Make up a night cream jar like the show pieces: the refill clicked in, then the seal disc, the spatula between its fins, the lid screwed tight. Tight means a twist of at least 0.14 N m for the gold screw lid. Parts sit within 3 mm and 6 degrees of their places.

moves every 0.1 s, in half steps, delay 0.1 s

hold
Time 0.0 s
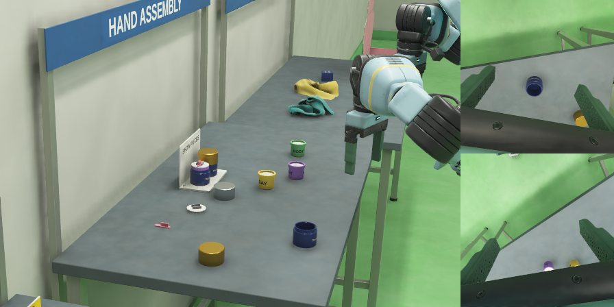C518 R621621718501600499437500422110e667590776 L584639646500600500437500422110e602593572

Re494508500
Re486524501
Re478534498
hold
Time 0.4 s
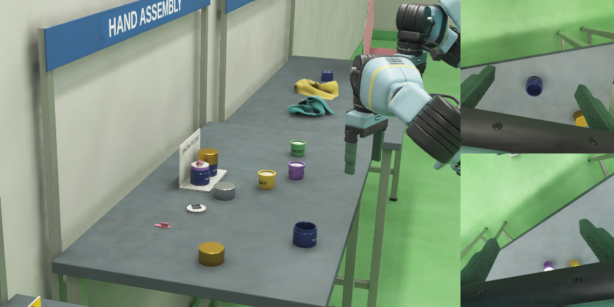C518 R621620718501600499438500422110e665592776 L584639646500600500437500422110e602593572

hold
hold
hold
B502501505
B508504514
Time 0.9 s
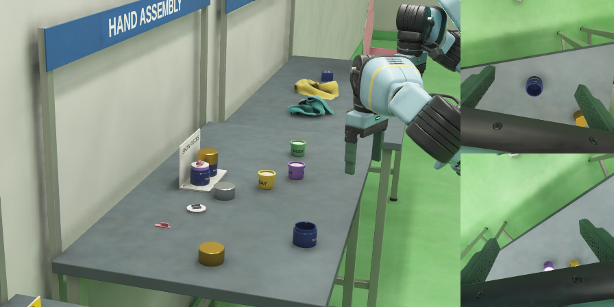C518 R621620718501600500438500422110e663595776 L584639646500600500437500422110e602593572

B514508526
B520512538
B525516548
B530519557
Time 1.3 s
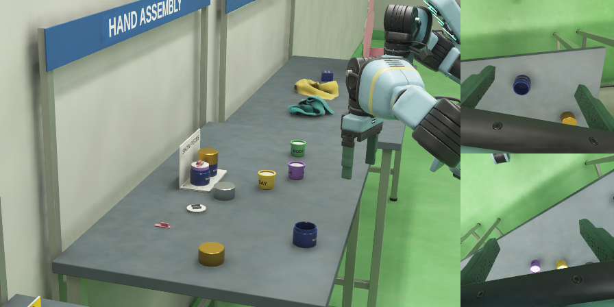C518 R610620712501600500445500417110e650595774 L580638637500600500445500417110e603593566

B534522565
B537524571
B539525575
B539526578
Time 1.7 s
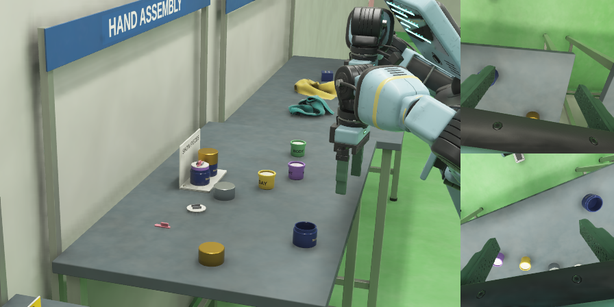C518 R585621695501600500462500407110e615595764 L571638615500600500462500407110e608593551

B539526578
B539526576
B537524573
B534522568
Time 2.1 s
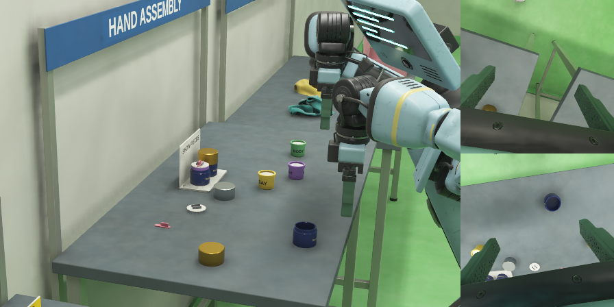C518 R560621665501600500488500401110e567595736 L567639584501600500487500401110e621593530

B531520560
B527517552
B522513542
B516510531
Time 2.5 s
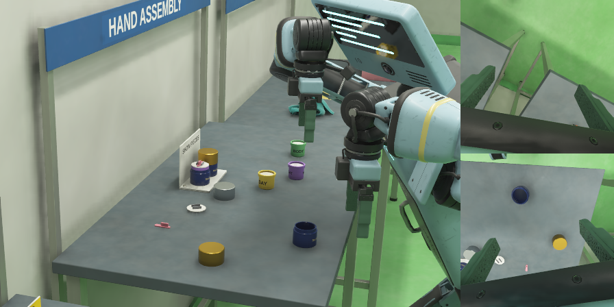C518 R550621646501600500502500400110e548595719 L568639567501600500502500400110e629593522

B510506519
B504502508
hold
hold
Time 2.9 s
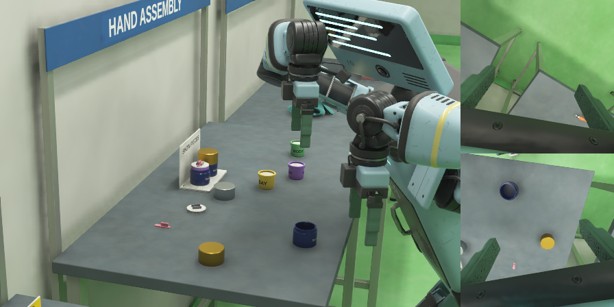C518 R547621639501600500507500400110e539595710 L570639561501600500507500400110e633593519

hold
hold
hold
hold
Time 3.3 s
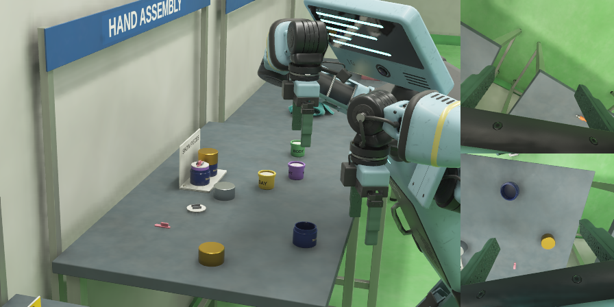C518 R547621639501600500507500400110e539595711 L570639561501600500507500400110e633593519

hold
R498512530500504500500e501490540
R494526564500510500494e504480581
R489536595500516500500e512476613
R488542609500518500490e511498623
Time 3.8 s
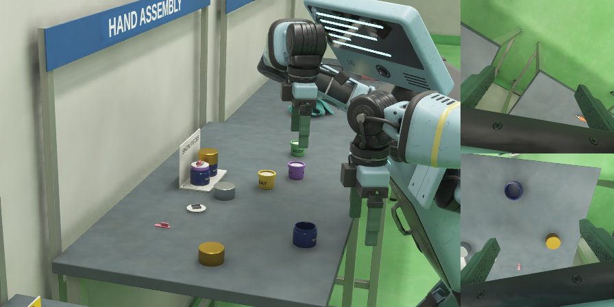C518 R546624648501600500502500400104e541592725 L570639561501600500507500400110e633593519

R488546615500518500500e510524621
R488548613500518498497e514538617
R486546613500520498500
R488544615502520500496
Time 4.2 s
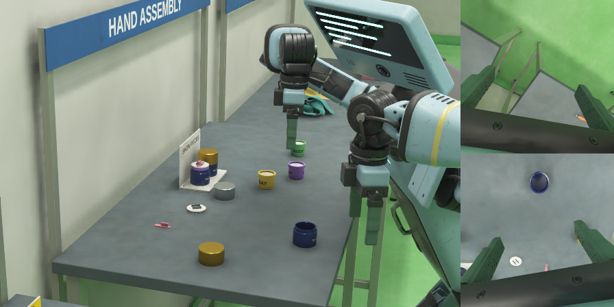C518 R544634673501600499488500401097e544599752 L570639561501600500507500400110e633593519

R490544616502518500500
R492546614502518500497e555544608
R498546614502518500500e567540603
R506544615500518500496
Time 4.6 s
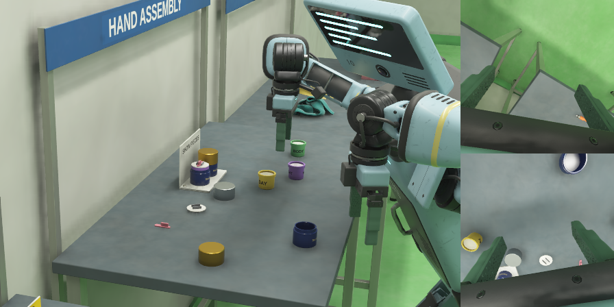C518 R542644698501600500474500403090e556609775 L570639561501600500507500400110e633593519

R514544615500518500500
R520542616502518500497
R526540614502518500500
R530542612502518500497
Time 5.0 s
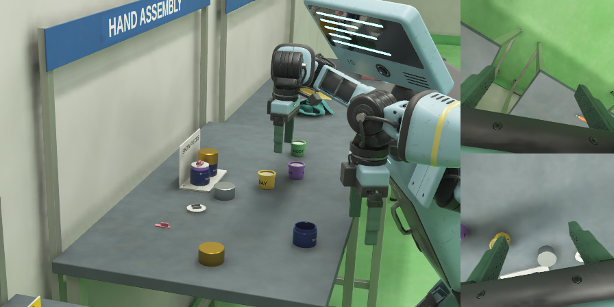C518 R545653723500600500461500408083e578620794 L570639561501600500507500400110e633593519

R530542612502518500500
R530540612502518500497
R530540612500516500500
R532542613500516500497e627530515
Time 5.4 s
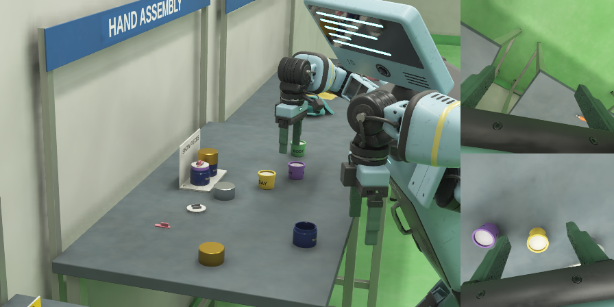C518 R552663747500600500450500414077e607628803 L570639561501600500507500400110e633593519

R530542610502518500500e618530504
R529538606502518500500e603526495
R524530588502514500500
R518522563502510500500
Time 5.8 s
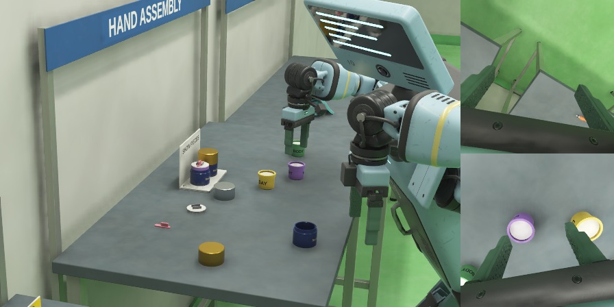C518 R559671771500600500439500421074e629633802 L570639561501600500507500400110e633593519

R508512533
R501504510500502500497
R498500500500500500497
hold
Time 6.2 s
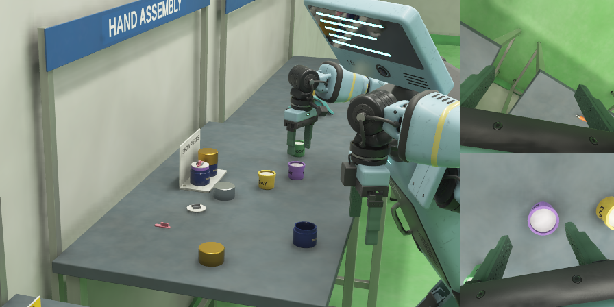C518 R561674777500600500437500423072e633633801 L570639561501600500507500400110e633593519

hold
hold
R497522492500500500493
R493546485
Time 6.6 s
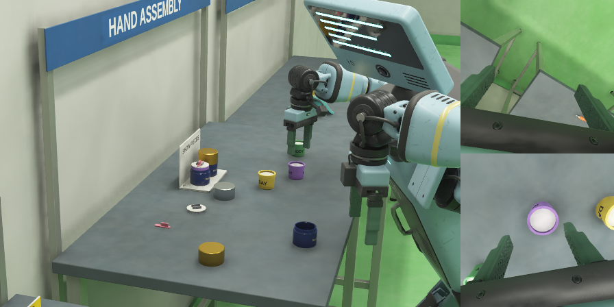C518 R560674776500600501437500423065e633633801 L570639561501600500507500400110e633593519

R495552488
R498544494
R500524498e502506500
R500508500
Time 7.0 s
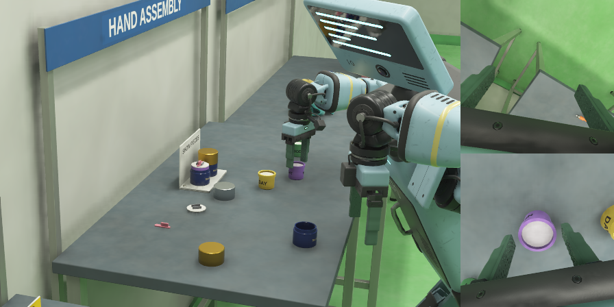C518 R560684774501600501437501423064e632632801 L570639561501600500507500400110e633593519

hold
R500500500500500500460
R500500500500500500460
R500500500500500500460
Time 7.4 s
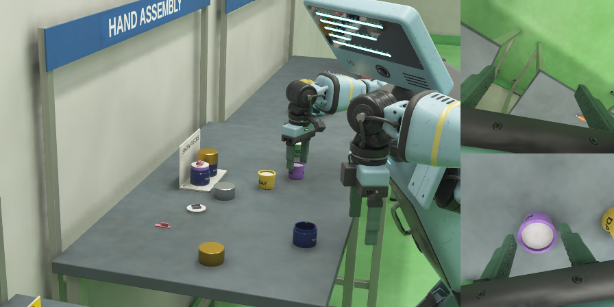C518 R560684774500600501437501423053e632633801 L570639561501600500507500400110e633593519

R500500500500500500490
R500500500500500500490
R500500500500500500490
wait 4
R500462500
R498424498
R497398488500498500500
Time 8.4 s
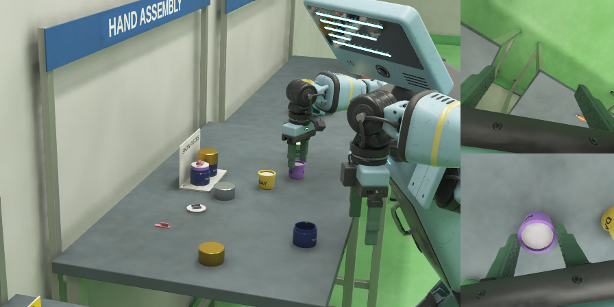C518 R560679774500600501437500423050e631633801 L570639561501600500507500400110e633593519

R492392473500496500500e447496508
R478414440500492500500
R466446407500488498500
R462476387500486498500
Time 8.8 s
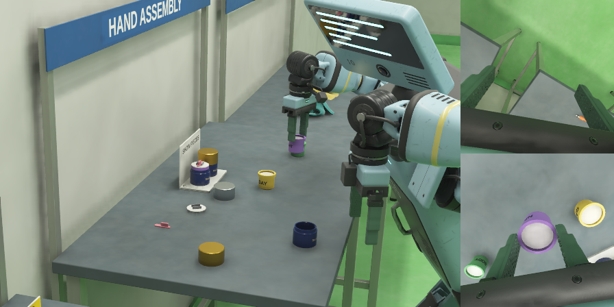C518 R556659765500600501440500420040e615629803 L570638561501600500507500400110e633593519

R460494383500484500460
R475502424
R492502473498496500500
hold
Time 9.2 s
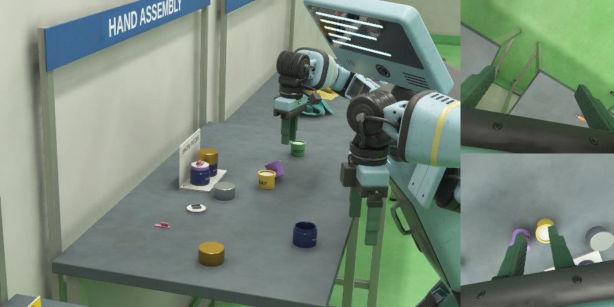C518 R550657746500600502447501415016e598626801 L569639561501600500507500400110e633593519

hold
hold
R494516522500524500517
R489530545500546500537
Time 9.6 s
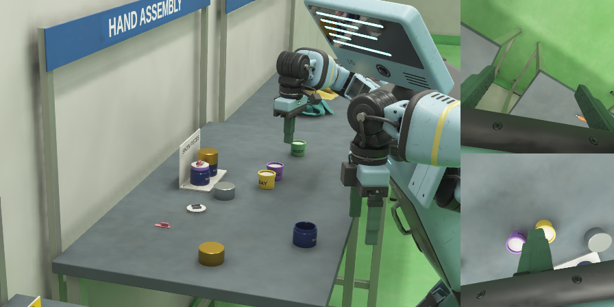C518 R550657746500600501448501415000e599626801 L570639561501600500507500400110e633593519

R486538559500558500500
R484540563500562502540
R484542563500564502529
R486540561500564502530
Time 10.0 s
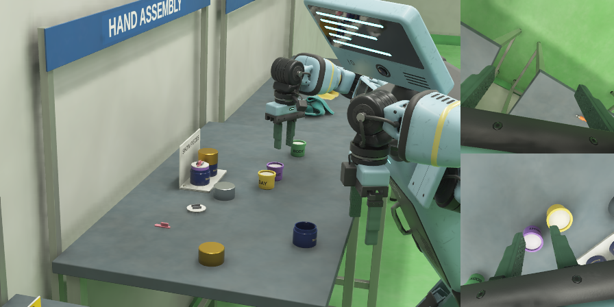C518 R547665758500600501419501442042e607628803 L570638561501600500507500400110e633593519

R486536555500558500500
R489532547500548500500
R494518528500528500500
R497504510
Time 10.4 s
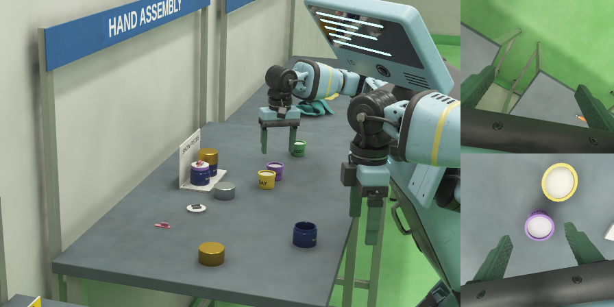C518 R544674770501600500401501484072e614628803 L570639561501600500507500400110e633593519

hold
hold
R498524500500500502492
R498546500
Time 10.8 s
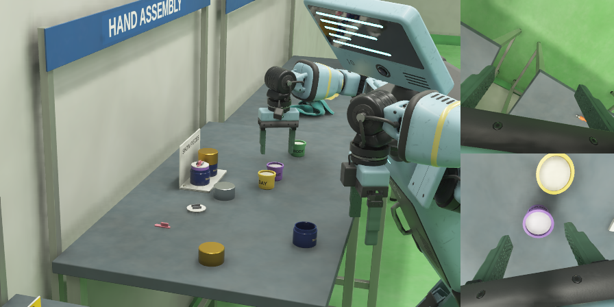C518 R544676771500600500401500486065e614628803 L570639561501600500507500400110e633593519

R498550500
R498542500
R500524500
hold
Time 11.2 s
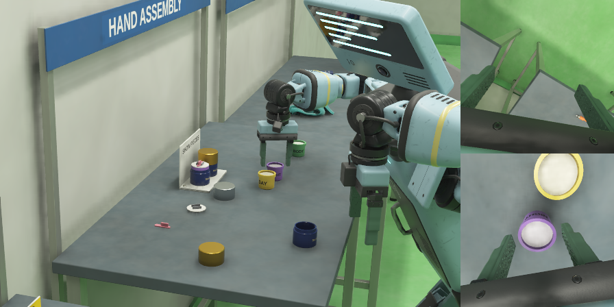C518 R543684771500600500401500486064e614628803 L570639561501600500507500400110e633593519

hold
R500500500500500500460
R500500500500500500460
R500500500500500500460
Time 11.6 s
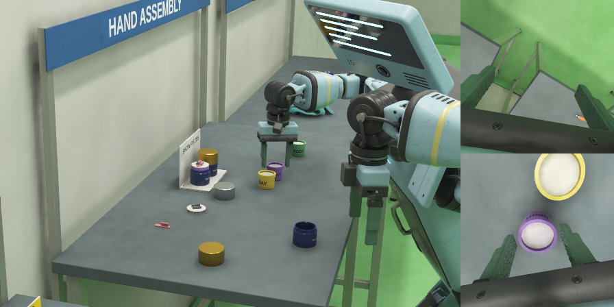C518 R544684771500600500401500486053e614628803 L570639561501600500507500400110e633593519

R500500500500500500490
R500500500500500500490
R500500500500500500490
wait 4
R500464500e494506502
R500426498e492506499
R500398496500498500500
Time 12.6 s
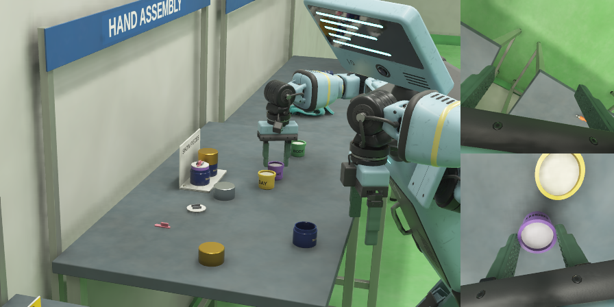C518 R543679771500600500401500486049e614629803 L570639561501600500507500400110e633593519

R499390488500496498500
R495416450500484498500
R492452407500470500500
R492480381500462500500
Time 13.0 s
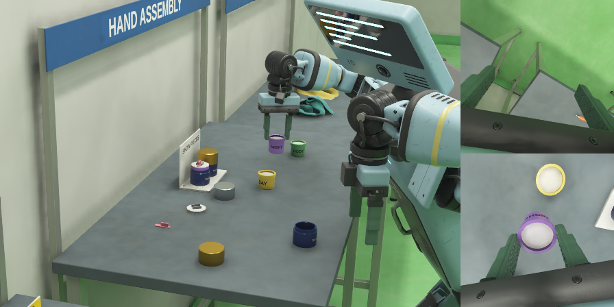C518 R543660763500600500403500477049e604627802 L570638561501600500507500400110e633593519

R493494375500460500500
R493502375500460500500e396484469
R493502375498460500500e392478460
R497502373498460498500e391478448
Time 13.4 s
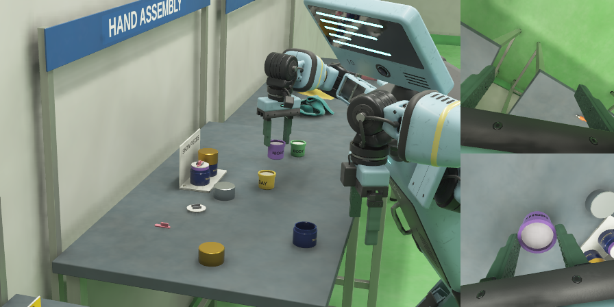C518 R541658737500600501414500450049e582623796 L570638561501600500507500400110e633593519

R503500374500460500500e390480438
R511500374498460500500e395482427
R519500375498460500500e400482417
R527500378498460500500e406480407
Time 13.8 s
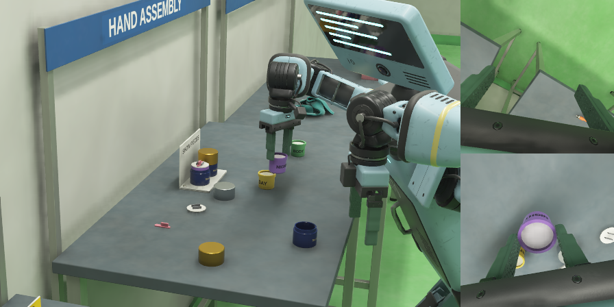C518 R542658709500600500433501426049e558619780 L570639561501600500507500400110e633593519

R532500380500460500500e417478396
R534500380500460500500e424478388
R534500380498462500500e434482381
R534502380498462500500
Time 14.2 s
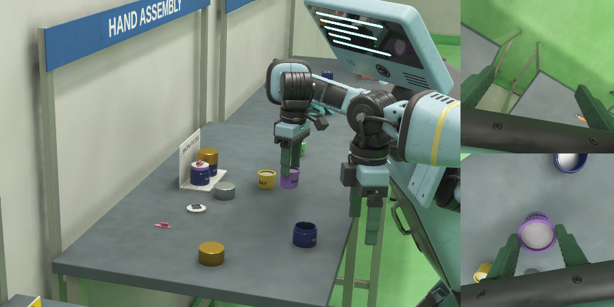C518 R548658686500600501454501411049e545616762 L570639561501600500507500400110e633593519

R534512388498464500500
R526534420500474500500
R513550457500486500500
R503536484498494500500
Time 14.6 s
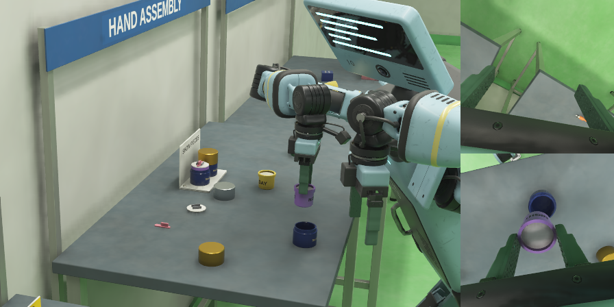C518 R555662664500600501478501403049e535615738 L570639561501600500507500400110e633593519

R500512498
hold
hold
R502514500
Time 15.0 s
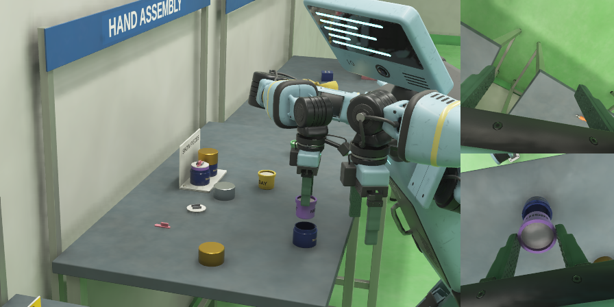C518 R555666662500600500480500402049e534618736 L570638561501600500507500400110e633593519

R504528500
R504530500
R502528500e500508498
R500534500
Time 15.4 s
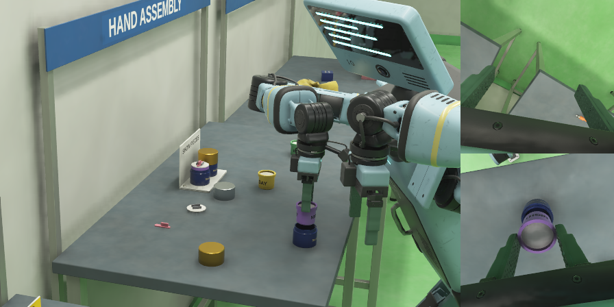C518 R556671662500600500480500402049e533621736 L570639561501600500507500400110e633593519

R500540500
R500540500
R500530500
R500516500
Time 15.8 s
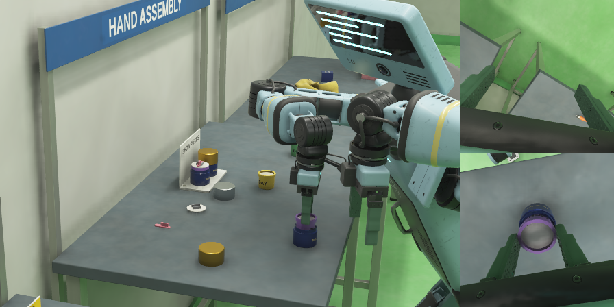C518 R556679662500600500480500402049e533625736 L570639561501600500507500400110e633593519

hold
hold
R500500500500500500510
hold
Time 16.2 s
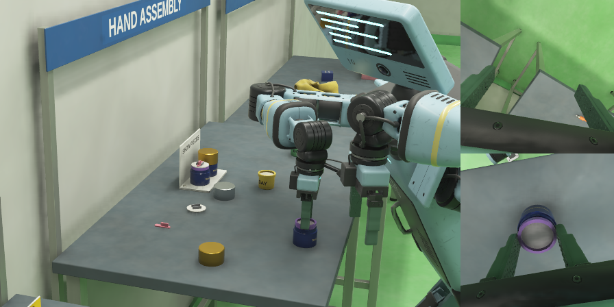C518 R556681662500600500480500402049e533626736 L570639561501600500507500400110e633593519

hold
hold
R500498500
R500490500
R500482500
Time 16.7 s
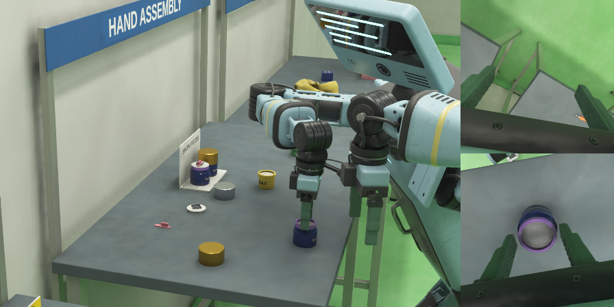C518 R556681662500600500480500402059e533626736 L570639561501600500507500400110e633593519

R500486500
hold
hold
R500500500500500500492
hold
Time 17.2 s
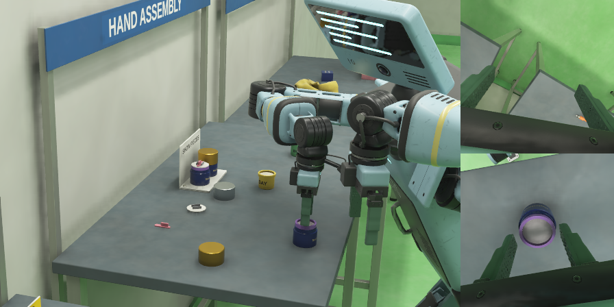C518 R556678662500600500480500402059e533625736 L570639561501600500507500400110e633593519

R500498500
hold
R498500500500500500488
R500502500
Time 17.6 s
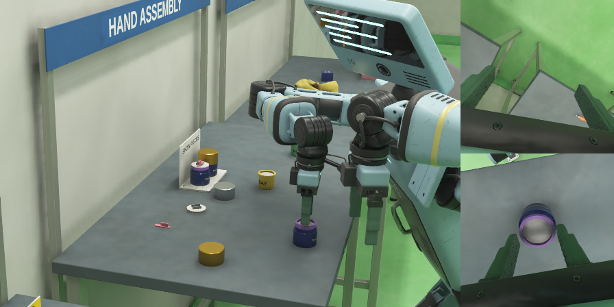C518 R556678662500600500480500402051e533625736 L570639561501600500507500400110e633593519

R500506500
R500510500
R500512500
R500508500
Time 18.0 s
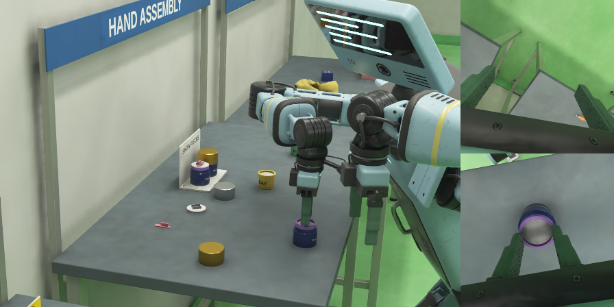C518 R556680662500600500480500402039e533626736 L570639561501600500507500400110e633593519

hold
hold
R500514500
R500526500
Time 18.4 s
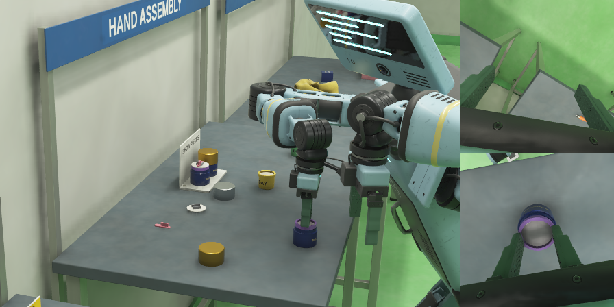C518 R556680662500600500480500402039e533626736 L570639561501600500507500400110e633593519

R500532500
R500540500500500498500
R500542500
R500538500
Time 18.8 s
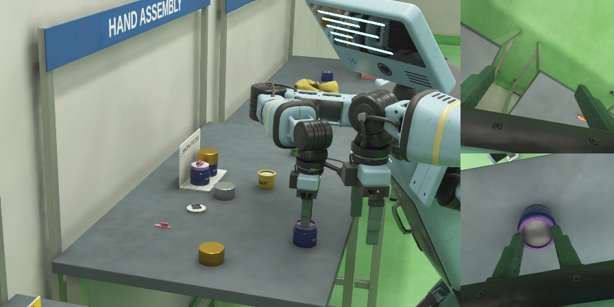C518 R556681662499600500480500402039e533626736 L570638561500600500507500400110e633593519

R500524500
R500508500
R500506500
hold
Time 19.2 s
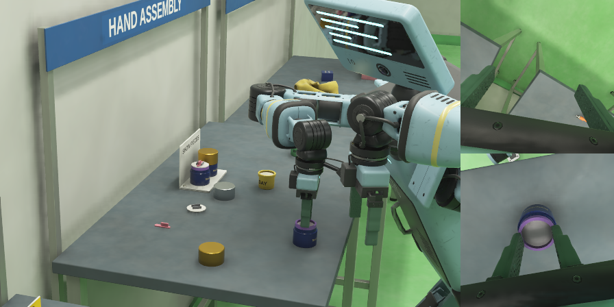C518 R556681662500600500480500402039e533627736 L570639561501600500507500400110e633593519

hold
hold
R492472505
R479444515500496500500
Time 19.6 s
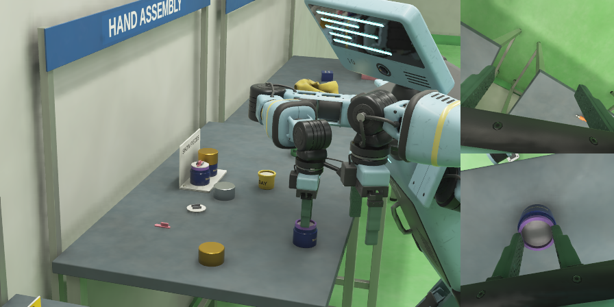C518 R555679662500600500480500402039e533626736 L570639561501600500507500400110e633593519

R447448536500490502500e514466551
R418474556500484500500
R399490569500482500500
R395498571500482500503
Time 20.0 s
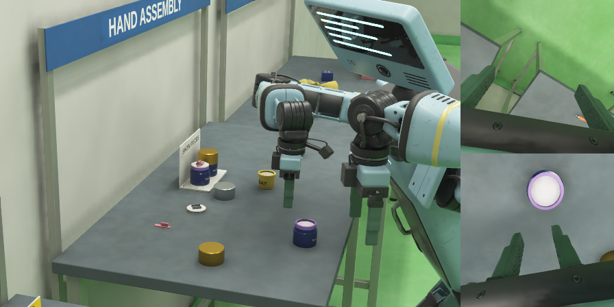C518 R543671671500600500489500401039e536622746 L570638561500600500507500400110e633593519

R397500571502480500500
R399500571502480500500
R397500569500480502500
R397500569500480502500
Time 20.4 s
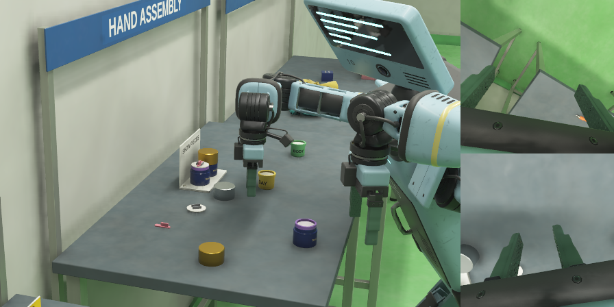C518 R520671686501600500503500400042e542624759 L570638561500600500507500400110e633593519

R397500571502482500500e511500519
R397502569502482500500e505496508
R399512567500480502500
R410524560500482502500
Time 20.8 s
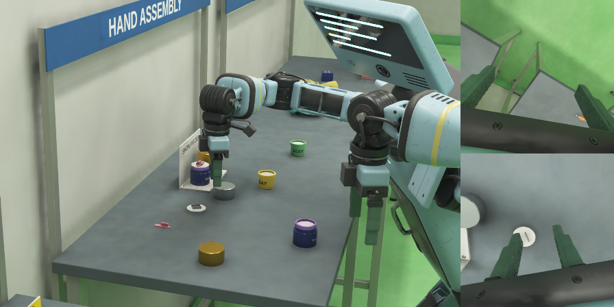C518 R498671702501600500517500401042e544625764 L570638561500600500507500400110e633593519

R441548538502488500500
R475558514
R494542502
R498514498500500502500
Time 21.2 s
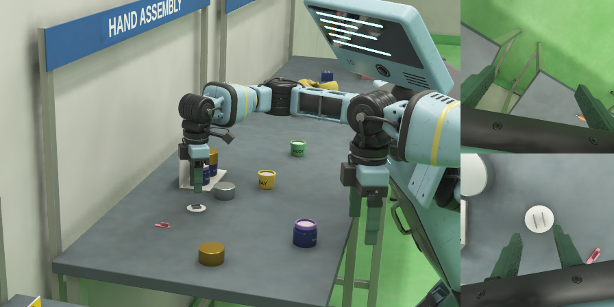C518 R488682709501600500524500403042e543630763 L570639561501600500507500400110e633593519

R500502498
hold
hold
hold
R504522498500500500485
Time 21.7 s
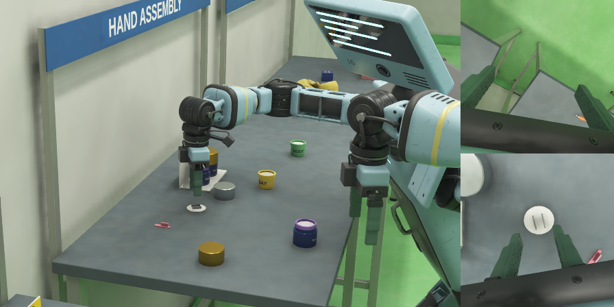C518 R488682709500600500524500403042e544630763 L570639561501600500507500400110e633593519

R506546496
R504552496500498500500
R500542498
R500524498
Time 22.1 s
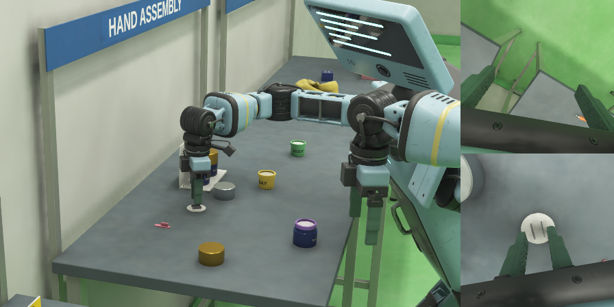C518 R488690708500600500525500403027e544634763 L570639561501600500507500400110e633593519

hold
R500500500
R500500500500500500473
hold
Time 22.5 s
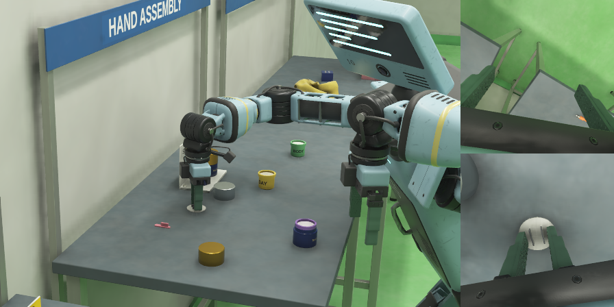C518 R488692708500600500525500403023e544635763 L570639561501600500507500400110e633593519

hold
hold
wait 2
R500464500
R504426498
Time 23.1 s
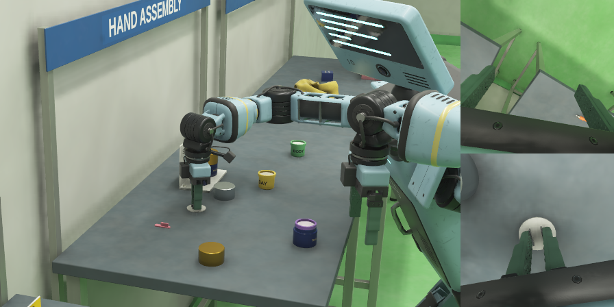C518 R489692708500600500525500403016e544634763 L570639561501600500507500400110e633593519

R523404486500492500500
R548408469500480500500e504454506
R574434449500468500500
R595470436500462498500
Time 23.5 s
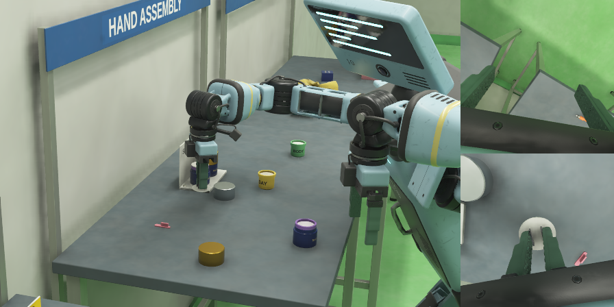C518 R495673704499600500534500406016e544625764 L570639561501600500507500400110e633594519

R603490429500458498500
R605500427500456498500
R607502427500456498500
R607502427500456498500e481494463
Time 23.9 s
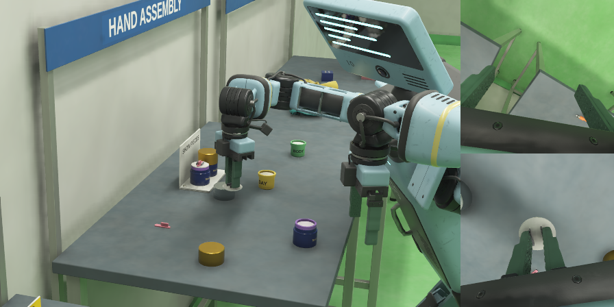C518 R517670688500600500562500421016e542625760 L570638561501600500507500400110e633593519

R605502427500456500500e477490452
R605502427500456500500
R605502427500456498500
R599500431500458498500
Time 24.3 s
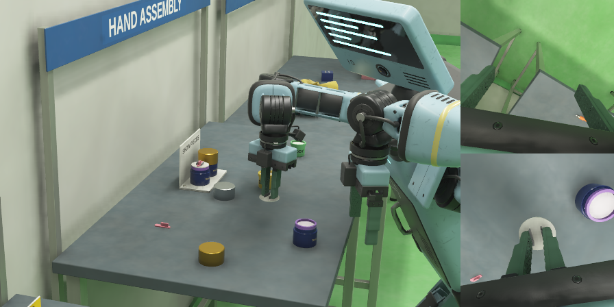C518 R537670675499600501582501442016e538623752 L570638561501600500507500400110e633593519

R582500444498466498500
R559500460498476498500
R529500480500488500500
R508500495500496500500
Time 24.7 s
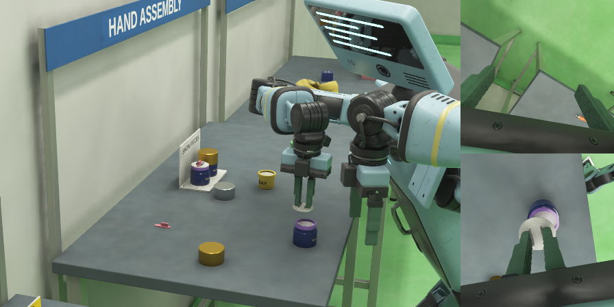C518 R555670662500600500594500465016e533623737 L570639561501600500507500400110e633593519

R500500500
hold
R500504500
R498520500
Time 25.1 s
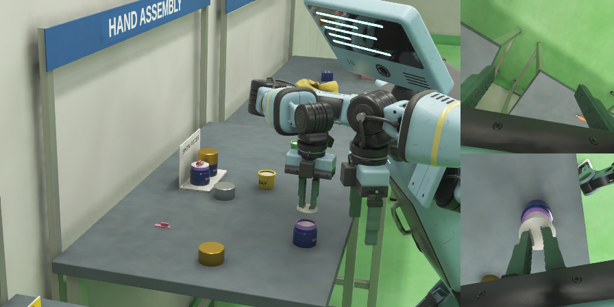C518 R556670662500600500594500466016e533623735 L570639561501600500507500400110e633593519

R498536500e500512500
R498536500e500514502
R498528500
R500524500
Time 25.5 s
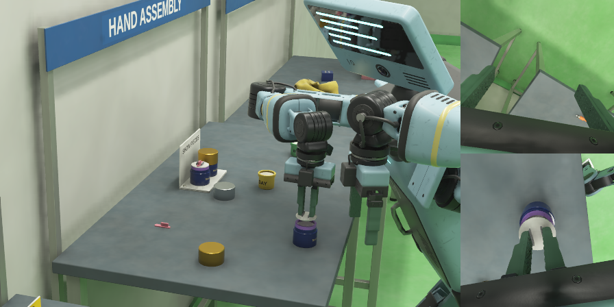C518 R556676661500600500594500466016e533626735 L570638561501600500507500400110e633593519

R500520500
R500512500
hold
hold
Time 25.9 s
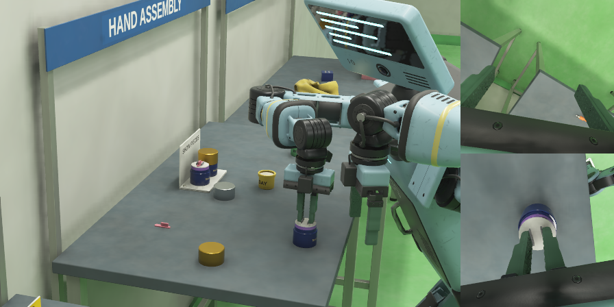C518 R556680661500600500594500466016e533628736 L570638561501600500507500400110e633593519

R500506500500500500510
R500506500500500500509
hold
hold
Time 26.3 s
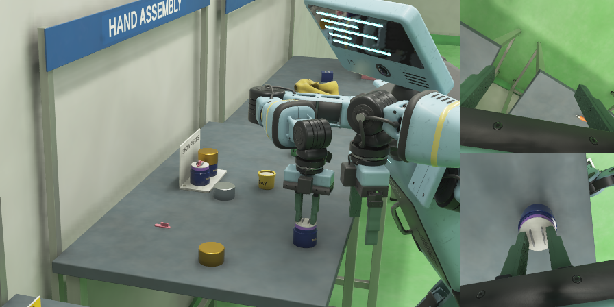C518 R556680662500600500594500466025e533628736 L570639561501600500507500400110e633593519

R492484501500506500500
R476454506500514500500
R443444512500528500500
R406466520500546500500
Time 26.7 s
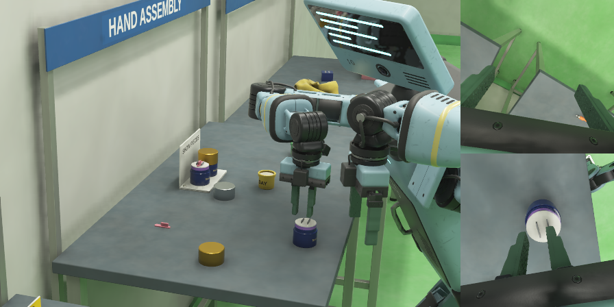C518 R552674662500600500591500459025e533626737 L570639561501600500507500400110e633593519

R380490524500560500500
R372500527500564500500e508496529
R374500525500564502500e505496516
R374498525500566502500e502494504
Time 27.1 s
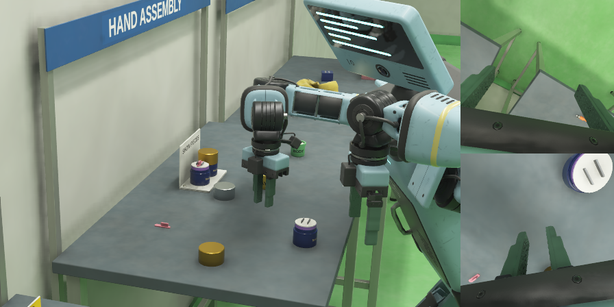C518 R527672668501600500565500424025e535624744 L569639561501600500507500400110e633593519

R374500525500566502500
R372500525500564502500
R372500525500564502500
R372500525500564500500
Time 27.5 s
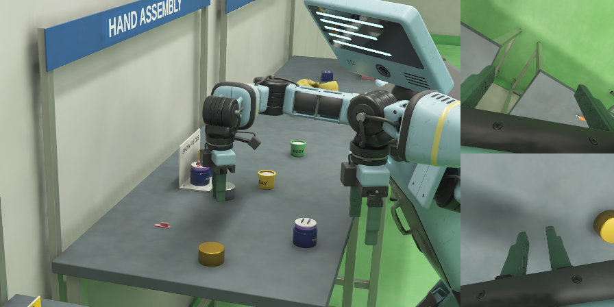C518 R500671674501600500522500403025e535623743 L570639561501600500507500400110e633593519

R382504522500560502500
R396512519500554502500
R409518516500546502500
R435536512500532502500
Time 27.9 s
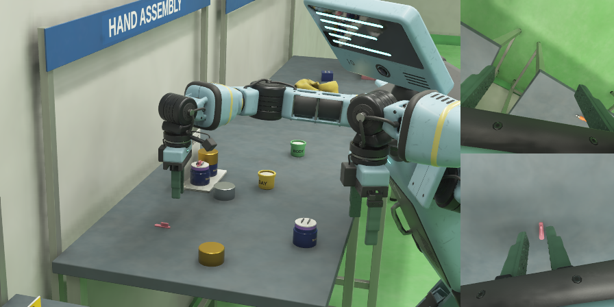C518 R476673679501600500480500402025e533624733 L570639561501600500507500400110e633593519

R468556504502516502500
R488548499502506502500
R496520498
hold
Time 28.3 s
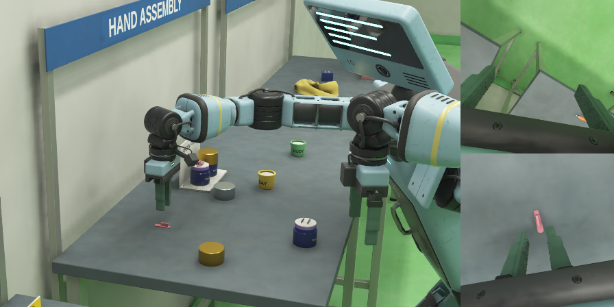C518 R469682680500600500468500405025e532628725 L570639561501600500507500400110e633593519

hold
R504526498500500500491
R506548496
R506554496
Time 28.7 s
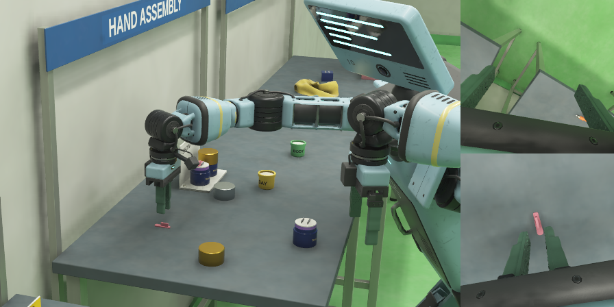C518 R470685680500600501468501405016e532629725 L570639561501600500507500400110e633593519

R502540498
R500524500
hold
R500500500500502500500
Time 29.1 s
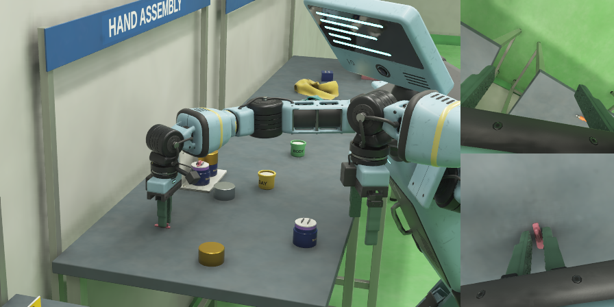C518 R470692680500600500468500405016e532634726 L570639561501600500507500400110e633593519

R500500500500502500484
hold
hold
hold
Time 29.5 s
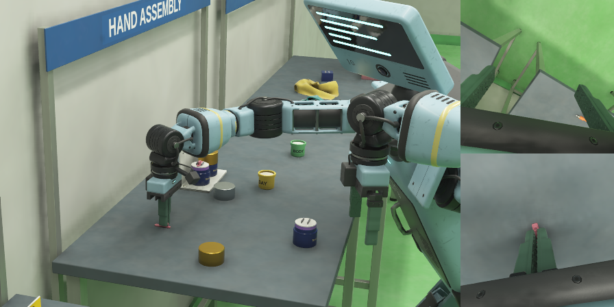C518 R470692680500600500468500405003e532634726 L570639561501600500507500400110e633593519

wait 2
R500466500
R504432498
R520406495500510500500
R543406491500522500500
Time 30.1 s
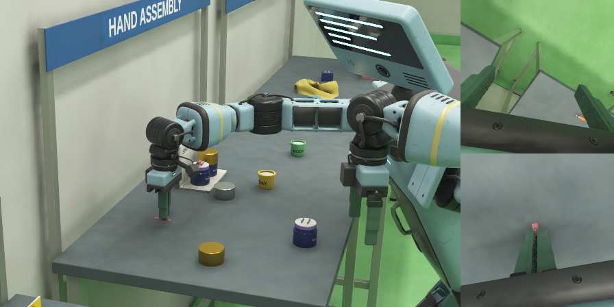C518 R471683679500600500467500406003e532628728 L570639561501600500507500400110e633593519

R571428485500538500500
R596462479498550500500e510480557
R610486476498558500500e510488553
R616496476498562498500e511494545
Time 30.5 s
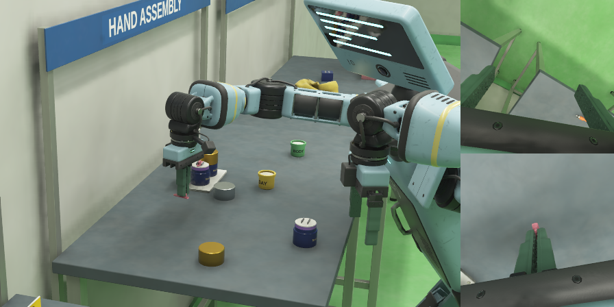C518 R484670676499600500444500417003e533623736 L570639561501600500507500400110e633593519

R618500474500562498500e508494529
R618500474500562498500
R620502474498564498500
R620500474498564498500
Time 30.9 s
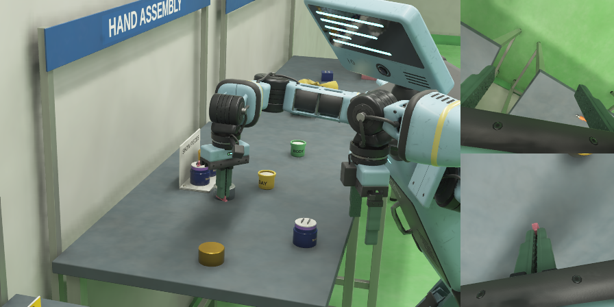C518 R512669670499600501410499455003e536621744 L570639561501600500507500400110e633593519

R618500474498564498500
R618500472498562498500e497482482
R616500472498562498500
R612500474500560498500
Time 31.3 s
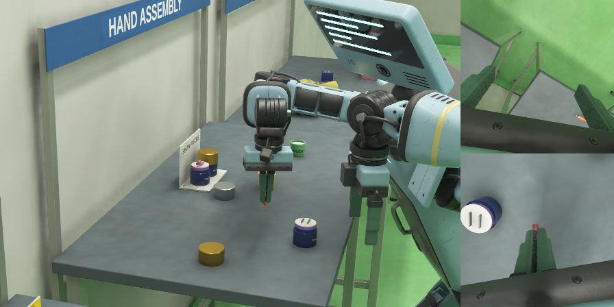C518 R537669664499600500400499501003e535618741 L570639561501600500507500400110e633593519

R592502478500550498500
R565502484500536498500
R535500492498520498500
R512500497
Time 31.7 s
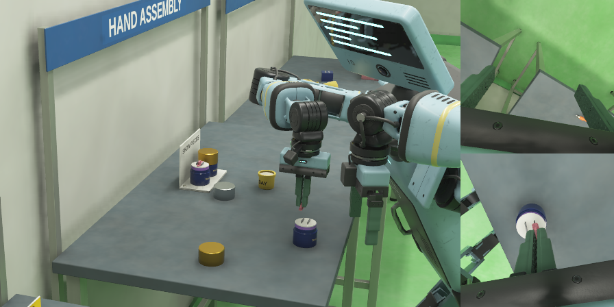C518 R554669660500600501405500531003e534616735 L570639561501600500507500400110e633593519

R502500500
hold
R500502500
R498516498
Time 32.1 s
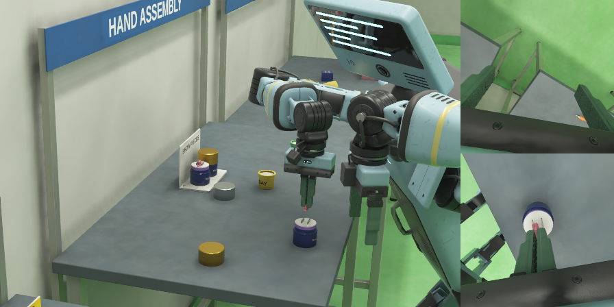C518 R556669660500600500406500534003e534616735 L570639561501600500507500400110e633593519

R498530498500502500500
R498532500
R500528500
R500524500
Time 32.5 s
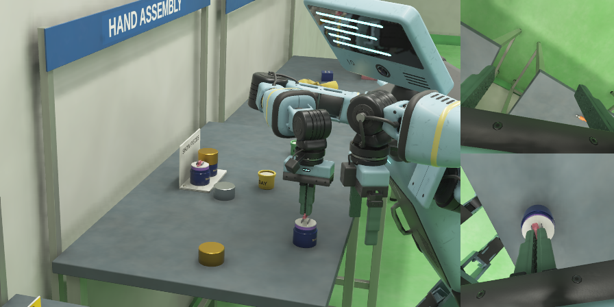C518 R555675660500600500406500535003e533620735 L570639561501600500507500400110e633593519

R500520500
R500512500
hold
hold
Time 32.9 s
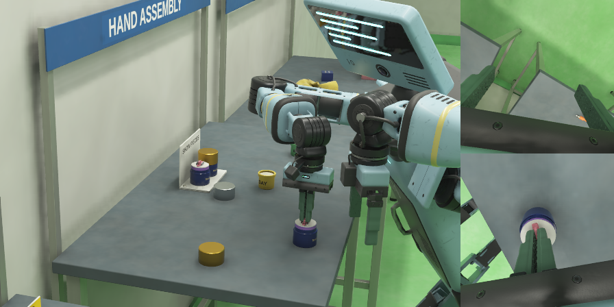C518 R555678660500600500406500535003e533621735 L570639561501600500507500400110e633593519

hold
hold
R500500502
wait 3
R500500500500500500511
hold
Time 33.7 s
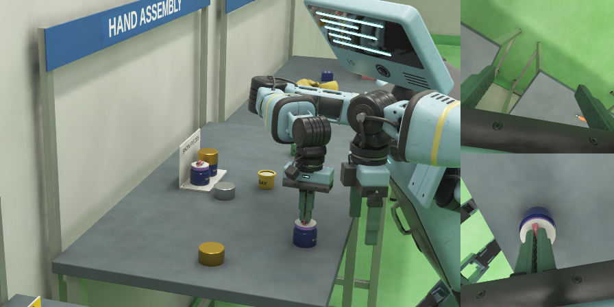C518 R555678660500600500406500535003e533621735 L570639561501600500507500400110e633593519

hold
hold
R496484498500496500503
R486456493500486500500e504466496
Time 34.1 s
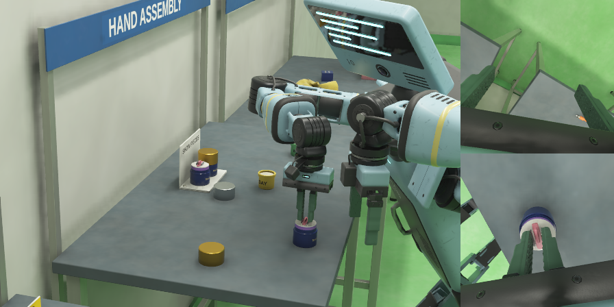C518 R555678660500600500406500535014e533621735 L570639561501600500507500400110e633593519

R463444481502466500513e503466488
R434454469502442500500
R414474462500424500513
R407490459500418500500
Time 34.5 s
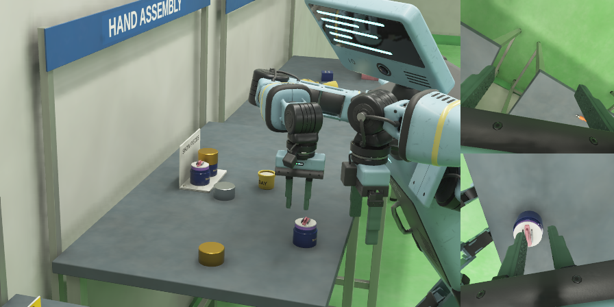C518 R545668656500600500400500503036e533617731 L570638561501600500507500400110e633593519

R407496457500416502513
R407500457500414502500
R407500459500414502513
R407502459500418500500
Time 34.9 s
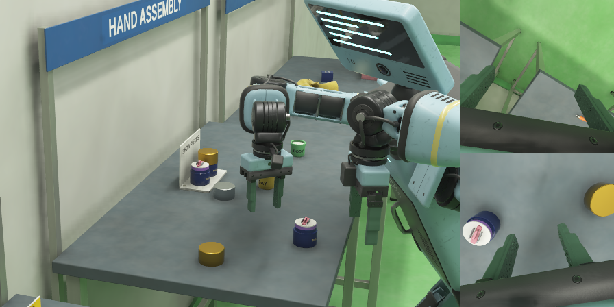C518 R527667648500600500413500451055e532619725 L570639561501600500507500400110e633593519

R409504460500420502512
R413520460500420502500
R416536462500424502500
R440552472500446502500
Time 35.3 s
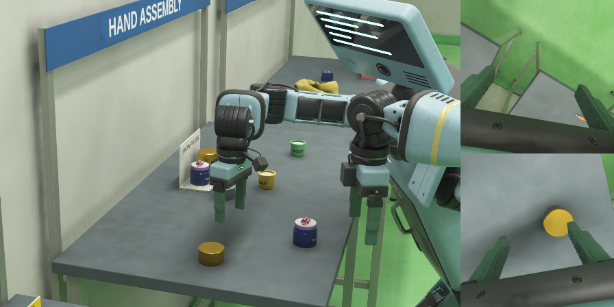C518 R508669639501600500456500410080e532622713 L570638561501600500507500400110e633593519

R467556486500472502500
R488538495500488502500
R498514500500496502503
hold
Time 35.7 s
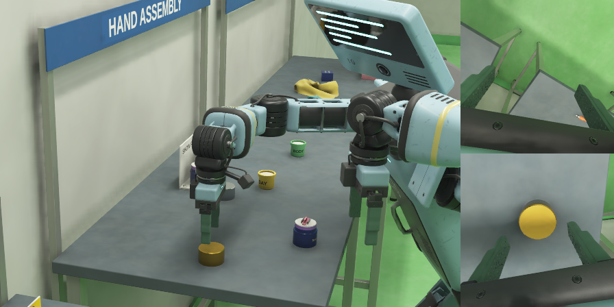C518 R499679636501600500482500402080e533627705 L570639561501600500507500400110e633593519

hold
hold
hold
R502518498500500500492
R504536496500500500490
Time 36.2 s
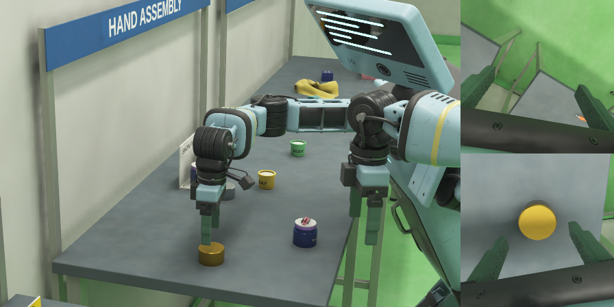C518 R499679636500600500482500402082e533627706 L570639561501600500507500400110e633593519

R506542496
R502536498
R502532500
R502528500
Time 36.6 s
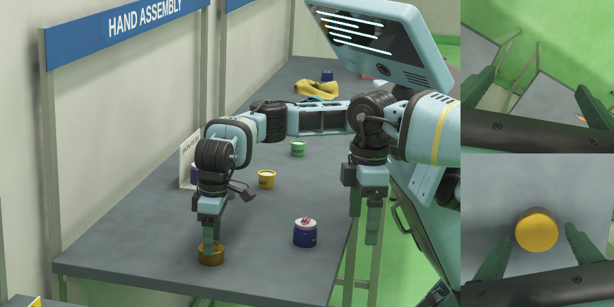C518 R500688635500600500482500402073e533632706 L570639561501600500507500400110e633593519

R500516500
hold
hold
R500500500500500500460
R500500500500500500460
R500500500500500500460
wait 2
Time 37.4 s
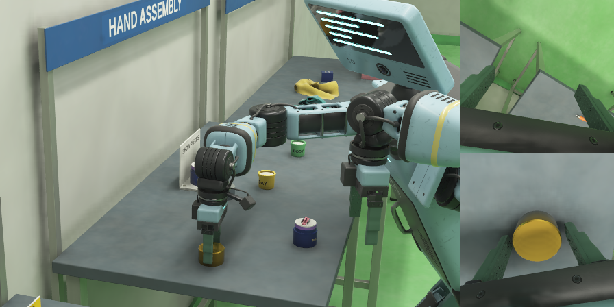C518 R500690635500600500482500402073e533633705 L570639561501600500507500400110e633593519

hold
R500500500500500500460
R500500500500500500490
R500500500500500500490
R500500500500500500490
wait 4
R500466500
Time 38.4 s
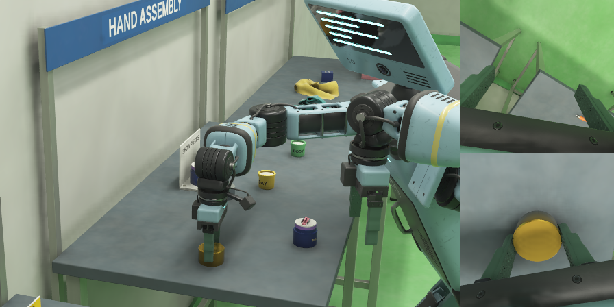C518 R500690635500600500482500402058e533633705 L570639561501600500507500400110e633593519

R504430502500496500500
R521408510500480500500
R545410517500460500500
R570434527500436500500
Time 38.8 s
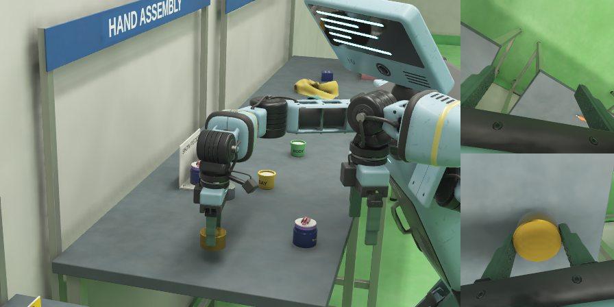C518 R502678636500600500488500401058e532627707 L570639561501600500507500400110e633593519

R590466534502418498500
R598488539502410498500
R600498539502408498500
R600502539502408498500
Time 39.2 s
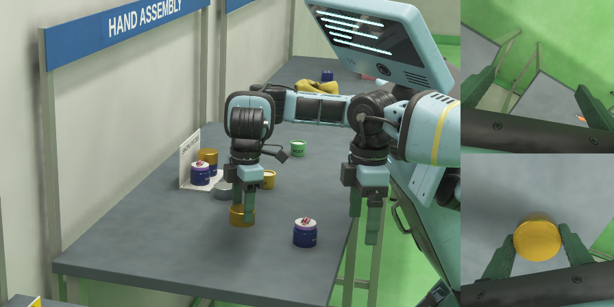C518 R522668644499600500550500414058e532623721 L570639561501600500507500400110e633593519

R600502539502408498500e501498540
R600502539500408498500e502500532
R596502537500412498500
R582502532502424498500
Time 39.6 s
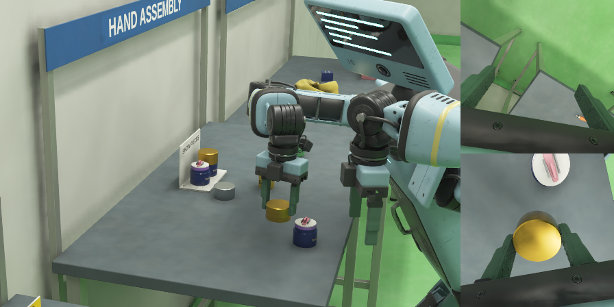C518 R544669652500600500594500465058e532623728 L570639561501600500507500400110e633593519

R562502524502442500500
R535502512500468498500
R512500503500490498500
hold
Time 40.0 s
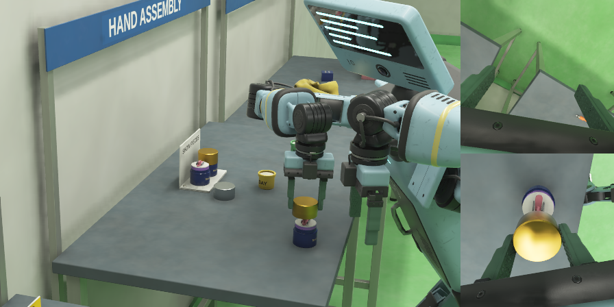C518 R554669656500600500600500498058e532624729 L570638561501600500507500400110e633593519

hold
R505516520500500500500
R507530537
R508534533
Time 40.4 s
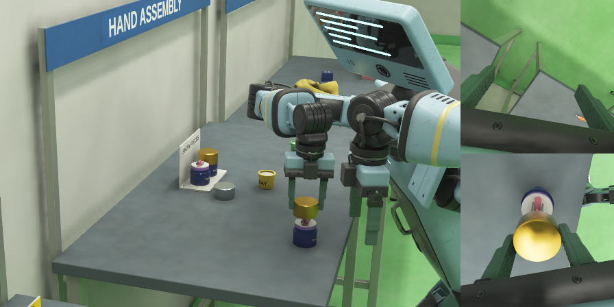C518 R555670657500600500600500499058e532625731 L570639561501600500507500400110e633593519

R503530516
R502528504
R500526500
R500524500
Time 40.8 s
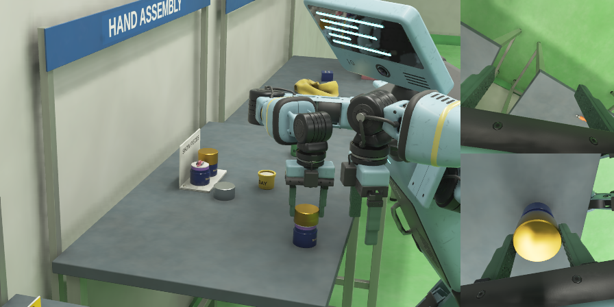C518 R556677662500600500600500499058e533630735 L570639561501600500507500400110e633593519

R500522500
R500512500
R500512500
hold
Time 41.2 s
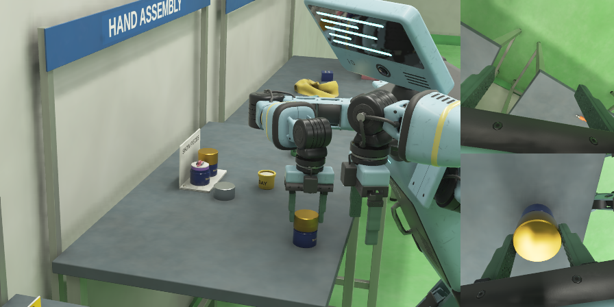C518 R556679662500600500600500499058e533632736 L570639561501600500507500400110e633593519

hold
R500514500500548500500e500500500
R500516500500598500500
R500516500500618500500
R500516500500620500500
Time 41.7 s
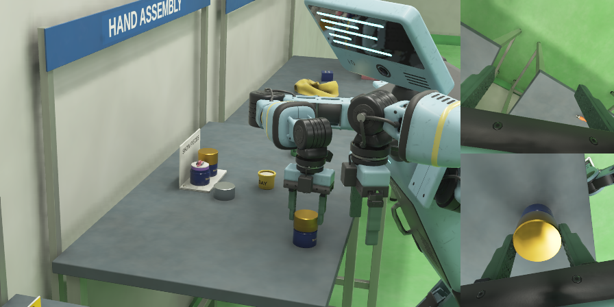C518 R556680662500600500584500446058e533631736 L570639561501600500507500400110e633593519

R500516500500622500500
R500516500500622500500e500504500
R500516500498620500500e500502504
R500516500498620500500e500506502
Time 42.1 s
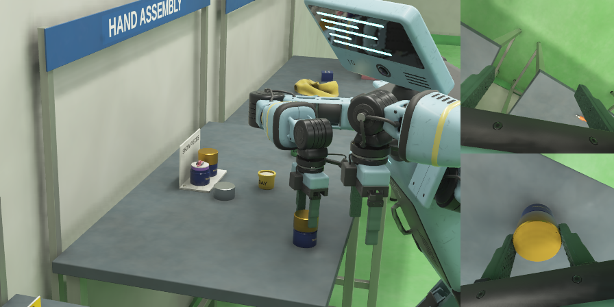C518 R556680662500600500522500402058e533631735 L570638561500600500507500400110e633593519

R500516500498620498500e502508500
R500516500498620498500e502508500
R500516500498622498500e500508504
R500516500498622500500
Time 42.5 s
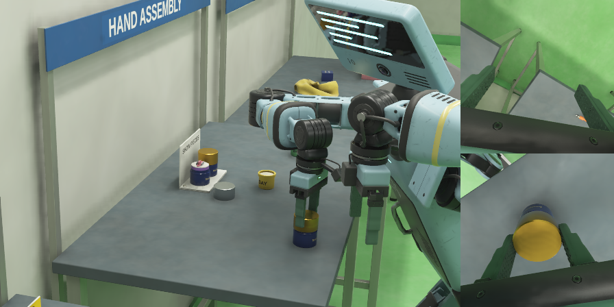C518 R556680662500600501438500421058e533630735 L570639561501600500507500400110e633593519

R500516500498620500500
R500516500498620500500
R500516500498622500500
R500516500498622500500e502504502
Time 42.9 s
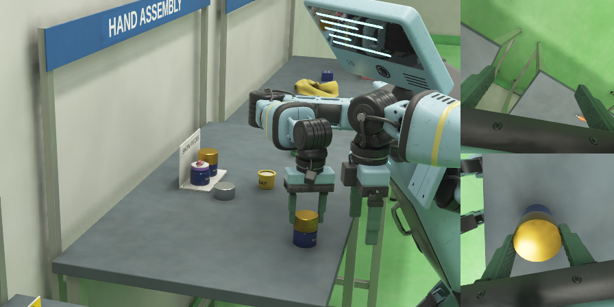C518 R556680661500600500400500510058e533631735 L570638561500600500507500400110e633593519

R500516500498620500500e502502502
R500516500498620500500e502506500
R500516500498620500500e500510502
R500516500498620500500e500508502
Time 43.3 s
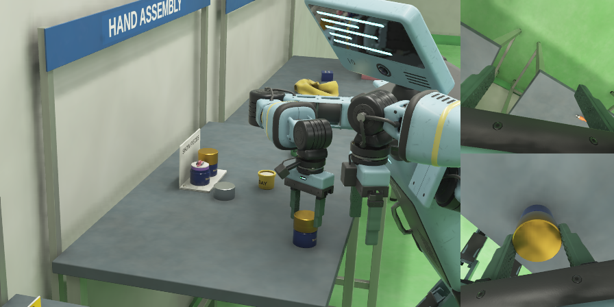C518 R556680662500600500444500583058e533630735 L570639561501600500507500400110e633593519

R500516500498622498500e500508504
R500516500498622498500
R500516500498620500500
R500516500498616500500
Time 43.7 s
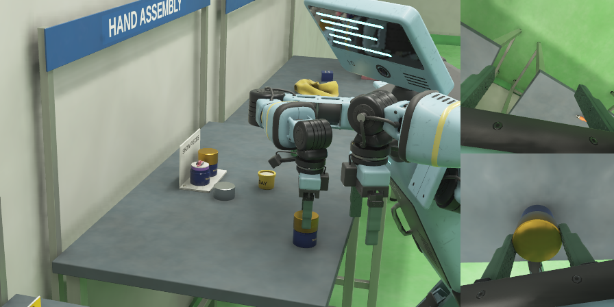C518 R556680662500600501519500598058e533630735 L570639561501600500507500400110e633593519

R500516500498602500500
R500516500498582500500
R500514500498548500500
R500514500498518500500
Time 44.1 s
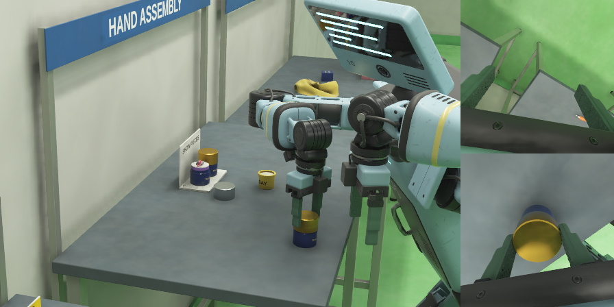C518 R556680662500600501576500565058e533631735 L570638561500600500507500400110e633593519

hold
hold
R500508500
R498502498498500500515e502494500
hold
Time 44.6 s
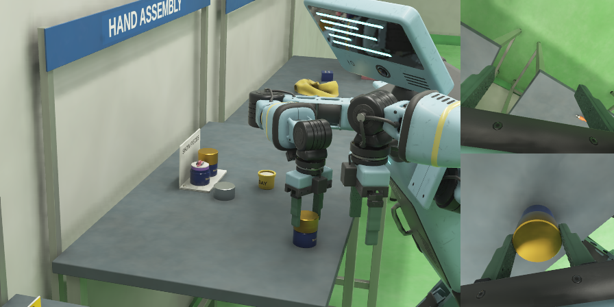C518 R556680662500600501578499563058e533631735 L570639561501600500507500400110e633593519

hold
R500500500
hold
hold
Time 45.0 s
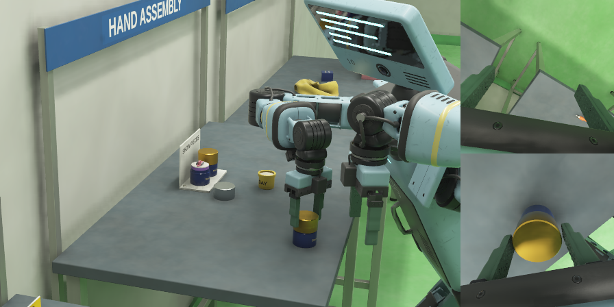C518 R556680661500600500578500563071e533630735 L570639561501600500507500400110e633593519

R500500500500492500500
R500500500500452500500
R500500500500406500500
R500500500500384500500
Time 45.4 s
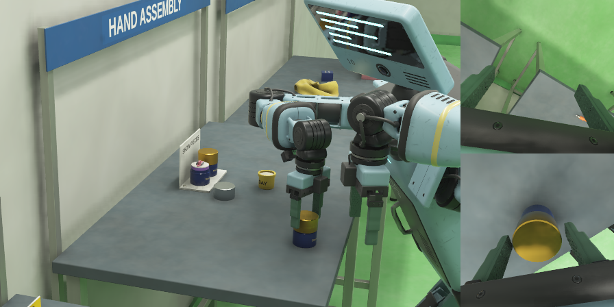C518 R556680661500600500551500586073e533630736 L570638561501600500507500400110e633593519

R500500500502382500500
R500500500502382500500
R500500498500380500500e500498498
R500502500500380500500
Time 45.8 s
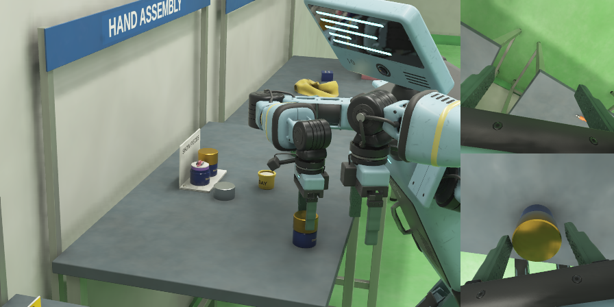C518 R556680661500600500477500597073e533631735 L570638561501600500507500400110e633593519

R500500500500380500500
R500500500500380500500
R500500500500380500500
R500502500500380500500e500498500
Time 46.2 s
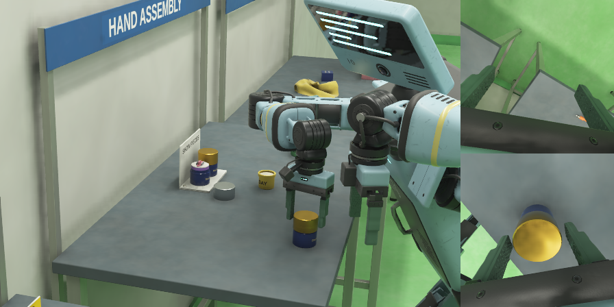C518 R556680661500600500405500533073e533632735 L570638561501600500507500400110e633593519

R500500500500380500500
R500500500500380502500
R500500500500380502500
R500500500502380500500
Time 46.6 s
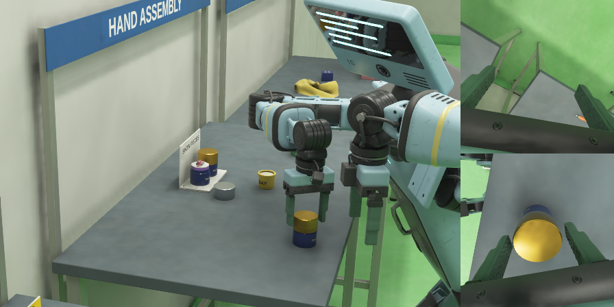C518 R556680661500600500410500457073e533632735 L570638561501600500507500400110e633593519

R500500500502382500500
R500500500502382500500e500498498
R500500500500380500500
R500500500500380500500
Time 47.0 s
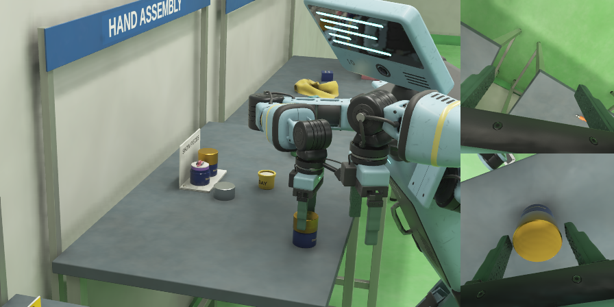C518 R556680661500600500488500401073e533632735 L570638561501600500507500400110e633593519

R500502500502386500500
R500500500502418500500
R500500500500454500460
R500500500500480500460
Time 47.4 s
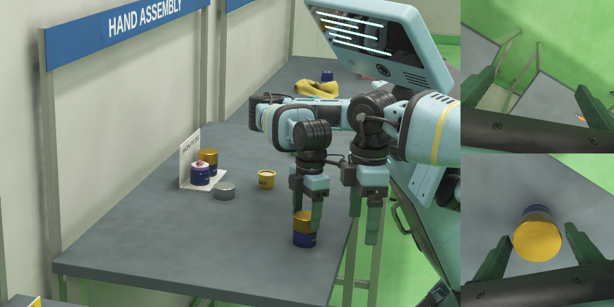C518 R556680661500600500545500411072e533633735 L570639561501600500507500400110e633593519

R500500500500494500460
R500500500500500500490
R500502500500508500490
R500506500500548500490e500496498
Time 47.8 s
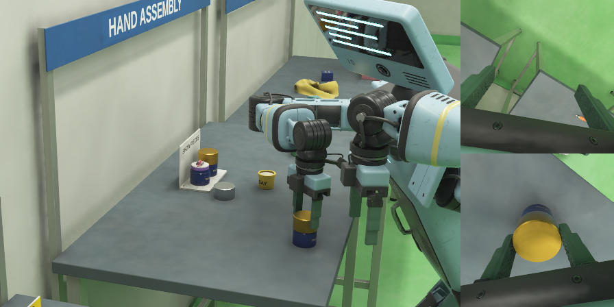C518 R556680661500600500549500413058e533633735 L570639561501600500507500400110e633593519

R500512500500592500500
R500514500498612500500
R500514500498616500500
R500514500498618500500e500506502
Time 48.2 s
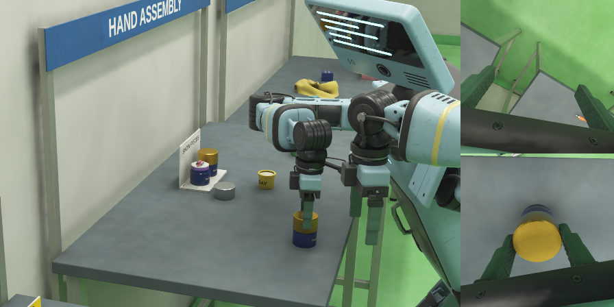C518 R556681661500600500487500401058e533633735 L570638561501600500507500400110e633593519

R500514500498618500500e500504502
R500514500498618500500e500506504
R500514500498618500500
R500514500498618500500
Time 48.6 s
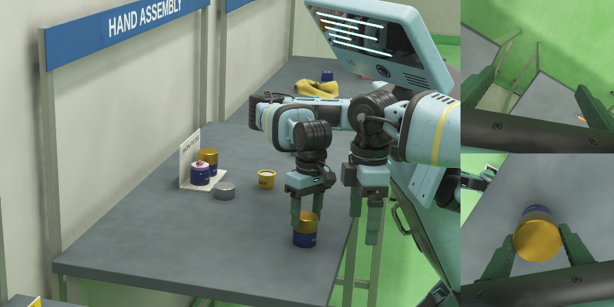C518 R556681661500600501410500455058e533633735 L570639561501600500507500400110e633593519

R500514500498616500500
R500516500498616500500
R500518500498618500500e502508502
R500520500498618500500e502508502
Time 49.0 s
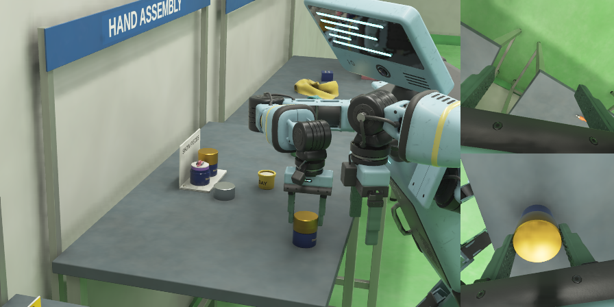C518 R556681661500600500404500528058e533634735 L570638561500600500507500400110e633593519

R500524500500618500500e500512504
R500526500500618500500
R500528500500614500500
R500526500500602498500
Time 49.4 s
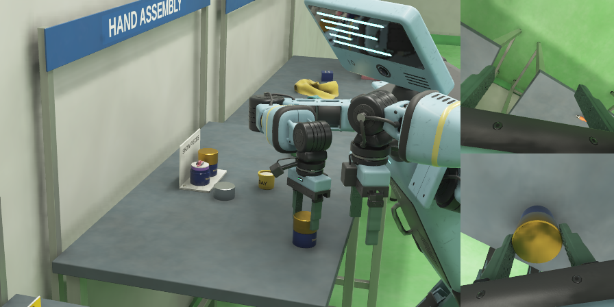C518 R556682661499600500468500595059e533634735 L570639561501600500507500400110e633593519

R500526500500588498500
R500524500500576498500
R500524500500566498500
R500524500498558498500e502512506
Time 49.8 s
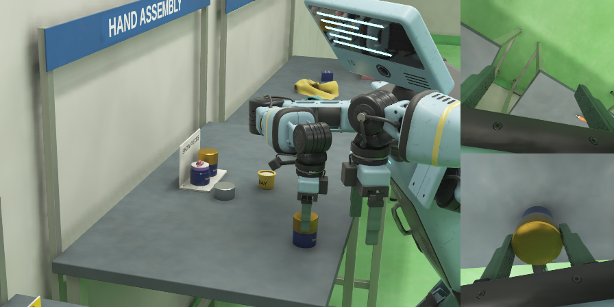C518 R556682661499600500524500597059e533635735 L570638561500600500507500400110e633593519

R500524500498550498500
R502524502500532498500
R502524500500514500500
hold
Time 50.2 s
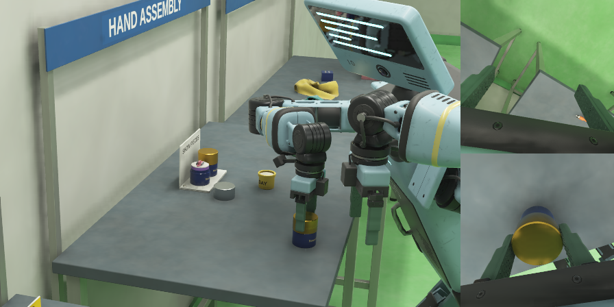C518 R555682661500600500545500589058e533635735 L570638561501600500507500400110e633593519

hold
R500512500
R500504500500504500514
R500500500
hold
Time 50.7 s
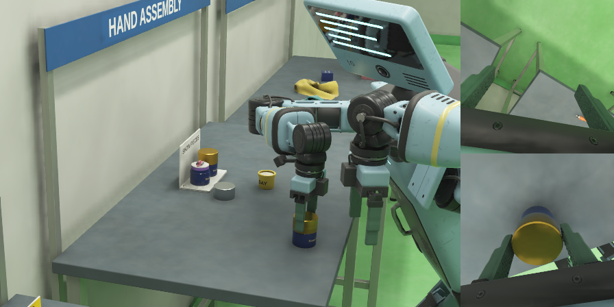C518 R555682661500600501546500589072e533635735 L570639561501600500507500400110e633593519

hold
R500494498500500500508
R500464498
R504428500500500500507
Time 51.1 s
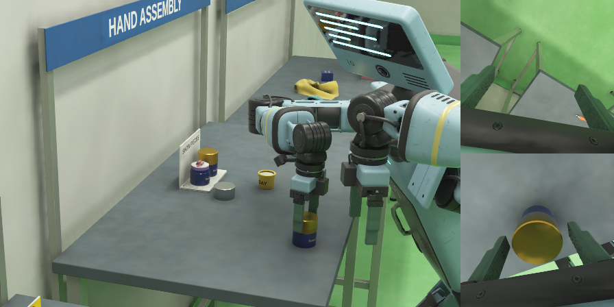C518 R556681661500600501546500589080e533635735 L570638561501600500507500400110e633593519

R526404500e501412490
R548398497e503398484
R556414498e506418478
R552440500500498498500e509438483
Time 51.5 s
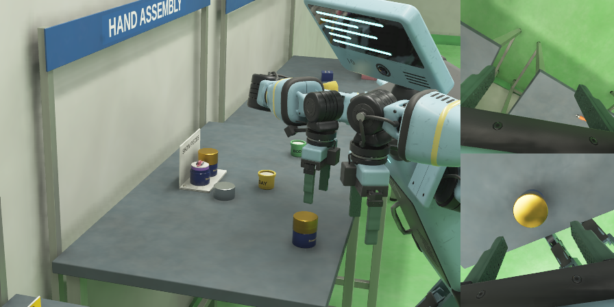C518 R562661661499600500546500589087e533619732 L570638561501600500507500400110e633593519

R532470500e507462490
R510490501500500500503
hold
hold
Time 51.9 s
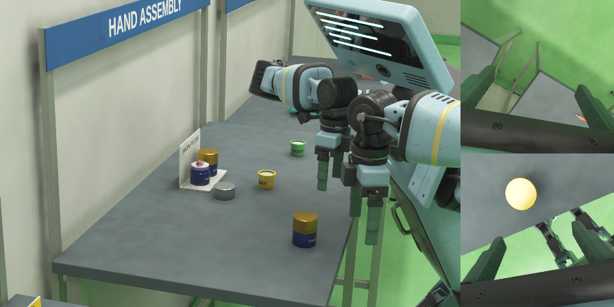C518 R568655661500600500546500589090e534610730 L570638561501600500507500400110e633593519

hold
hold
hold
hold
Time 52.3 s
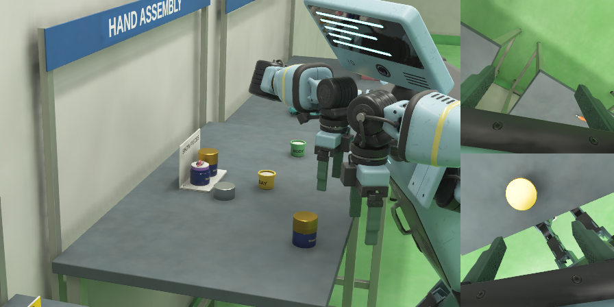C518 R568655661500600500546500589090e534610730 L570638561501600500507500400110e633593519

hold
hold
hold
hold
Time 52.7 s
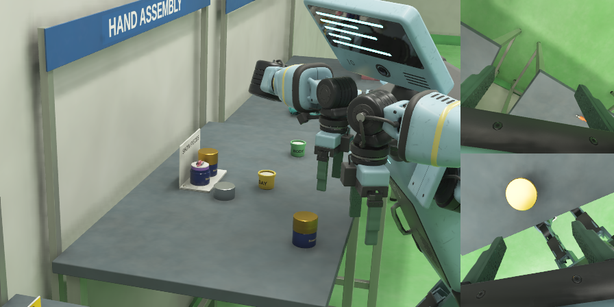C518 R568655661500600500546500589090e534610730 L570638561501600500507500400110e633593519

done
